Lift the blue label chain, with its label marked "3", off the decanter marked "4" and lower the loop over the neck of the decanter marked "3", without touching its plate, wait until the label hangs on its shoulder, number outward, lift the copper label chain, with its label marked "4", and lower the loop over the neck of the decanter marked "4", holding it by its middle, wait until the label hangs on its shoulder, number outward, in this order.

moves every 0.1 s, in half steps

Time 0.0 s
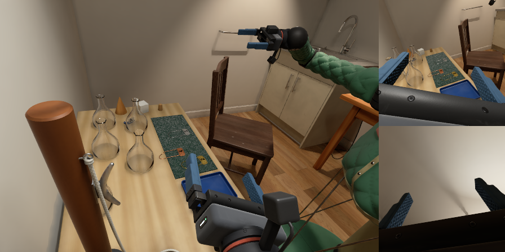C534 R555528448401507488513522403110e690559545 L520562309492507599593536505110e614599177

R502498501 L502496501
R490504503496506495500
R471514502492516486500
R459522501488524480500 L502498499
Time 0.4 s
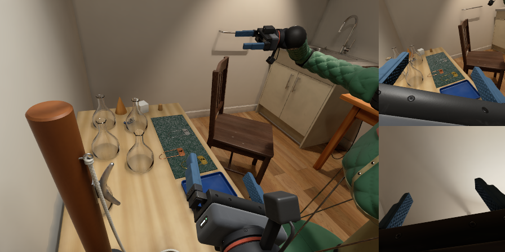C534 R552530449401512493509518402110e684559544 L520562309492507599593536505110e614599177

R454524500486526481500
R455524502486526481500
R457522502488526478500
R457522504488528478500
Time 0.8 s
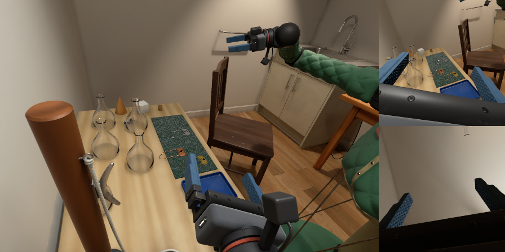C534 R540536449405529512490508401110e666557540 L520562309492507599593536505110e614599177

R457522502488528478500 L504496501
R457524502488526478500
R457522502486526479500
R457522504486526481500
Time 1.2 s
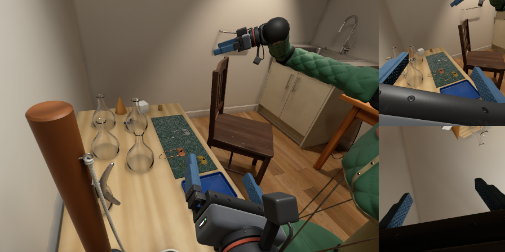C534 R530541449414545526471501404110e648555534 L520562309492507599593536505110e614599177

R455522502488526480500
R457524502488526478500
R456522500488526478500
R456522500488526478500
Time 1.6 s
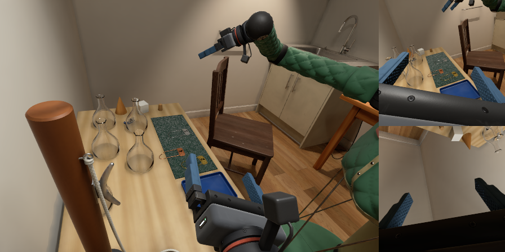C534 R519547449429560536454499411110e633554526 L520562309492507599593536505110e614599177

R456522500486526481500
R456520500486526481500
R456520498488524478500e437488453
R453522494486524479500e443460453
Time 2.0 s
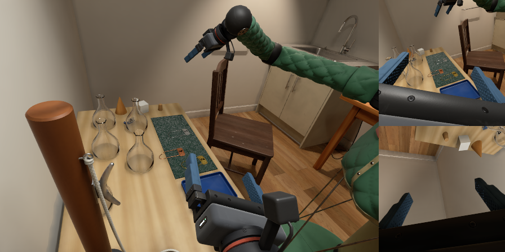C534 R509552449446574541438499422110e620552517 L519562309492507599593536505110e614599177

R450522493486524481490e453442457
R442524491483524482500e444458447
R428530489479520483482e438494442
R421536485477518484500
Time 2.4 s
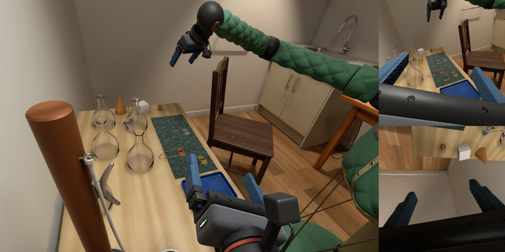C534 R497558447462584539427499432092e609544507 L520562309492507599593536505110e615599177

R416536480475518486492
R417534477475518486500
R416534475475518486492
R418530475477516486500
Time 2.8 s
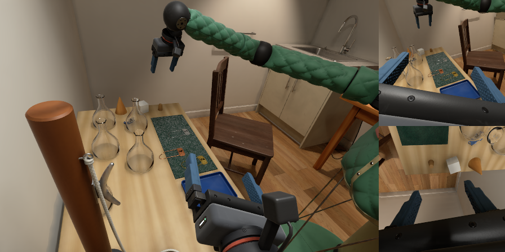C534 R476567441480595525417497445076e595548491 L519562309492507599593536505110e614599177

R418532473477516486492
R418534475475518486500
R416534475476518488492
R426528479480516489500
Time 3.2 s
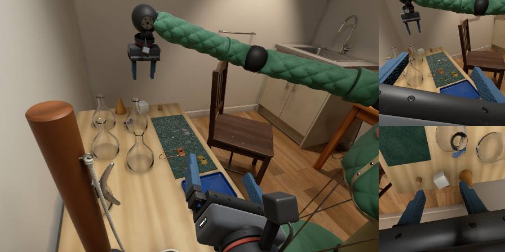C534 R460574437492599512411498455060e581550470 L520562309492507599593536505110e615599177

R443520483485512492500
R457514487488510493500
R459514488488508495500
R475510492491506496500
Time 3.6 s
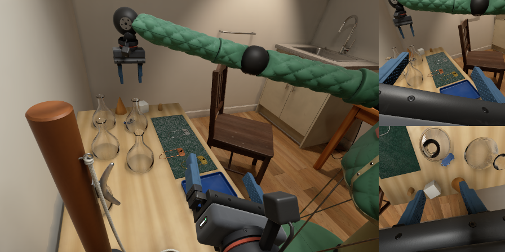C534 R448578433500600501407500463060e573546447 L520562309492507599593536505110e615599177

R495504495
R505498503501500502500
hold
R507498502501500502488
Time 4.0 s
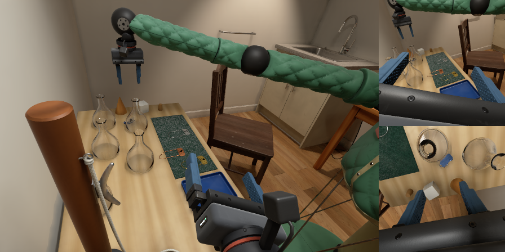C534 R447579433500600500407500464060e572545443 L520562309492507599593536505110e614599177

R510524506501506502500
R516560512501516502478
R518584520500522500500
R516586519500522500500e506552513
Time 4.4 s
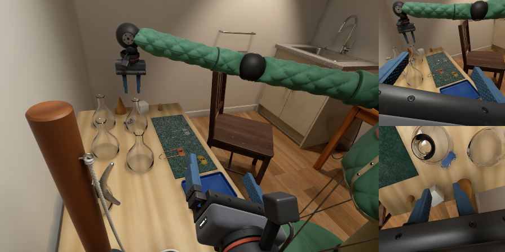C534 R449593436500600501403500475038e574554451 L520562309492507599593536505110e614599176

R513582511500516500500e503542503
R511572501e499540490 L504496499
R508566498
R505558496
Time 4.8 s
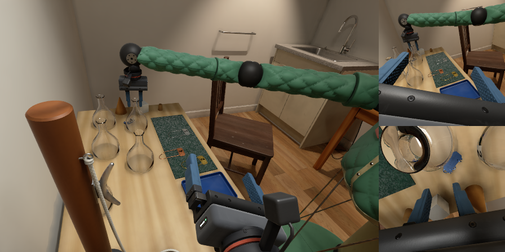C534 R450608436500600501402500480038e575563455 L520562309492507599593536505110e615599177

R504556499
R504550499
R504532499
hold
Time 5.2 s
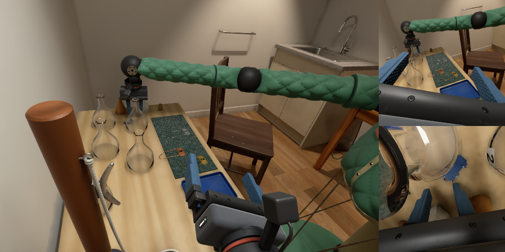C534 R450618436500600501402500480038e576569455 L519562309492507599593536505110e614599177

hold
R506496500498500501462
R504500501498490501500
R501506502500476500500
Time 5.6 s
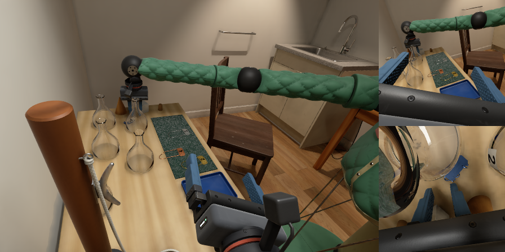C534 R450618436500600500403500475019e576570455 L520562309492507599593536505110e615599177

R500508500500466500500
R502506499500464500500
R502506501498464501500
R501506502498466501500
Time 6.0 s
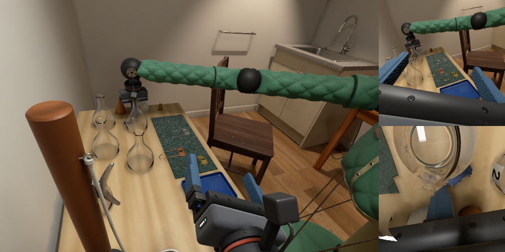C534 R449620436500600499413500451000e576570454 L520562309492507599593536505110e614599177

R501508502500468500500
R502508499501474502500
R504508499501482502500
R504506501
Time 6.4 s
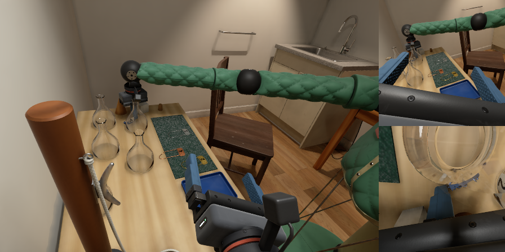C534 R449623436500600500423499437000e575571453 L520562309492507599593536505110e614599177

R504502501
R504502501
R504504501
R504504499
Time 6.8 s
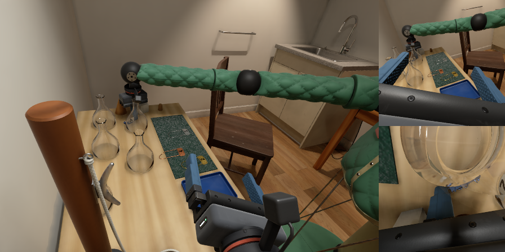C534 R449624436500600500422499437000e575572453 L520562309492507599593536505110e615599177

R506496500
hold
hold
hold
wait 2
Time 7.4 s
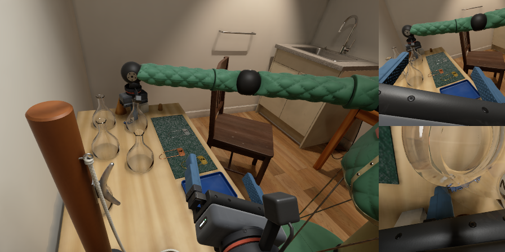C534 R449624436500600500422499437000e576572453 L520562309492507599593536505110e614599177

R515498510
R526498520
R530498527
R529498523
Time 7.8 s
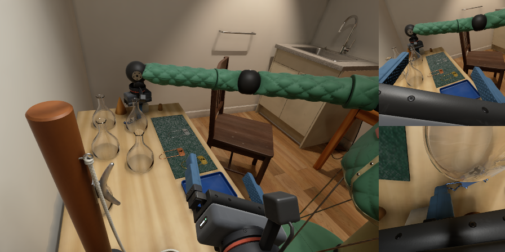C534 R454624440499600500422499437000e579574461 L520562309492507599593536505110e614599177

R529498523
R529498523
R529498523
R527496522
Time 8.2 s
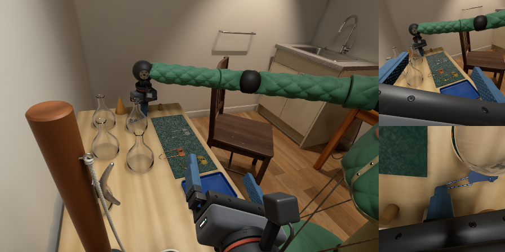C534 R459624444499600500422499437000e583577470 L520562309492507599593536505110e615599177

R519488516
R507480504500502500500
R499472488500514500500
R494470479500528500500
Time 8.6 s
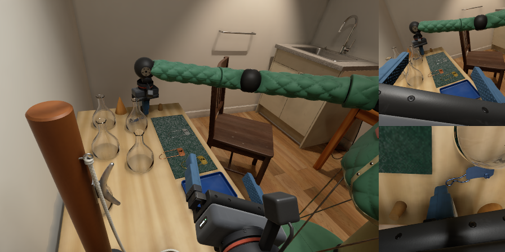C534 R460620444499600500418499443000e584576472 L520562309492507599593536505110e615600177

R493470473500534500500
R493472475500532500500e481484462
R498482484500522500500e483486469
hold
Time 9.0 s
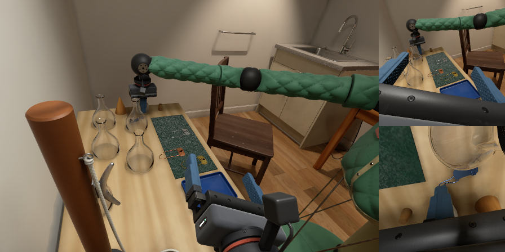C534 R458616440499600500409499459000e582573468 L519562309492507599593536505110e614600177

R502498501
hold
hold
R503500497498502501500
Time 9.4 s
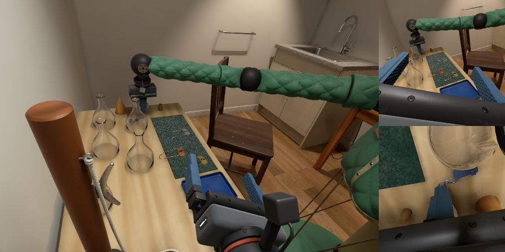C534 R458616440500600500409500459000e582573468 L520562309492507599593536505110e615600177

R501504496498504501500
R500508494498504501500
R500508494498504501500
R500506494498504501500
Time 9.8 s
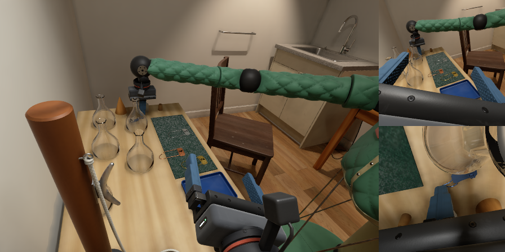C534 R458619439499600498407499462000e582575467 L520562309492507599593536505110e615600177

R500506494498506501500
R500506494498506501500
R501506496498504501500
R501504496498504501500
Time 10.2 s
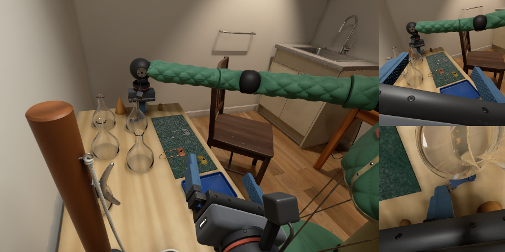C534 R457621437499600497406498466000e581576466 L520562309492507599593536505110e614600177

R501506496498504499500
R501508496498504501500
R501508498
R502506499500502500500
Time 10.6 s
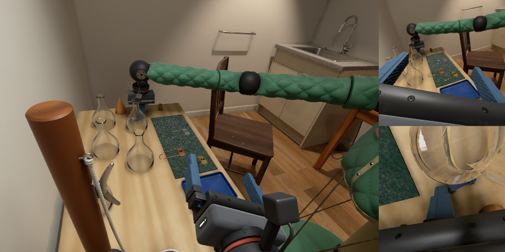C534 R457623437499600496405498468000e581577465 L520562309492507599593536505110e614600177

R502504501
R504504501
R504504501
R502502499
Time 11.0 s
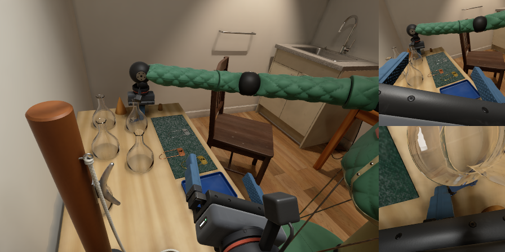C534 R457624437500600496405498468000e581578465 L520562309492507599593536505110e614600177

R504496501
R504496501
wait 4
R502498499
R504498501
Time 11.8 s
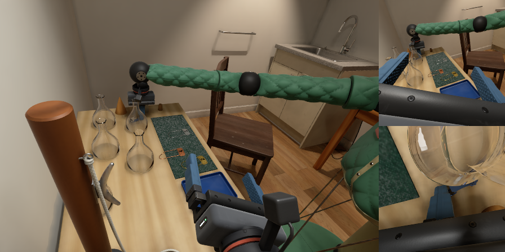C534 R457624437500600496405499468000e581578465 L520562309492507599593536505110e614600177

R514498504
R525498510
R532498512
R532498510
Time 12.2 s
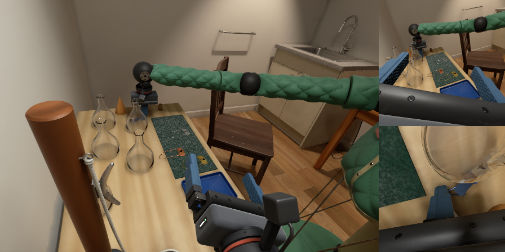C534 R461624438499600496405498468000e584580470 L520562309492507599593536505110e614600177

R521498507
R509496502
R504488499
R501476502500500500540
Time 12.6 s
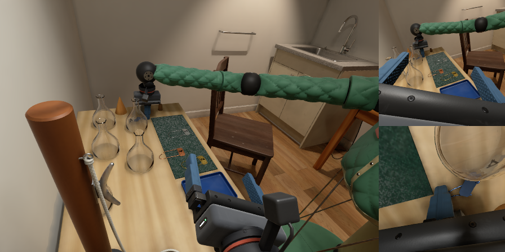C534 R463623439500600496405498468000e586581473 L519562309492507599593536505110e615600177

R490460503500500500540 L504496501
R480454503500508500540
R484466502499544498529
R496486501499584498500
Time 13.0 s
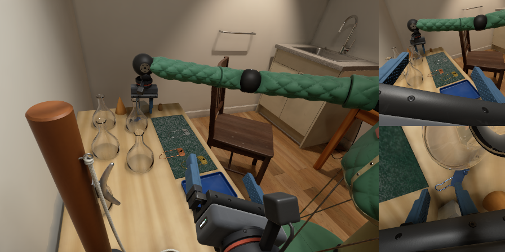C534 R460616439500600496403499474043e583576469 L520562309492507599593536505110e615600177

R502498501499604498500e493506483
R502498501499602498500
R502496501499564498500
R504498501499522498500
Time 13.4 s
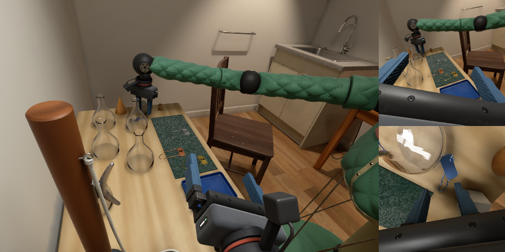C534 R459616439499600496411501545043e583578469 L520562309492507599593536505110e615600177

hold
hold
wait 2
R504494501
R506492500
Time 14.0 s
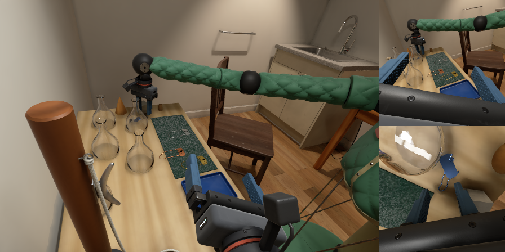C534 R460616439499600496411501546043e583578469 L520562309492507599593536505110e615600177

hold
hold
hold
R502498501500502500460
R502502499502504499460
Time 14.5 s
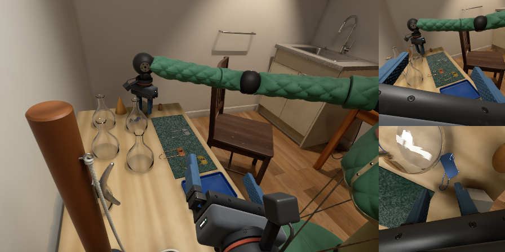C534 R460616439500600496412501547038e583578469 L520562309492507599593536505110e615600177

R504506499502506499462
R503508497502506501500
R504508499501508502500
R504508499500508500500
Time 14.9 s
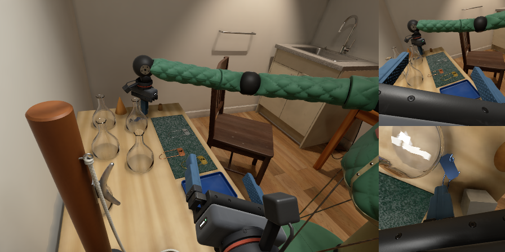C534 R460618439499600498414500551000e583579469 L520562309492507599593536505110e615600177

R504506499502508499500
R503506497502506499500
R503508497502506499500
R502508499502508499500
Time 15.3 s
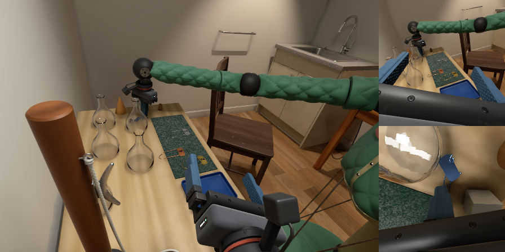C534 R460620438500600499417500555000e583580468 L520562309492507599593536505110e615600177

R502508499502508499500
R504508499
R503508497500502500500
R504506499
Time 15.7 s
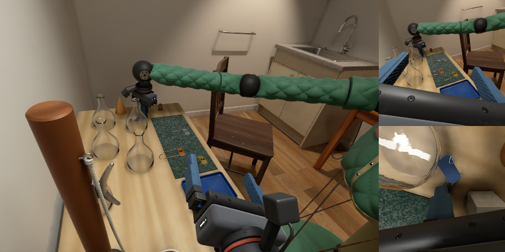C534 R460623438500600500419500558000e583581468 L520562309492507599593536505110e615600177

R504506499
R502504501
R502504501
R502504501
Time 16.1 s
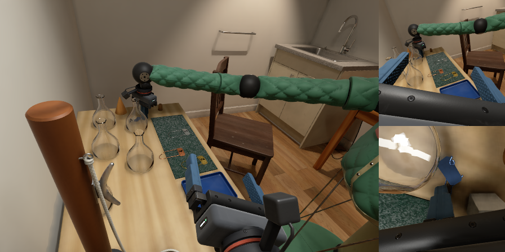C534 R460624438500600500419500559000e583582467 L520562309492507599593536505110e615600177

R502496501
hold
hold
hold
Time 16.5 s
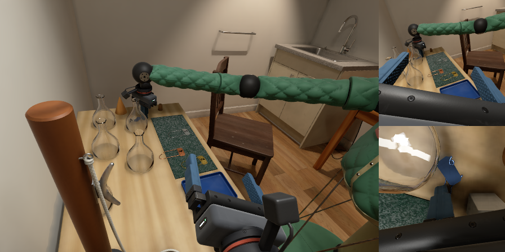C534 R460624438500600500419500559000e583582467 L520562309492507599593536505110e614600177

hold
hold
R508498498501486502500
R509498495501470502500
R511498495500464500500
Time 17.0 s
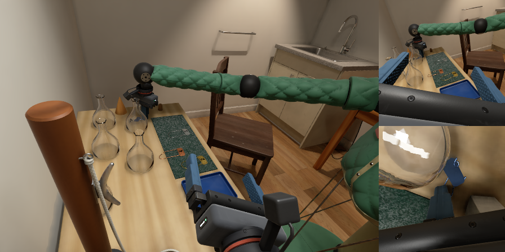C534 R461624437499600500412499547000e584582468 L520562309492507599593536505110e615600177

R511498495500464500500
R511498495500464500500
R509498495500466500500
R508496498499478498500
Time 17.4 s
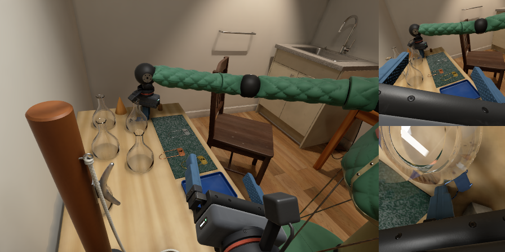C534 R462624436499600500403499524000e584583470 L520562309492507599593536505110e615600177

hold
R504488499
R502476499498500501540
R493466504
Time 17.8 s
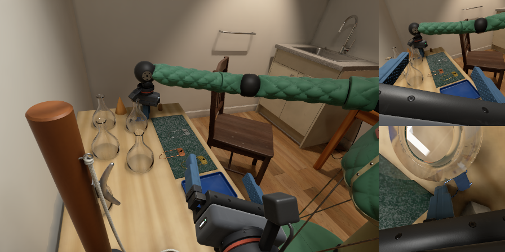C534 R462621436500600500402500522006e584582470 L520562309492507599593536505110e615600177

R486466508501508502500
R489478505501546502500
R497490505500578500500e487496475
R502498501500560500500
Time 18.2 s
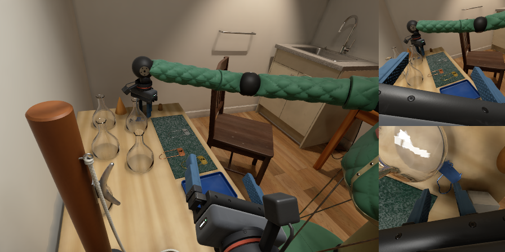C534 R460618437500600500414500550040e583579468 L520562309492507599593536505110e615600177

hold
hold
hold
R504498499500498500472
R506502498
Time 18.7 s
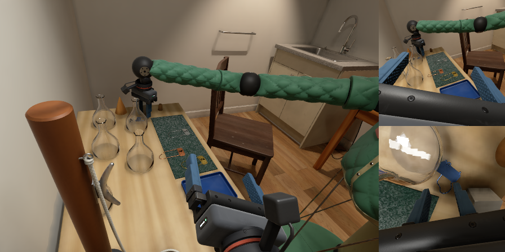C534 R460618437500600500419500558034e583579468 L520562309492507599593536505110e615600177

R508506498500498500500
R508508500500496500500
R506508500
R506508500498498501500
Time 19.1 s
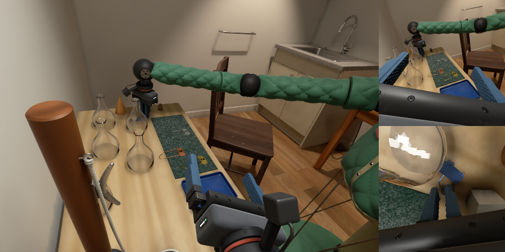C534 R461620437500600500418500557012e583581468 L520562309492507599593536505110e615600177

R508508498498498501500
R508506500500496500500
R506506500
R504506501
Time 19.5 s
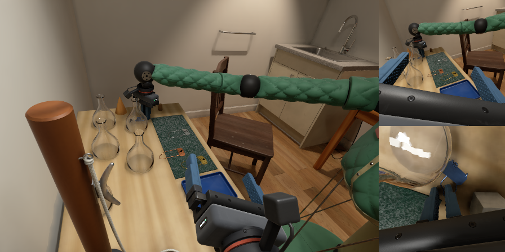C534 R462623436500600500416500555012e584583469 L520562309492507599593536505110e615600177

R502506499
R502502501
R502502501
R502504501
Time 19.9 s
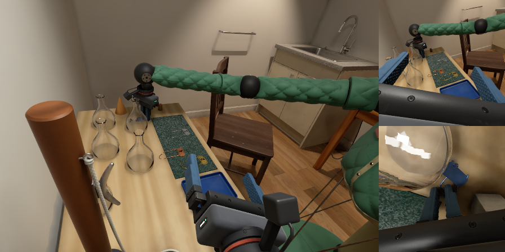C534 R462624437500600500416500555012e584583469 L520562309492507599593536505110e615600177

R502504499
R504496501
hold
hold
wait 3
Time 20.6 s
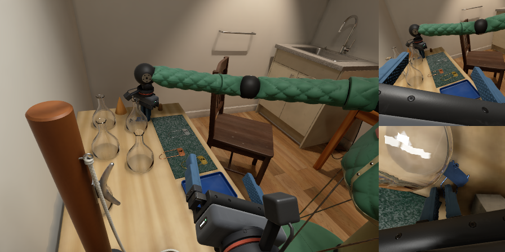C534 R462624437500600500416500555012e584584469 L520562309492507599593536505110e615600177

R502496499
R502496499500500500488
hold
hold
hold
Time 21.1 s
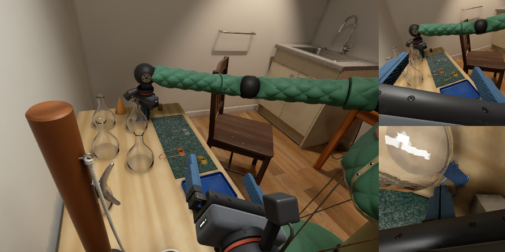C534 R462624436500600500416500555000e584584469 L520562309492507599593536505110e615600177

hold
hold
R501486502
R497472503
R491456505
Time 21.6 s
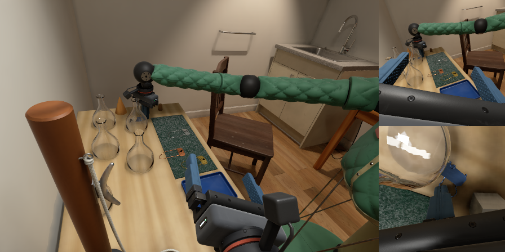C534 R461622437500600500416500555000e584582468 L520562309492507599593536505110e615600177

R488448503
R486446502
R484448502
R484452502
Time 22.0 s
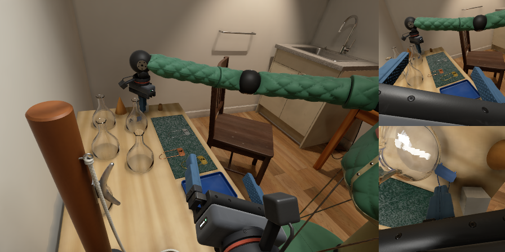C534 R458611437500600500416500555000e580575465 L520562309492507599593536505110e615600177

R486452502
R490446501
R499444502
R505436505
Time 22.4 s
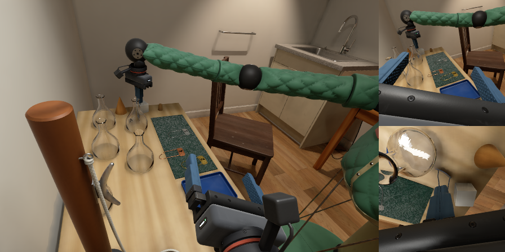C534 R455601438500600500416500555000e578568461 L520562309492507599593536505110e615600177

R512438505
R512444505e492468488
R511460503e495474489
R507478502
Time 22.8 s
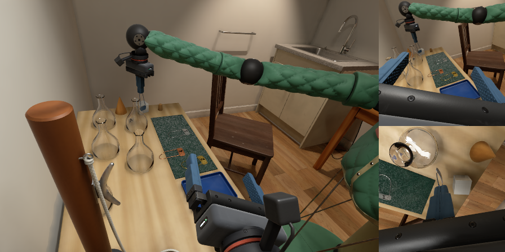C534 R457590438500600500416500555000e578562463 L520562309492507599593536505110e615600177

hold
hold
hold
hold
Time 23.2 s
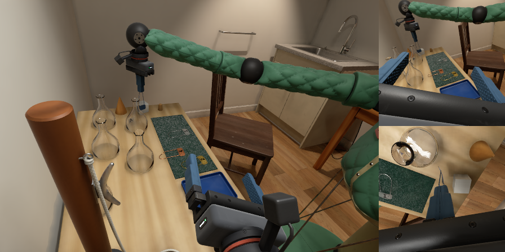C534 R457589438500600500416500555000e578562463 L520562309492507599593536505110e615600177

hold
hold
hold
hold
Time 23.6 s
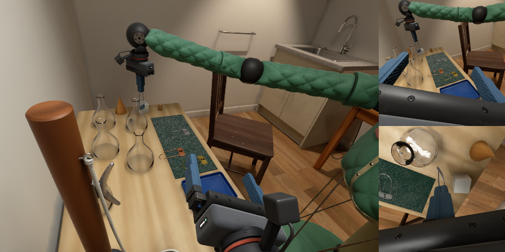C534 R457589439500600500416500555000e578562463 L520562309492507599593536505110e614600177

hold
hold
hold
hold
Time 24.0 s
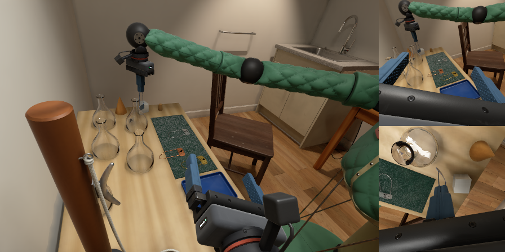C534 R457589438500600500416500555000e578562463 L520562309492507599593536505110e615600177

hold
hold
hold
hold
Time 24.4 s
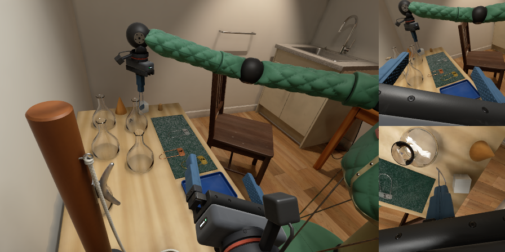C534 R457589438500600500416500555000e578562463 L520562309492507599593536505110e615600177

hold
hold
hold
hold
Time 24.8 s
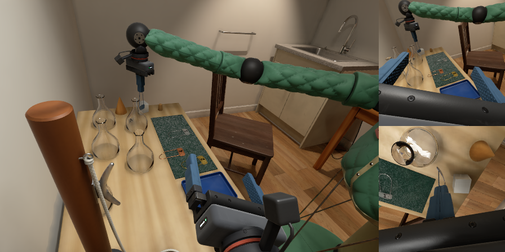C534 R457589438500600500416500555000e578562463 L520562309492507599593536505110e615600177

hold
hold
hold
hold
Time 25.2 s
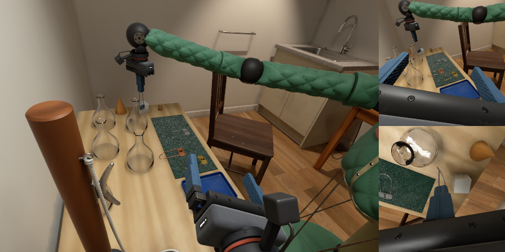C534 R457589438500600500416500555000e578562463 L520562309492507599593536505110e615600177

hold
hold
hold
hold
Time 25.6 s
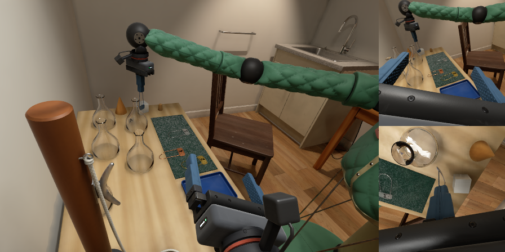C534 R457589438500600500416500555000e578562463 L520562309492507599593536505110e615600177

hold
hold
hold
hold
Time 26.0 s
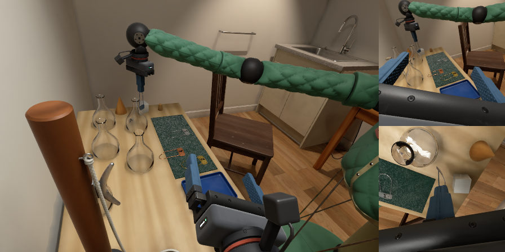C534 R457589438500600500416500555000e578562463 L520562309492507599593536505110e615600177

hold
hold
hold
hold
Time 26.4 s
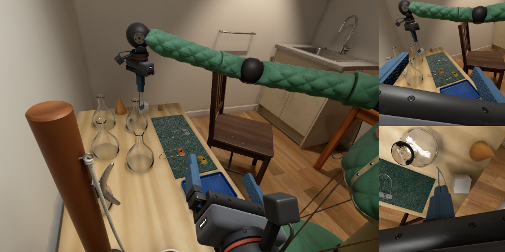C534 R457589438500600500416500555000e578562463 L520562309492507599593536505110e615600177

hold
hold
hold
hold
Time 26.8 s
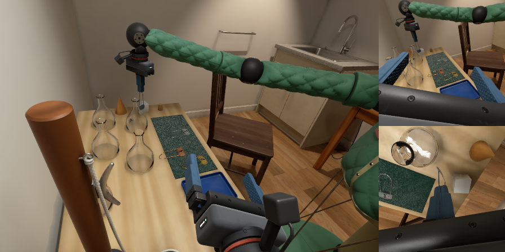C534 R457589438500600500416500555000e578562463 L520562309492507599593536505110e615600177

hold
hold
hold
hold
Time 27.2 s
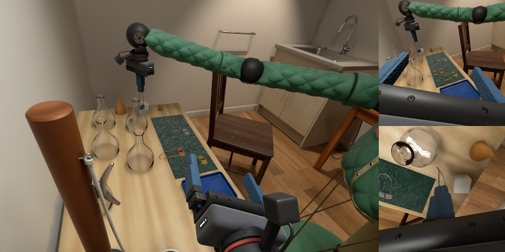C534 R457589438500600500416500555000e578562463 L520562309492507599593536505110e615600177

hold
hold
hold
hold
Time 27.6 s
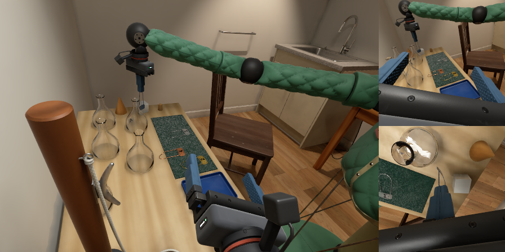C534 R457589438500600500416500555000e578562463 L520562309492507599593536505110e615600177

hold
hold
hold
hold
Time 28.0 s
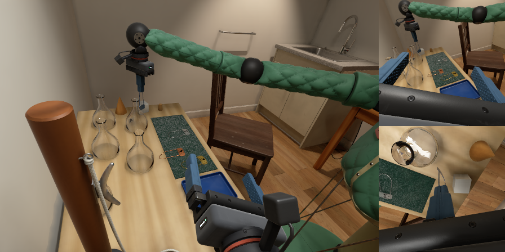C534 R457589438500600500416500555000e578562463 L520562309492507599593536505110e615600177

hold
hold
hold
hold
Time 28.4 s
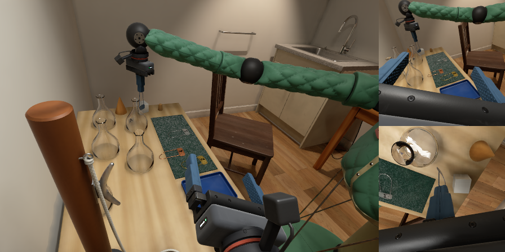C534 R457589438500600500416500555000e578562463 L520562309492507599593536505110e615600177

hold
hold
hold
hold
hold
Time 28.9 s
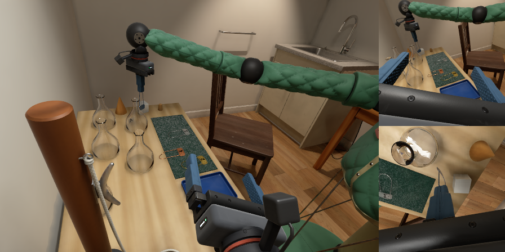C534 R457589438500600500416500555000e578562463 L520562309492507599593536505110e615600177

hold
hold
hold
hold
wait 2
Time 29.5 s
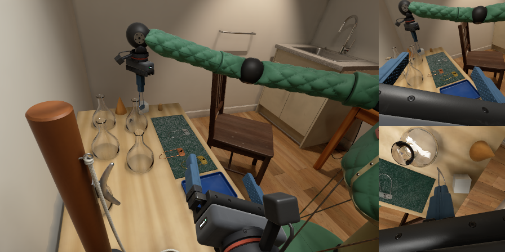C534 R457589438500600500416500555000e578562463 L520562309492507599593536505110e615600177

hold
hold
hold
hold
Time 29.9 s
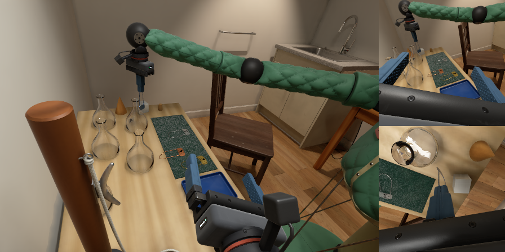C534 R457589438500600500416500555000e578562463 L520562309492507599593536505110e615600177

hold
hold
hold
hold
hold
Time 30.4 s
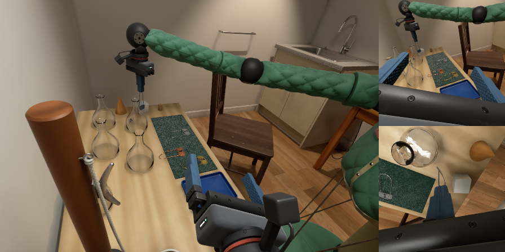C534 R457589438500600500416500555000e578562463 L520562309492507599593536505110e615600177

hold
hold
hold
hold
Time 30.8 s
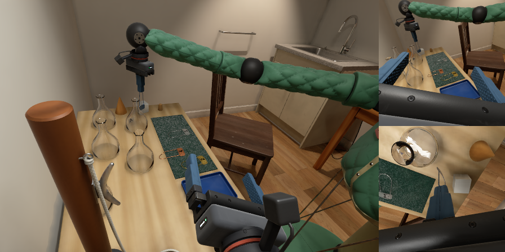C534 R457589438500600500416500555000e578562463 L520562309492507599593536505110e615600177

hold
hold
hold
hold
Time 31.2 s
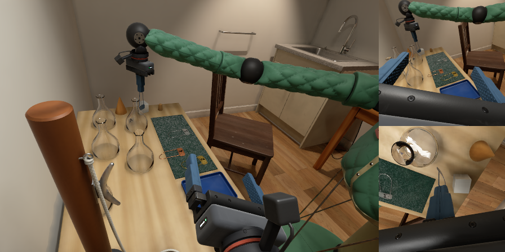C534 R457589438500600500416500555000e578562463 L520562309492507599593536505110e615600177

hold
hold
hold
hold
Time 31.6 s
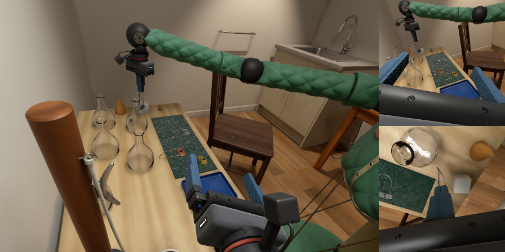C534 R457589438500600500416500555000e578562463 L520562309492507599593536505110e615600177

hold
hold
hold
hold
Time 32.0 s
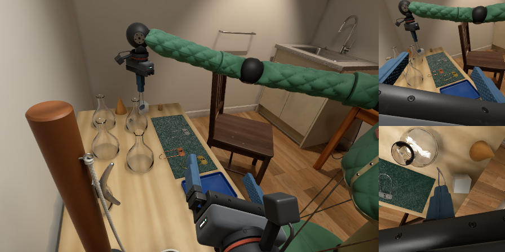C534 R457589438500600500416500555000e578562463 L520562309492507599593536505110e615600177

hold
hold
hold
hold
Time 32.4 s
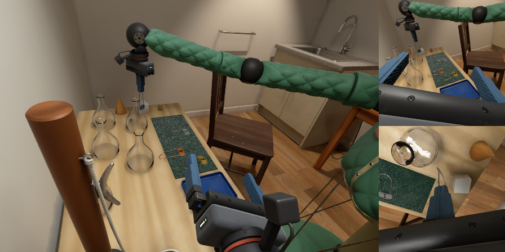C534 R457589438500600500416500555000e578562463 L520562309492507599593536505110e615600177

hold
hold
hold
hold
hold
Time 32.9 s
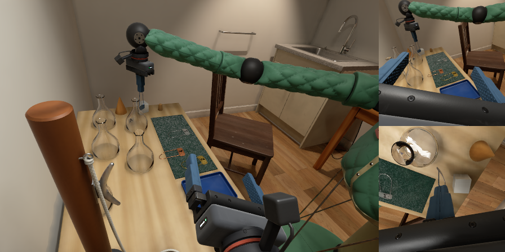C534 R457589438500600500416500555000e578562463 L520562309492507599593536505110e615600177

hold
hold
hold
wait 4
R511484495499496502500
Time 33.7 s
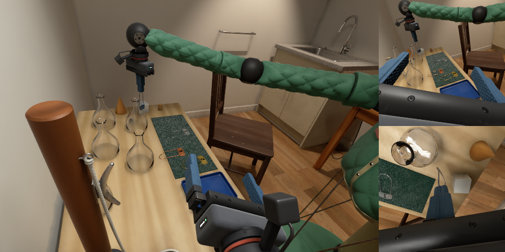C534 R457589438500600500416500555000e578562463 L520562309492507599593536505110e615600177

R518470489500490506500
R526454482499486511500
R532442474499480513500
R534434464500476515500
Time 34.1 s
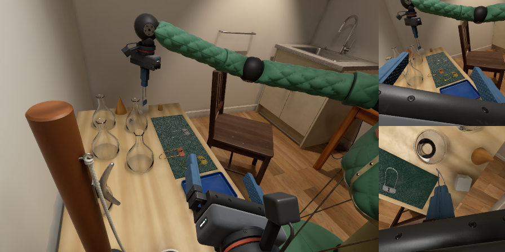C534 R462579434492600499410493544000e582562470 L520562309492507599593536505110e615600177

R532430450498472517500
R526436437498468517500
R516448429498468517500
R504458416498468517500
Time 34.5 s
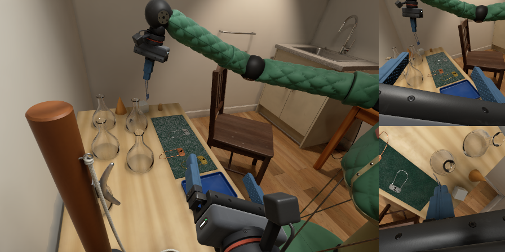C534 R466567420479598495404481523000e583561473 L520562309492507599593536505110e615600177

R495470408497470518500e482496466
R488476397497470519500e478496456
R484480397499470519500e475500447
R481486395499470519500e471502440
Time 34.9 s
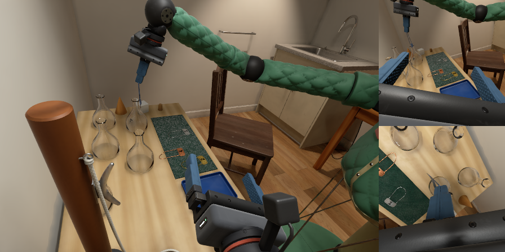C534 R463563401470595490405470504000e580560467 L520562309492507599593536505110e614600177

R478486392499470519500e474504437
R477488396499470519500e474502435
R476490399498472517500e478500436
R476492399498474517500
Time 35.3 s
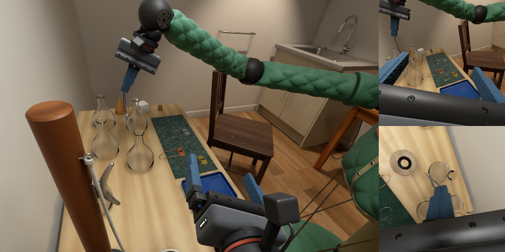C534 R457562375460590481412457482000e575560455 L520562309492507599593536505110e615599177

R473492395498474517500
R473492395498474515500
R472494398498476515500
R473494402498480515500
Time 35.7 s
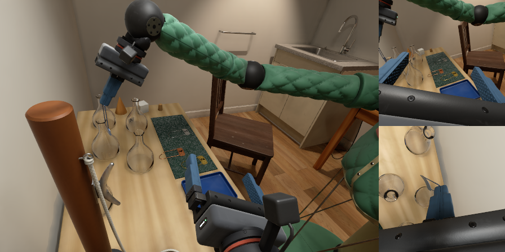C534 R450561353455585472422448467000e571560440 L520562309492507599593536505110e615599177

R474496407497484513500
R476496413498488509500
R477498417500492506500
R479500423
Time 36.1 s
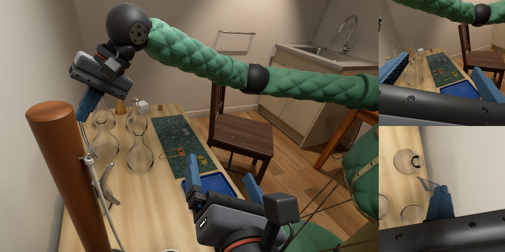C534 R444561334453582468428443461000e568558424 L520562309492507599593536505110e614599177

R479504431499498502500e494474404 Le492500502
R482508443
R487512454
R492522463
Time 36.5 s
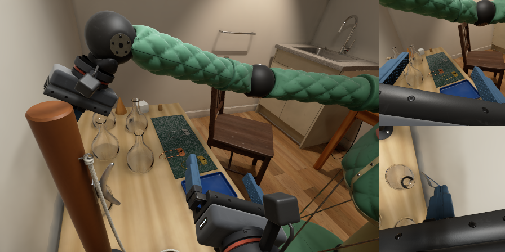C534 R440564322453582467428443461000e567554409 L520562309492507599593536505110e614599176

R495528474
R498530486
R503526495
R504520501
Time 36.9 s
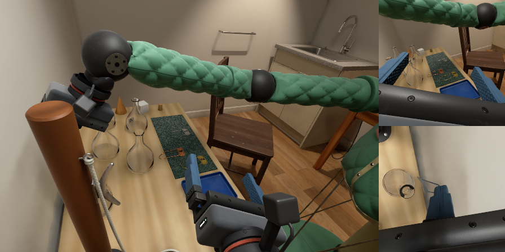C534 R439571319453582467428443461000e567557406 L520562309492507599593536505110e614599177

R504512501
R504506501
hold
hold
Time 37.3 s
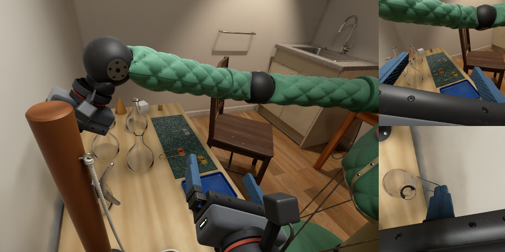C534 R439573319453582467428443461000e567559406 L520562309492507599593536505110e614599176

hold
hold
hold
hold
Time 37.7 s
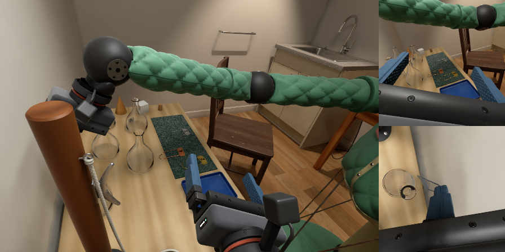C534 R439573319453582467428443461000e567559406 L520562309492507599593536505110e614599177

hold
R517496508
R531498516
R540500524
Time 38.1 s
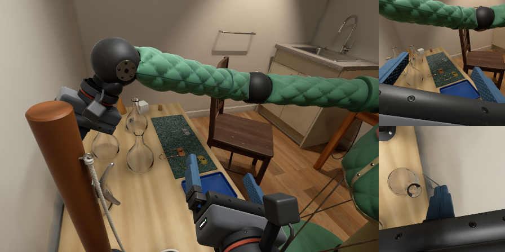C534 R442573320453582467428443461000e568561411 L520562309492507599593536505110e614599177

R540500524
R537502523
R537504523
R537508523
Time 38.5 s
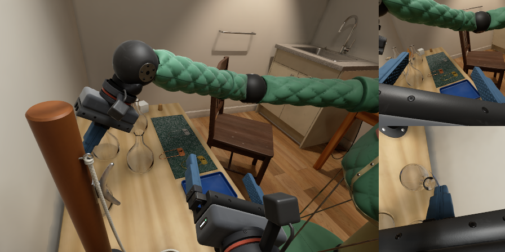C534 R451575326452582467428442461000e568567422 L520562309492507599593536505110e614599177

R536512523e504518530
R533518522
R529522521
R522530513
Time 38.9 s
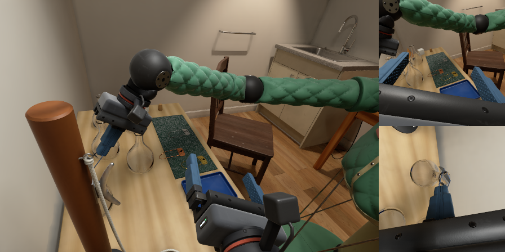C534 R457580330452582467428442461000e570571431 L520562309492507599593536505110e614599177

R512534507
R504538501501500498500
R500540500
R498538499503500495500
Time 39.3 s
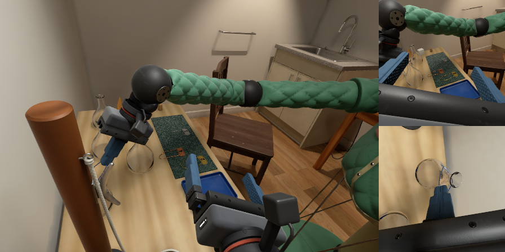C534 R457589330454583468427444460000e571576432 L520562309492507599593536505110e614599177

R498540499506500492500
R496536495508500492500
R496534495507500494500
R499520498503500497500
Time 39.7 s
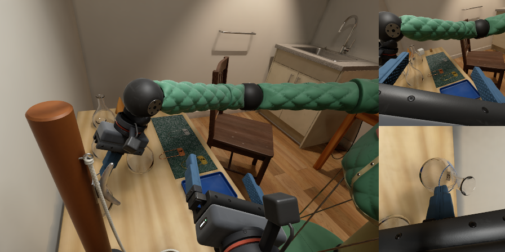C534 R456596329458586472425450458000e570578428 L520562309492507599593536505110e614599177

R502506501502500499513
hold
R502494501
hold
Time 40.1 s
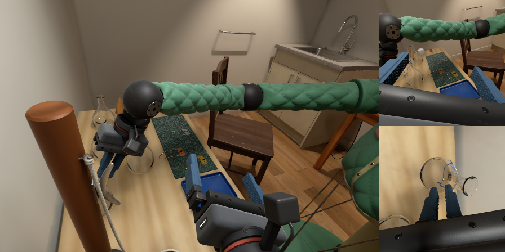C534 R456598329458587472424450458013e570578427 L520562309492507599593536505110e614599177

hold
hold
R512474507499506498500
R523452514499512496500
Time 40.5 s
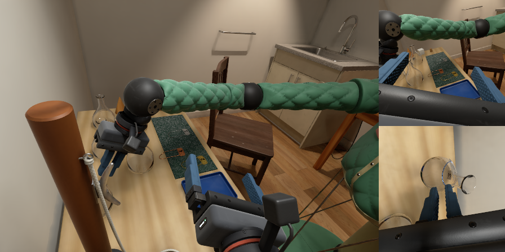C534 R457594330459587473423451460013e570577428 L519562309492507599593536505110e614599177

R528444519498516494500
R531450521498520492500
R531458522497526490500
R533466522497532488500
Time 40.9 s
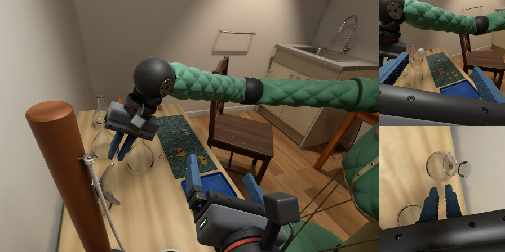C534 R463585334460589479414455474013e570573432 L520562309492507599593536505110e614599177

R536470525497534488500e496484501
R539472527497534488500e497484505
R537474529496534487500
R537474527496536487500
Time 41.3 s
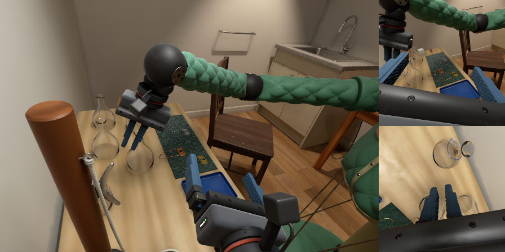C534 R469581339463592485408462496013e571571436 L520562309492507599593536505110e614599177

R534478526499534488500
R533482530499534488500
R533490537496534487500
R535494542496536487503
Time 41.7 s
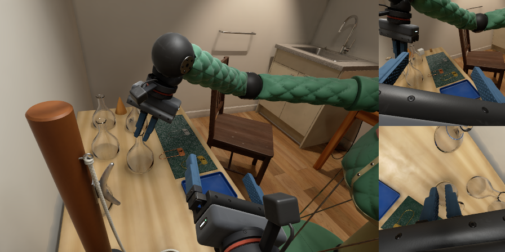C534 R477578347469595493407472524013e571571439 L520562309492507599593536505110e614599177

R534502547496536487500
R534510549499534488500e507502527
R533518553499534488500e511478547
R534518557497534488504e509474547
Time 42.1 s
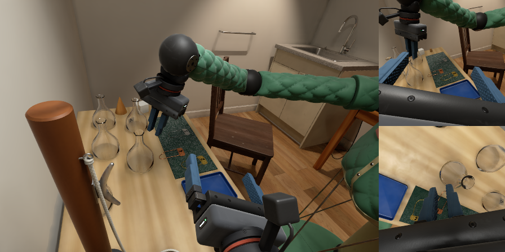C534 R483580356476597498413479545016e574570448 L520562309492507599593536505110e614599177

R532516555496534487500e512478544
R529520552496534487500e510482537
R526522549496536487500e512486534
R525530545496534487500e510492528
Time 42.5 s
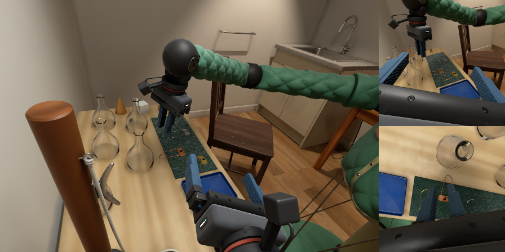C534 R489586368486599501428489569020e577566458 L520562309492507599593536505110e614600177

R520544542497534488500e511510524
R515558537497534488500e510512520
R509572533496534487500e505512511
R505574526497534488500e502526501
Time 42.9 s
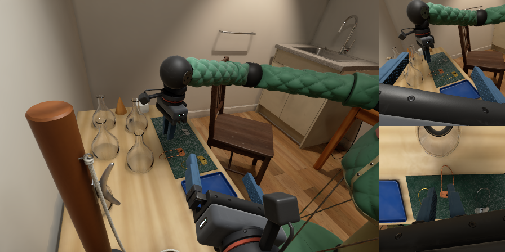C534 R491598375494600501445496583020e580567465 L520562309492507599593536505110e614599177

R503574520497530490500e503544495
R502568516498522492500e502542493
R503554510498512494500
R503540503
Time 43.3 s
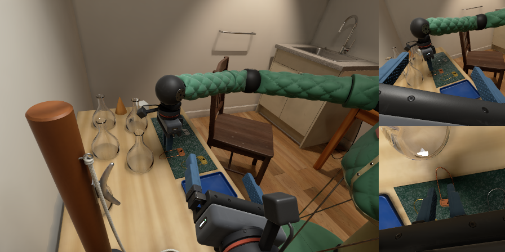C534 R491614378500600500460500591020e581574466 L520562309492507599593536505110e614599177

R504522499
hold
R502496501501500502500
hold
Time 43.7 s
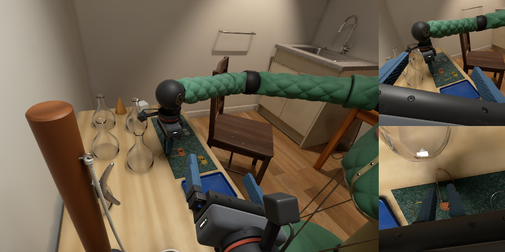C534 R492616378500600500460500591020e582576466 L520562309492507599593536505110e614599177

hold
R501500502
R499504502500502500500
R499508502500504500500
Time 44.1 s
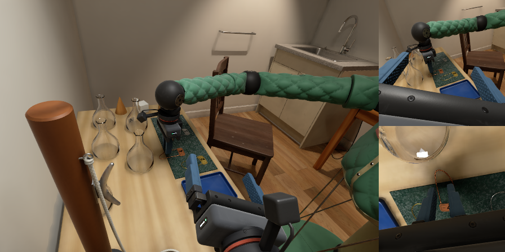C534 R491617378500600500460500592020e582577466 L520562309492507599593536505110e614599177

R499508502
R499508504500502500500
R501506504500502500500
R501508504501504502500
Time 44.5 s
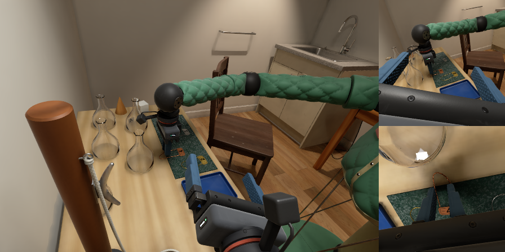C534 R491619379500600500462500593020e582578466 L520562309492507599593536505110e614599177

R499508502
R499508502500502500500
R501508502500502500500
R502508501
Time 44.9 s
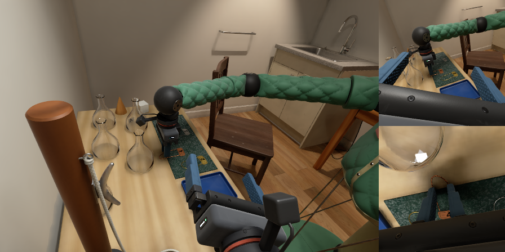C534 R490622379500600501464499593020e582579466 L520562309492507599593536505110e614599177

R502506501
R502504501
R502504501
R502504501
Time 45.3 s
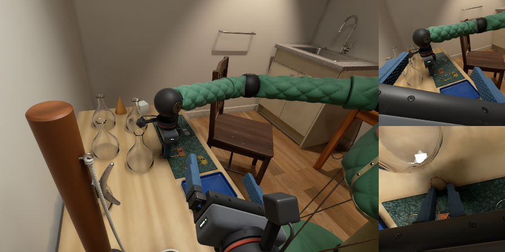C534 R490623379500600500464499593020e582580466 L520562309492507599593536505110e614599177

R502496501
hold
hold
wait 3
R516498506
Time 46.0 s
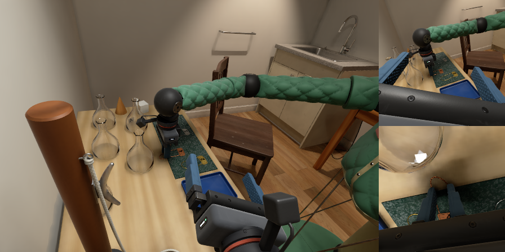C534 R490623379500600501464499593020e582580466 L520562309492507599593536505110e614599177

R525498510
R521496509
R507494502500500500520
R489472489
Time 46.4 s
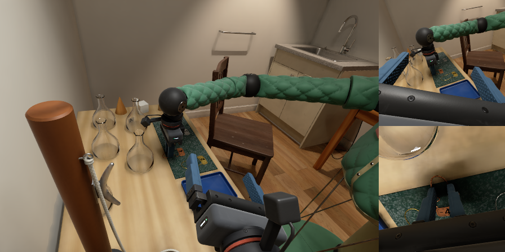C534 R493623381499600500464499593020e584581469 L520562309492507599593536505110e614599177

R476452480500508500500
R481458484500544500500
R496484495500582500500e489506474
R502496501500600500500e498516486
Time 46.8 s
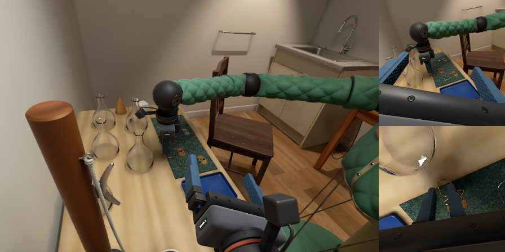C534 R490617378500600501495499600023e581579464 L520562309492507599593536505110e614599177

R502496501500604500500
R502498501500606500500
R504498499501608502500e497522482
R504496499501608502500
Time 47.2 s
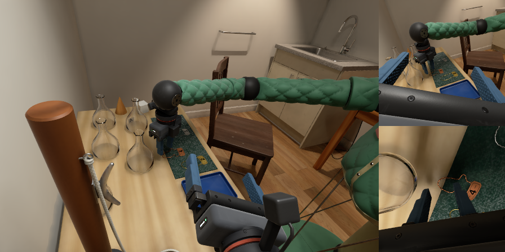C534 R490617378500600501566499575040e581583462 L520562309492507599593536505110e614599177

R504496501500600500500
R502498501500560500500
R501498502500524500500
hold
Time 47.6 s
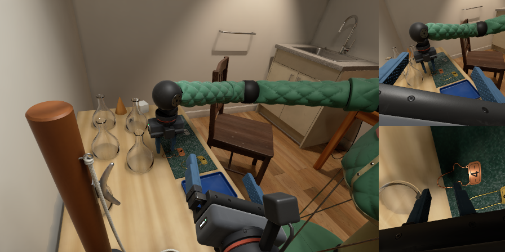C534 R490617378501600501593499536040e581586461 L520562309492507599593536505110e614599177

R502496501
R504496501500498500479
R507498504e498492499
R510500506e499488504
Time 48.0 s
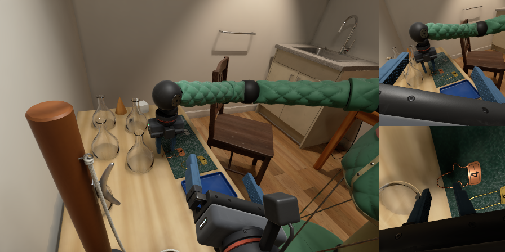C534 R490617378501600501593499536030e581586462 L520562309492507599593536505110e614599177

R510498507e500486506
R510498507e499490504
R510498507e499488504
R510500507500488500500e502490506
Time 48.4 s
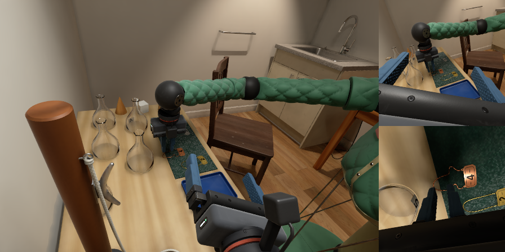C534 R492617379501600501593499536019e582583465 L520562309492507599593536505110e614600177

R506498507498448501500e496486499
R503498503498410501500e495486497
R502496499500392500500
R502498499500400500500
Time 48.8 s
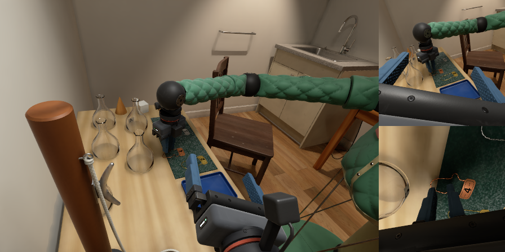C534 R492618380500600500568499573019e582579467 L520562309492507599593536505110e614600177

R502502499498428501500
R502506501498454501500e496498493
R502506499500464500500
R500506500500466500500
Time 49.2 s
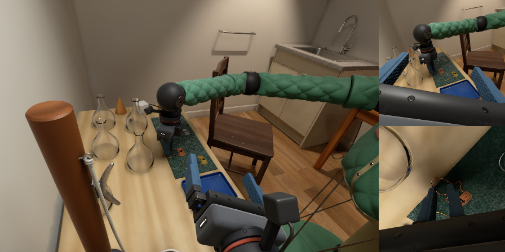C534 R492619380500600500521500598019e582578468 L520562309492507599593536505110e614599177

R500506500500468500500
R502506501498468501500
R502506499498470501500
R502506499500476500500
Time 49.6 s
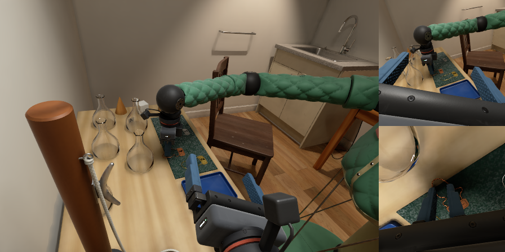C534 R492621380500600499498501600019e583578468 L520562309492507599593536505110e614599177

R502506499501486502500
R502506501
R502504501500500500500
R502504501
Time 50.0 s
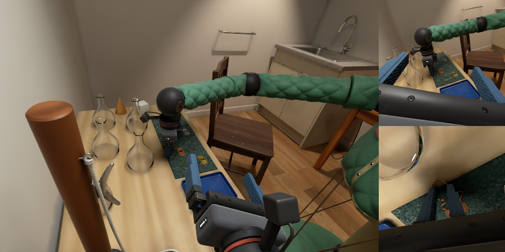C534 R492623380500600500492500600019e583579468 L520562309492507599593536505110e614599177

R502504501
R502496501
hold
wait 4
R503498503500500500505
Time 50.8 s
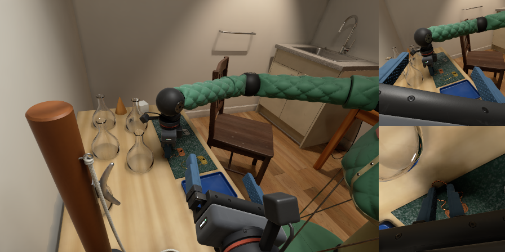C534 R492623380500600500492500600019e583579468 L520562309492507599593536505110e614599177

R507498510
R510498520500500500506
R509498526
R509498526
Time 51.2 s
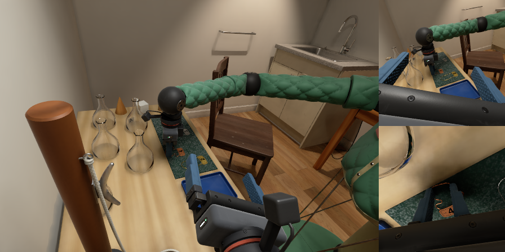C534 R493623383500600500492500600028e584580471 L520562309492507599593536505110e614599177

R509498516
R504494505500500500518
R499472496
R498452492500508500500
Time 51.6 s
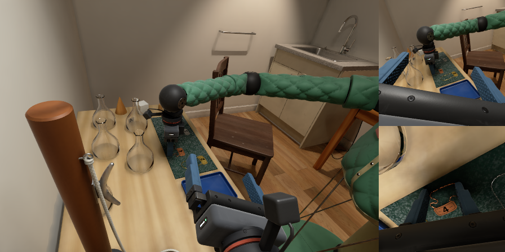C534 R493621385500600500492500600046e585579472 L520562309492507599593536505110e614600177

R500462494500546500500
R501482498500586500500e494506485
R502496499500604500500e496514487
R502496499501610502500
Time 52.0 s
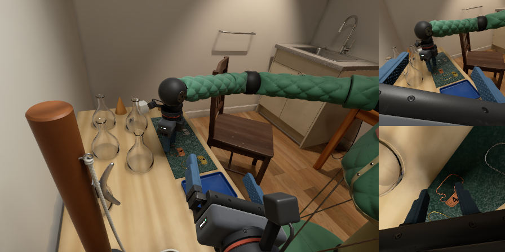C534 R493617384500600500543500590046e584579471 L520562309492507599593536505110e614600177

R502498499501612502500
R502498501500600500500e495520483
R502498501500564500500
R502496501500524500500
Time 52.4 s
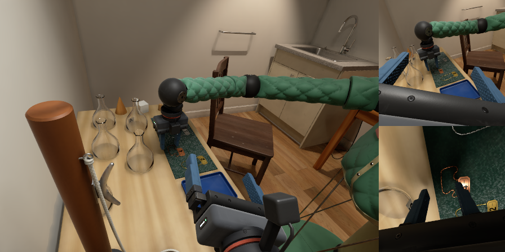C534 R493617384500600500590500543046e584582469 L520562309492507599593536505110e614600177

hold
hold
R502498501500500500468
R502502501500502500500
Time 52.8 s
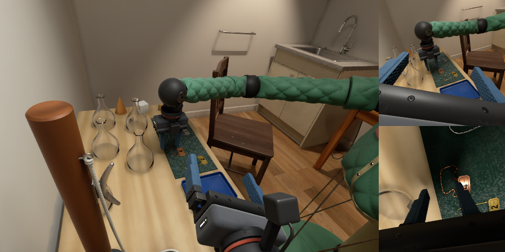C534 R493617384500600500591500541042e584583469 L520562309492507599593536505110e614600177

R501506504499506502500
R501508504499506502500
R502508506500508500500
R501506504500508500500
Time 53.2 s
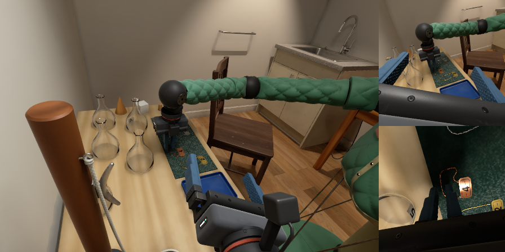C534 R493619385500600500593500537014e585584470 L520562309492507599593536505110e614600177

R501506504500506500500
R501508504500506500500
R501508504500508500500
R501506504
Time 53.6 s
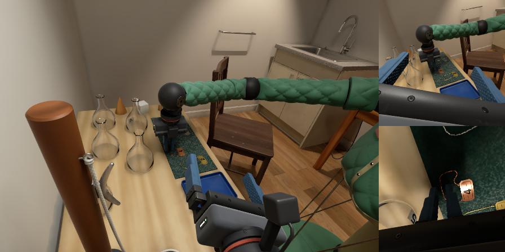C534 R492621385500600500595500532014e585586470 L520562309492507599593536505110e614600177

R503506503
R502506501
R502504499
R502504499
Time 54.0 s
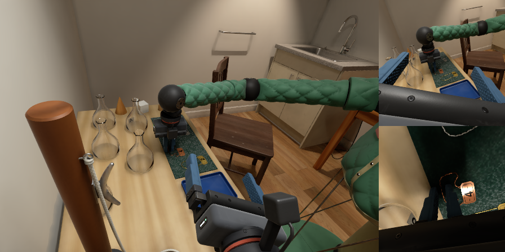C534 R492623386500600500595500531014e585587470 L520562309492507599593536505110e614600177

R502504501
R502504501
R502496501
hold
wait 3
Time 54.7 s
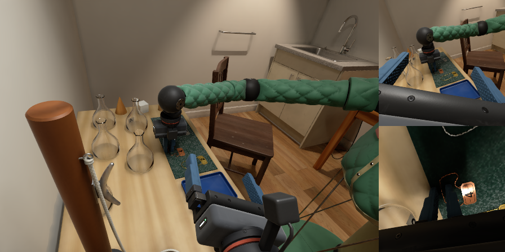C534 R492624386500600500595500531014e585587470 L520562309492507599593536505110e614600177

hold
hold
R502498501500500500486
hold
hold
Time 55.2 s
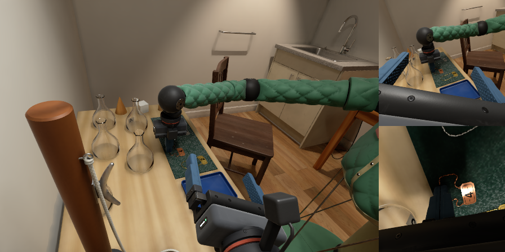C534 R492624386500600500595500531000e585587470 L520562309492507599593536505110e614600177

hold
hold
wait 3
R506486500
R508474500
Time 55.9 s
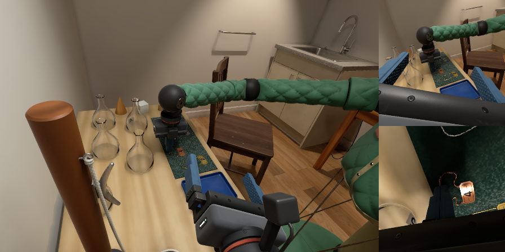C534 R493623386500600500595500531000e585587470 L520562309492507599593536505110e614600177

R512458499
R516446498e493476498
R518432499e492442508
R518422503e493430512
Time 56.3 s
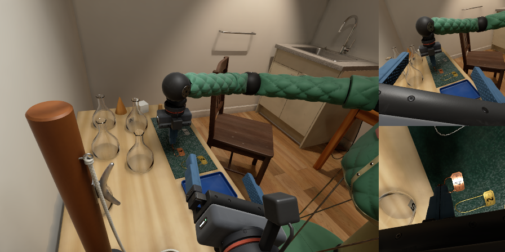C534 R496610385500600500595500531000e585580472 L520562309492507599593536505110e614600177

R517418508500498500500e491432507
R511424511502492499500e493422506
R504432515504486499500e494426502
R500440521506480498500e496428499
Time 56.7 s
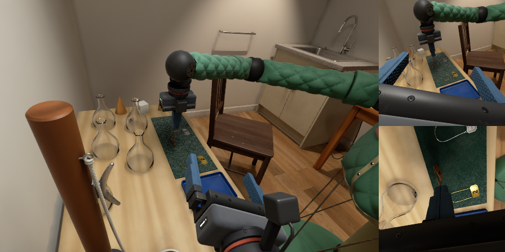C534 R497596388500600502592499538000e585563476 L520562309492507599593536505110e614599177

R493450529508474498500e495430495 Le492498502
R487458535510470497500e495444491
R482462538509466495500e491460484
R480466539509466495500e494468485
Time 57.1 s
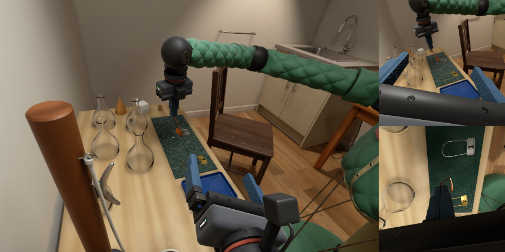C534 R494587395502600509581494558000e585551476 L520562309492507599593536505110e614600177

R478464541510464497500e494452485
R480468541510464497500e496444485
R479464543512464497500e498448484
R479466543512466497500
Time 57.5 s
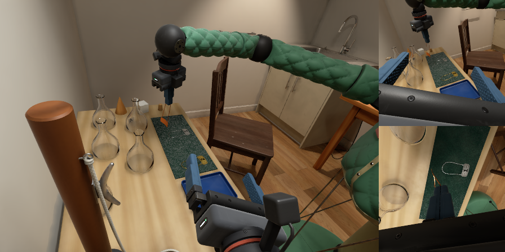C534 R489581404501599517563487576000e586539475 L520562309492507599593536505110e615600177

R476470542510464497500
R474472542510464497500
R474474542510464499500
R472476543512466499500
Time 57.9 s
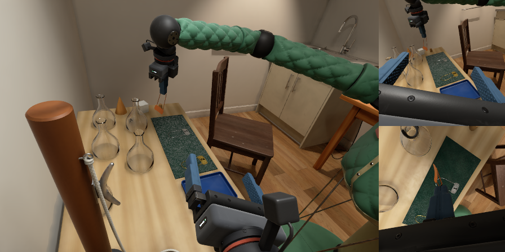C534 R483576413497597524541480589000e586535475 L520562309492507599593536505110e614600177

R472482541512466497500
R468484542512464497500
R468488542510464497500e493490483
R466488543510464497500e493488481
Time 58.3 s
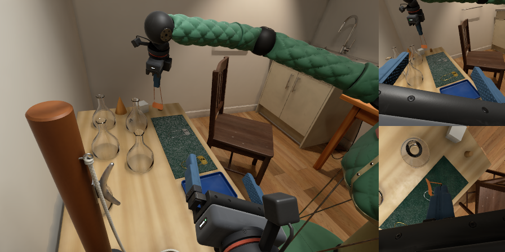C534 R475573422493595530515472595000e586531474 L520562309492507599593536505110e614600177

R466488541510466497500
R465492539510466499500
R464494535512466499500
R462494529512464497500
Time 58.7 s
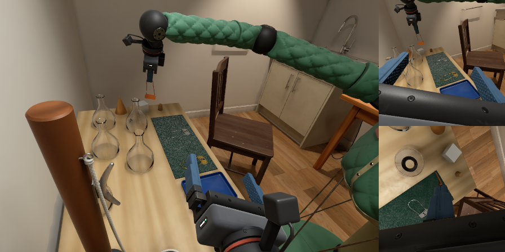C534 R467572429487593535490464593000e586529472 L520562309492507599593536505110e614600177

R460494521510464497500
R459496516510464497500
R458498505510464499500
R460500497510466499500
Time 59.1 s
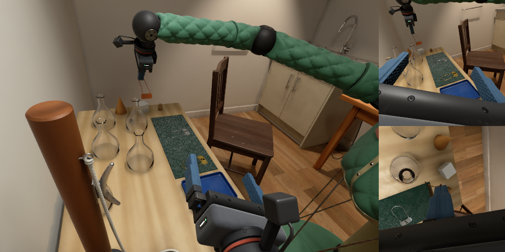C534 R457572431479591536465458584000e583530468 L520562309492507599593536505110e614600177

R462500492510468497500
R468502488508474498500
R475500486506478500500
R483500490506484500500
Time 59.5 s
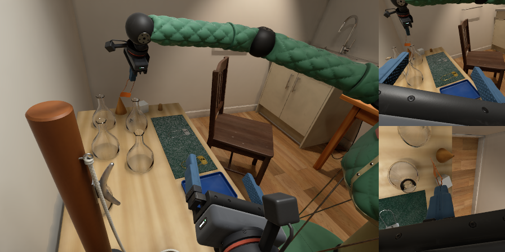C534 R451573429474589537451455575000e581531462 L520562309492507599593536505110e614600177

R492498492504490499500
R496498493
hold
hold
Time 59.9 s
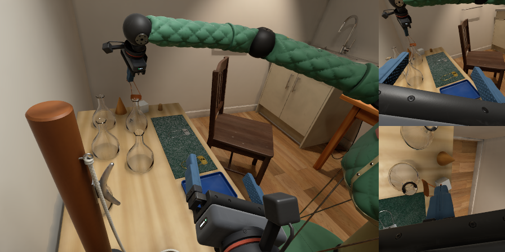C534 R449573428473589538447454571000e580531460 L520562309492507599593536505110e614600177

hold
hold
hold
R502496499
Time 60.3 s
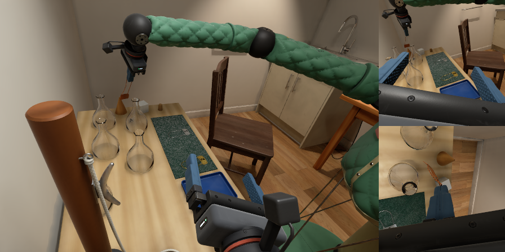C534 R449573428473589538447454571000e580531460 L520562309492507599593536505110e614600177

hold
hold
hold
hold
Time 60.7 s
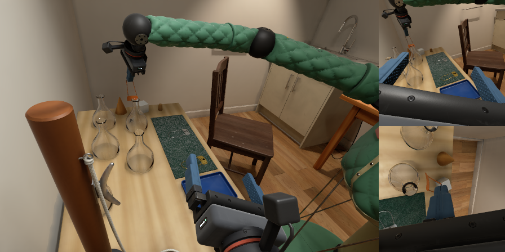C534 R449573428473589538448454572000e579531459 L520562309492507599593536505110e614600177

hold
hold
hold
hold
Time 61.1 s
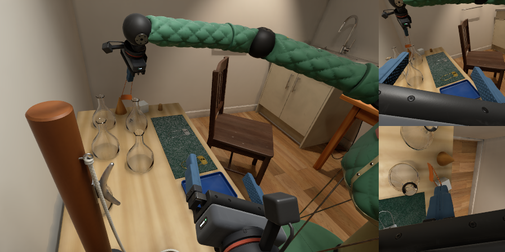C534 R449573428473589538448454572000e579531459 L520562309492507599593536505110e614600177

hold
hold
hold
hold
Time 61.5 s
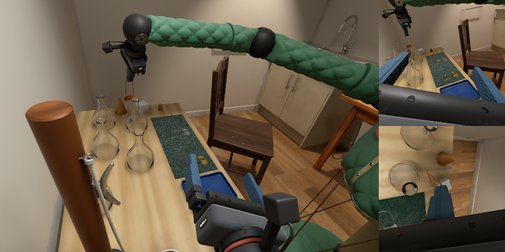C534 R449573428473589538448454572000e579531459 L520562309492507599593536505110e614600177

hold
hold
hold
hold
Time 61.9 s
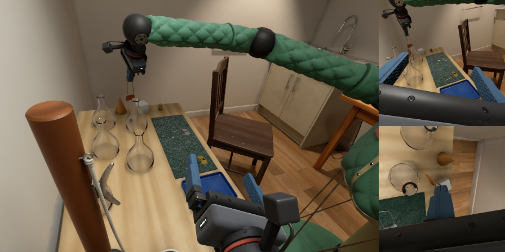C534 R449573428473589538448454572000e579531459 L520562309492507599593536505110e614600177

hold
hold
hold
hold
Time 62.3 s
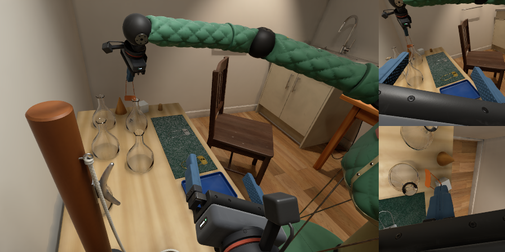C534 R449573428473589538448454572000e579531459 L520562309492507599593536505110e614600177

hold
hold
hold
hold
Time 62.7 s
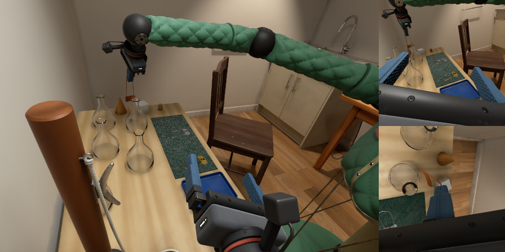C534 R449573428473589538448454572000e579531459 L520562309492507599593536505110e614600177

hold
hold
hold
hold
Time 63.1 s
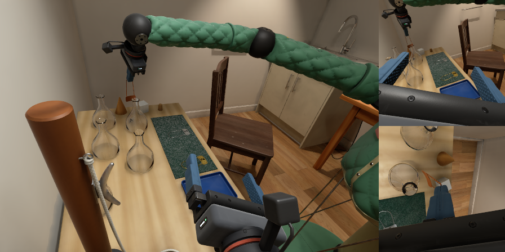C534 R449573428473589538448454572000e579531459 L520562309492507599593536505110e614600177

hold
hold
hold
hold
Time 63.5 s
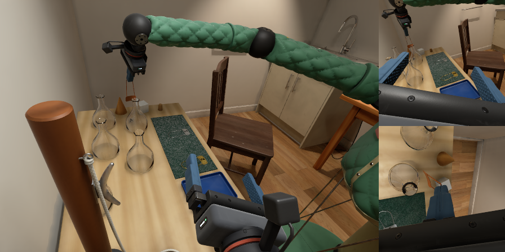C534 R449573428473589538448454572000e579531459 L520562309492507599593536505110e614600177

hold
hold
hold
hold
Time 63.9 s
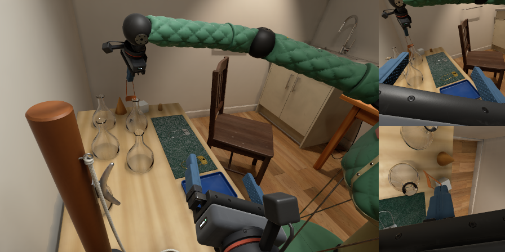C534 R449573428473589538448454572000e579531459 L520562309492507599593536505110e614600177

hold
hold
hold
hold
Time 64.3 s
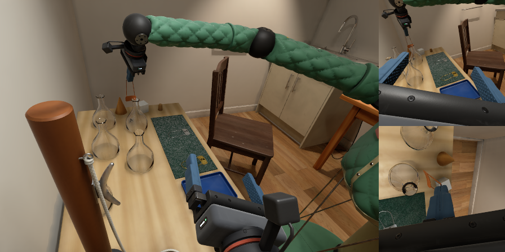C534 R449573428473589538448454572000e579531459 L520562309492507599593536505110e614600177

hold
hold
hold
hold
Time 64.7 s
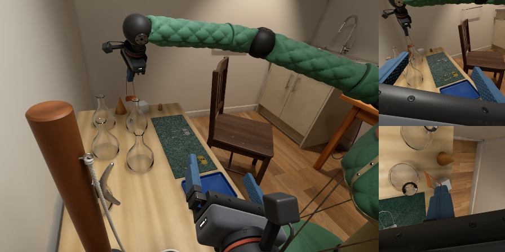C534 R449573428473589538448454572000e579531459 L520562309492507599593536505110e614600177

hold
R513498488
R524498475
R529498469
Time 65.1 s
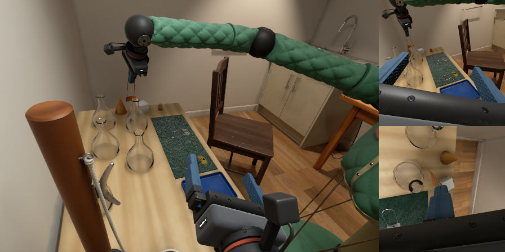C534 R451574425473589538447454571000e580531460 L520562309492507599593536505110e614600177

R529500469
R529502469
R528504467
R528508467500498500500
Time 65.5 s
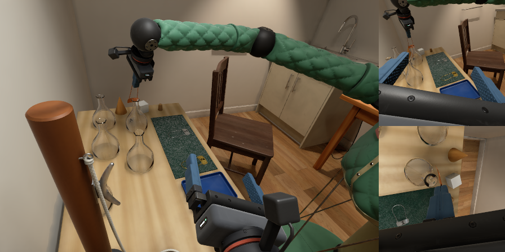C534 R457575417473589538448454571000e581531462 L520562309492507599593536505110e614600177

R526512468
R524518468
R522522473e489514484
R517530481e492516488
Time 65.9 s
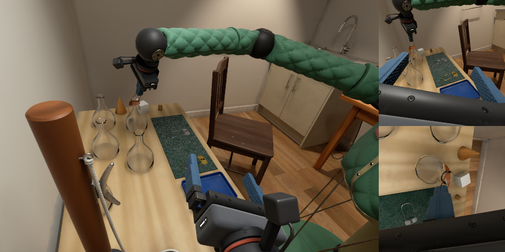C534 R461580411473589538447454571000e581532463 L520562309492507599593536505110e614600177

R512532490
R506538498
R501540504
R498542507501500502500
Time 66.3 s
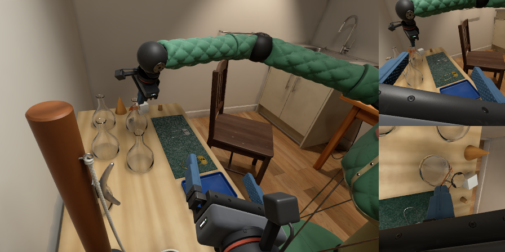C534 R462589410473589538447454571000e580536464 L520562309492507599593536505110e614600177

R498540507503500503500
R498538507504498505500
R500536506504498505500e493522491
R502522506
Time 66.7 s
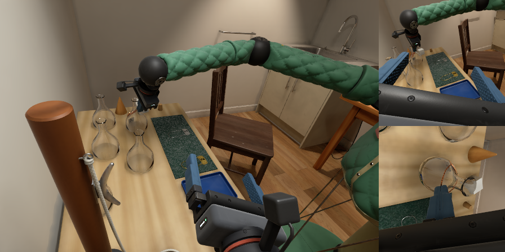C534 R461597412470587540448450569000e580541465 L520562309492507599593536505110e614600177

R501504504501500502513
R502496501500500500500
R502496501
hold
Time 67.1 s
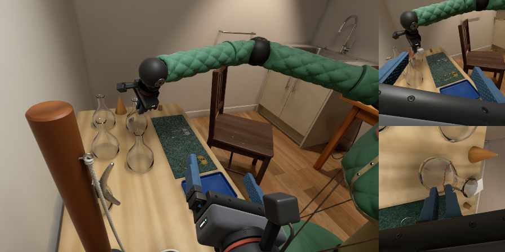C534 R461598412470587540448450569013e580541465 L520562309492507599593536505110e614600177

hold
hold
hold
R504494501513500509500
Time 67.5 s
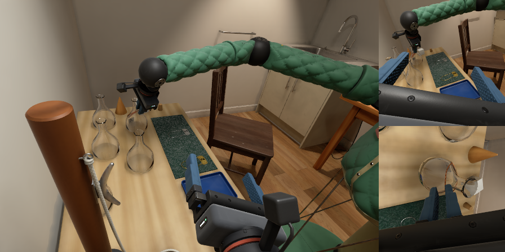C534 R460598412469586540448449569013e580541465 L520562309492507599593536505110e614600177

R504492501523502516500
R503490497528502519500
R502492499529500521500
R502492499529500521500
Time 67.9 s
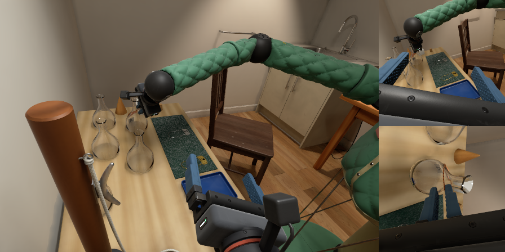C534 R461597412458571557458429556013e580537462 L520562309492507599593536505110e614600177

R502492501526500520500e490490470
R504492499516500512500
hold
R502496501
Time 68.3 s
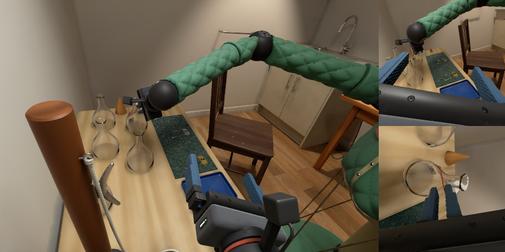C534 R461596411453562563463421549013e579534460 L520562309492507599593536505110e614600177

hold
hold
hold
R504498499490500493500
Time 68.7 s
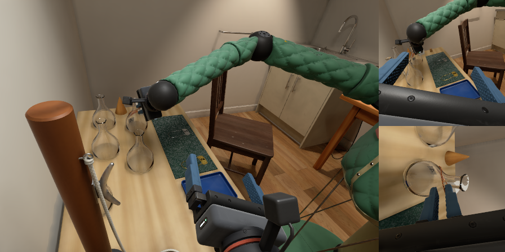C534 R461596411454562563462422550013e579534460 L520562309492507599593536505110e614600177

R504498499477500484500
R504498501471502479500
R504498501471500479500
R506500498471500479500
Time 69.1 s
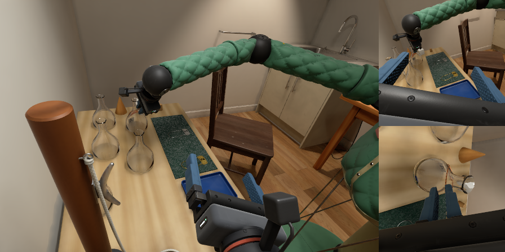C534 R461596411463578550453438563013e580538463 L520562309492507599593536505110e614600177

R504498499471500479500e494526493
R503500497471500479500
R503500497472500481500
R506500498471500479500
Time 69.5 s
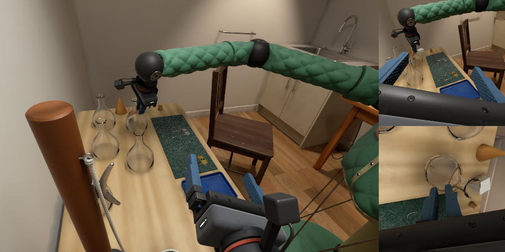C534 R461597410478593530445463574013e580542464 L520562309492507599593536505110e614600177

R504498501471500479500
R504500499472500481500
R504498499474494480500
R504496499487458483500e490516478
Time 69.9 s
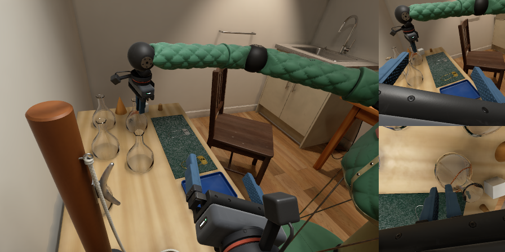C534 R462597410492599511437487576013e579548463 L520562309492507599593536505110e614600177

R504498499501416487500
R504496501507396490500e493498483
R502496501507394490500
R502494501507392490500
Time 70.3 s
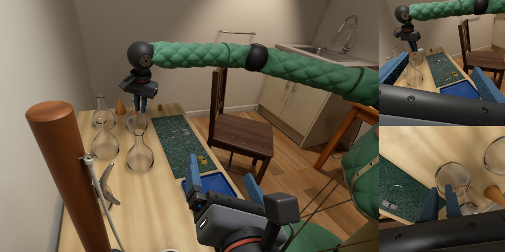C534 R462597410493599510401492511013e579547463 L520562309492507599593536505110e615600177

R502498499507394490500e495504483
R502498501508394492500
R502496501508394492500
R504496501507394490500e493504483
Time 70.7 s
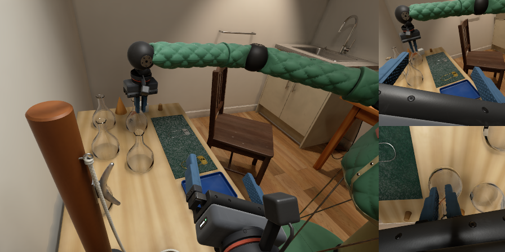C534 R462597410492599510416499446013e579547464 L520562309492507599593536505110e614600177

R502496499507392490500
R502496499507394490500e492500479
R504498501507392490500
R502496501507394490500
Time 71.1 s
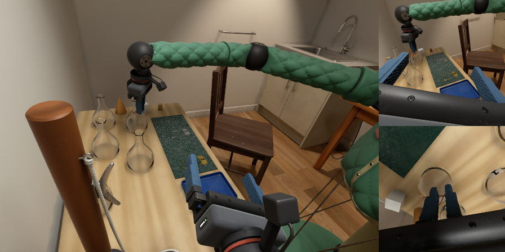C534 R462597410493599509490509401013e579546463 L520562309492507599593536505110e614600177

R502496501508398492500e491506482
R504496501505436495500
hold
hold
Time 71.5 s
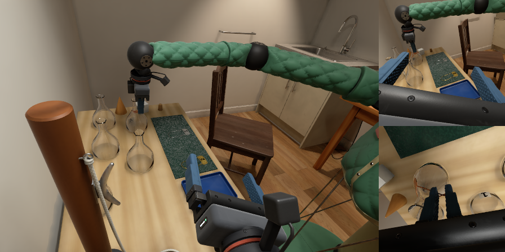C534 R462597410493599510528511405013e579545463 L520562309492507599593536505110e614600177

hold
hold
R510496499506500507500
R519496501514500515500
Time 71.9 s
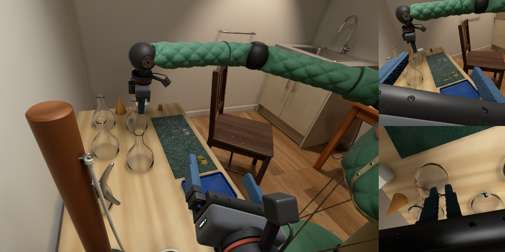C534 R463597410490599513528515405013e579545464 L519562309492507599593536505110e614600177

R525494501516500519500
R525494501515500517500
R520496499514500515500
R518496499514500513500
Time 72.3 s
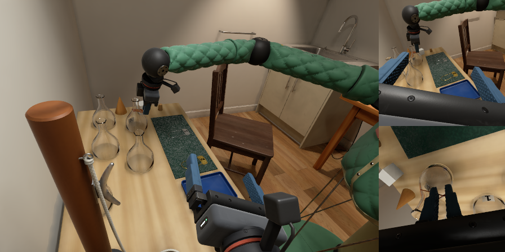C534 R467597410478595524525529408013e583542470 L520562309492507599593536505110e615600177

R516496500e499494496
R512494499e498494492
R510494499501500502500e493502490
R510496499
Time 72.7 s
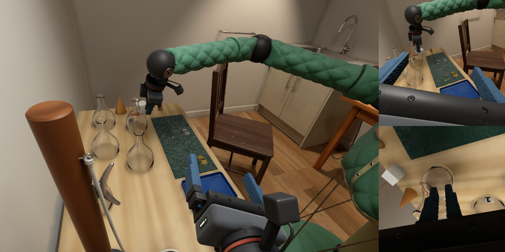C534 R469596409475593526524532408013e584539472 L520562309492507599593536505110e614600177

hold
hold
hold
R519470501
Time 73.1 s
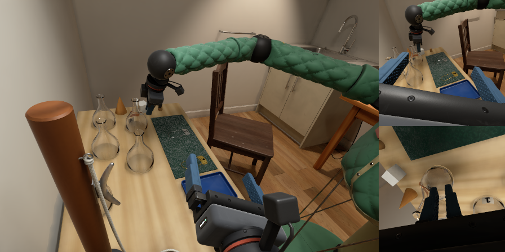C534 R470596409476593526524532408013e584539472 L520562309492507599593536505110e614600177

R538442502
R548426507
R552430508500500500515
R561436516501500504500e526468532
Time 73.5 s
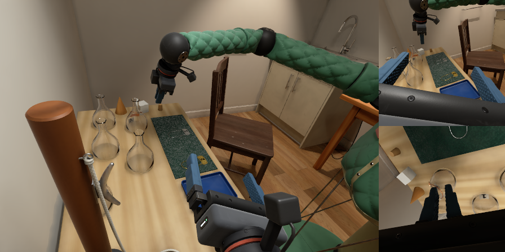C534 R480582411475593526524532409013e589533479 L520562309492507599593536505110e615600177

R568440521502500506529e535466542
R572442526500500508500e540468547
R576442527500500508518e542474548
R576442529502502508500
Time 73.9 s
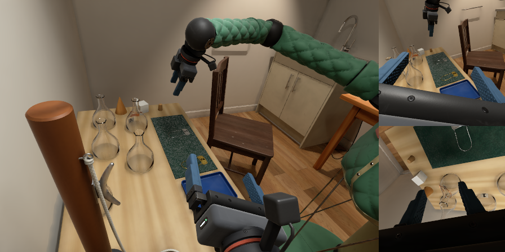C534 R495570416469591527522535409056e599525491 L520562309492507599593536505110e614600177

R576442529502502508514
R576444527502500508500
R572448526502500508500
R546464516
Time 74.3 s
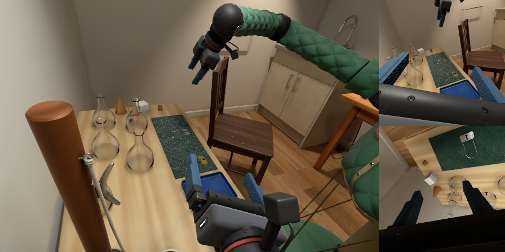C534 R510559421463588529519538409070e610519501 L520562309492507599593536505110e614600177

R516488506
hold
hold
L504496501
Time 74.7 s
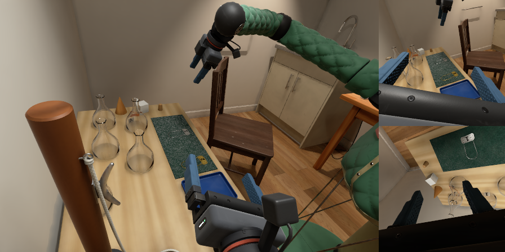C534 R510559421464589529520538409070e611518502 L519562309492507599593536505110e614600177

hold
R505494503
hold
hold
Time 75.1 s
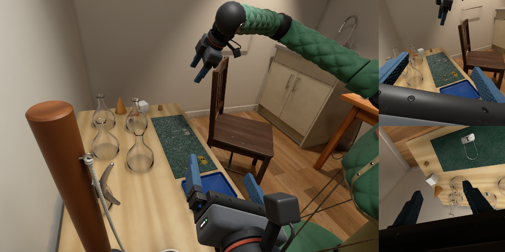C534 R510559422464589529520538409070e612518502 L520562309492507599593536505110e615600177

hold
L502496501
hold
hold
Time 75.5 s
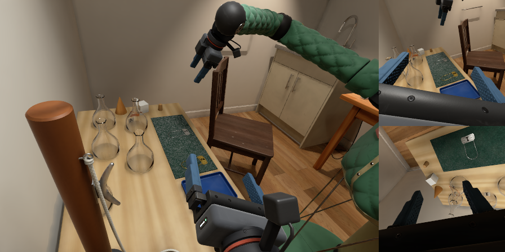C534 R510559422464589529520538409070e612518502 L520562309492507599593536505110e614600177

hold
hold
hold
hold
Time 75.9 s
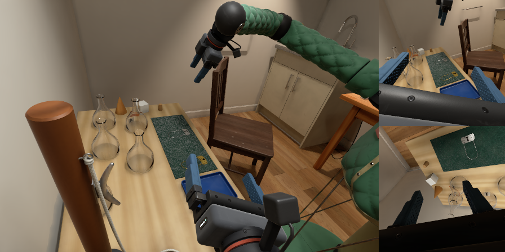C534 R510559421464589529520538409070e612518502 L520562309492507599593536505110e614600177

hold
hold
hold
hold
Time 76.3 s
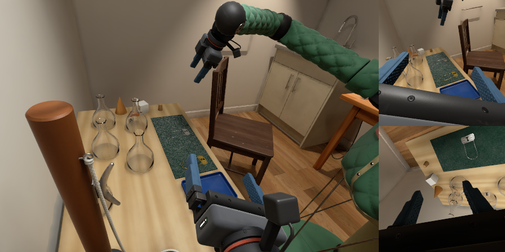C534 R510559421464589529520538409070e612518502 L520562309492507599593536505110e614600177

done
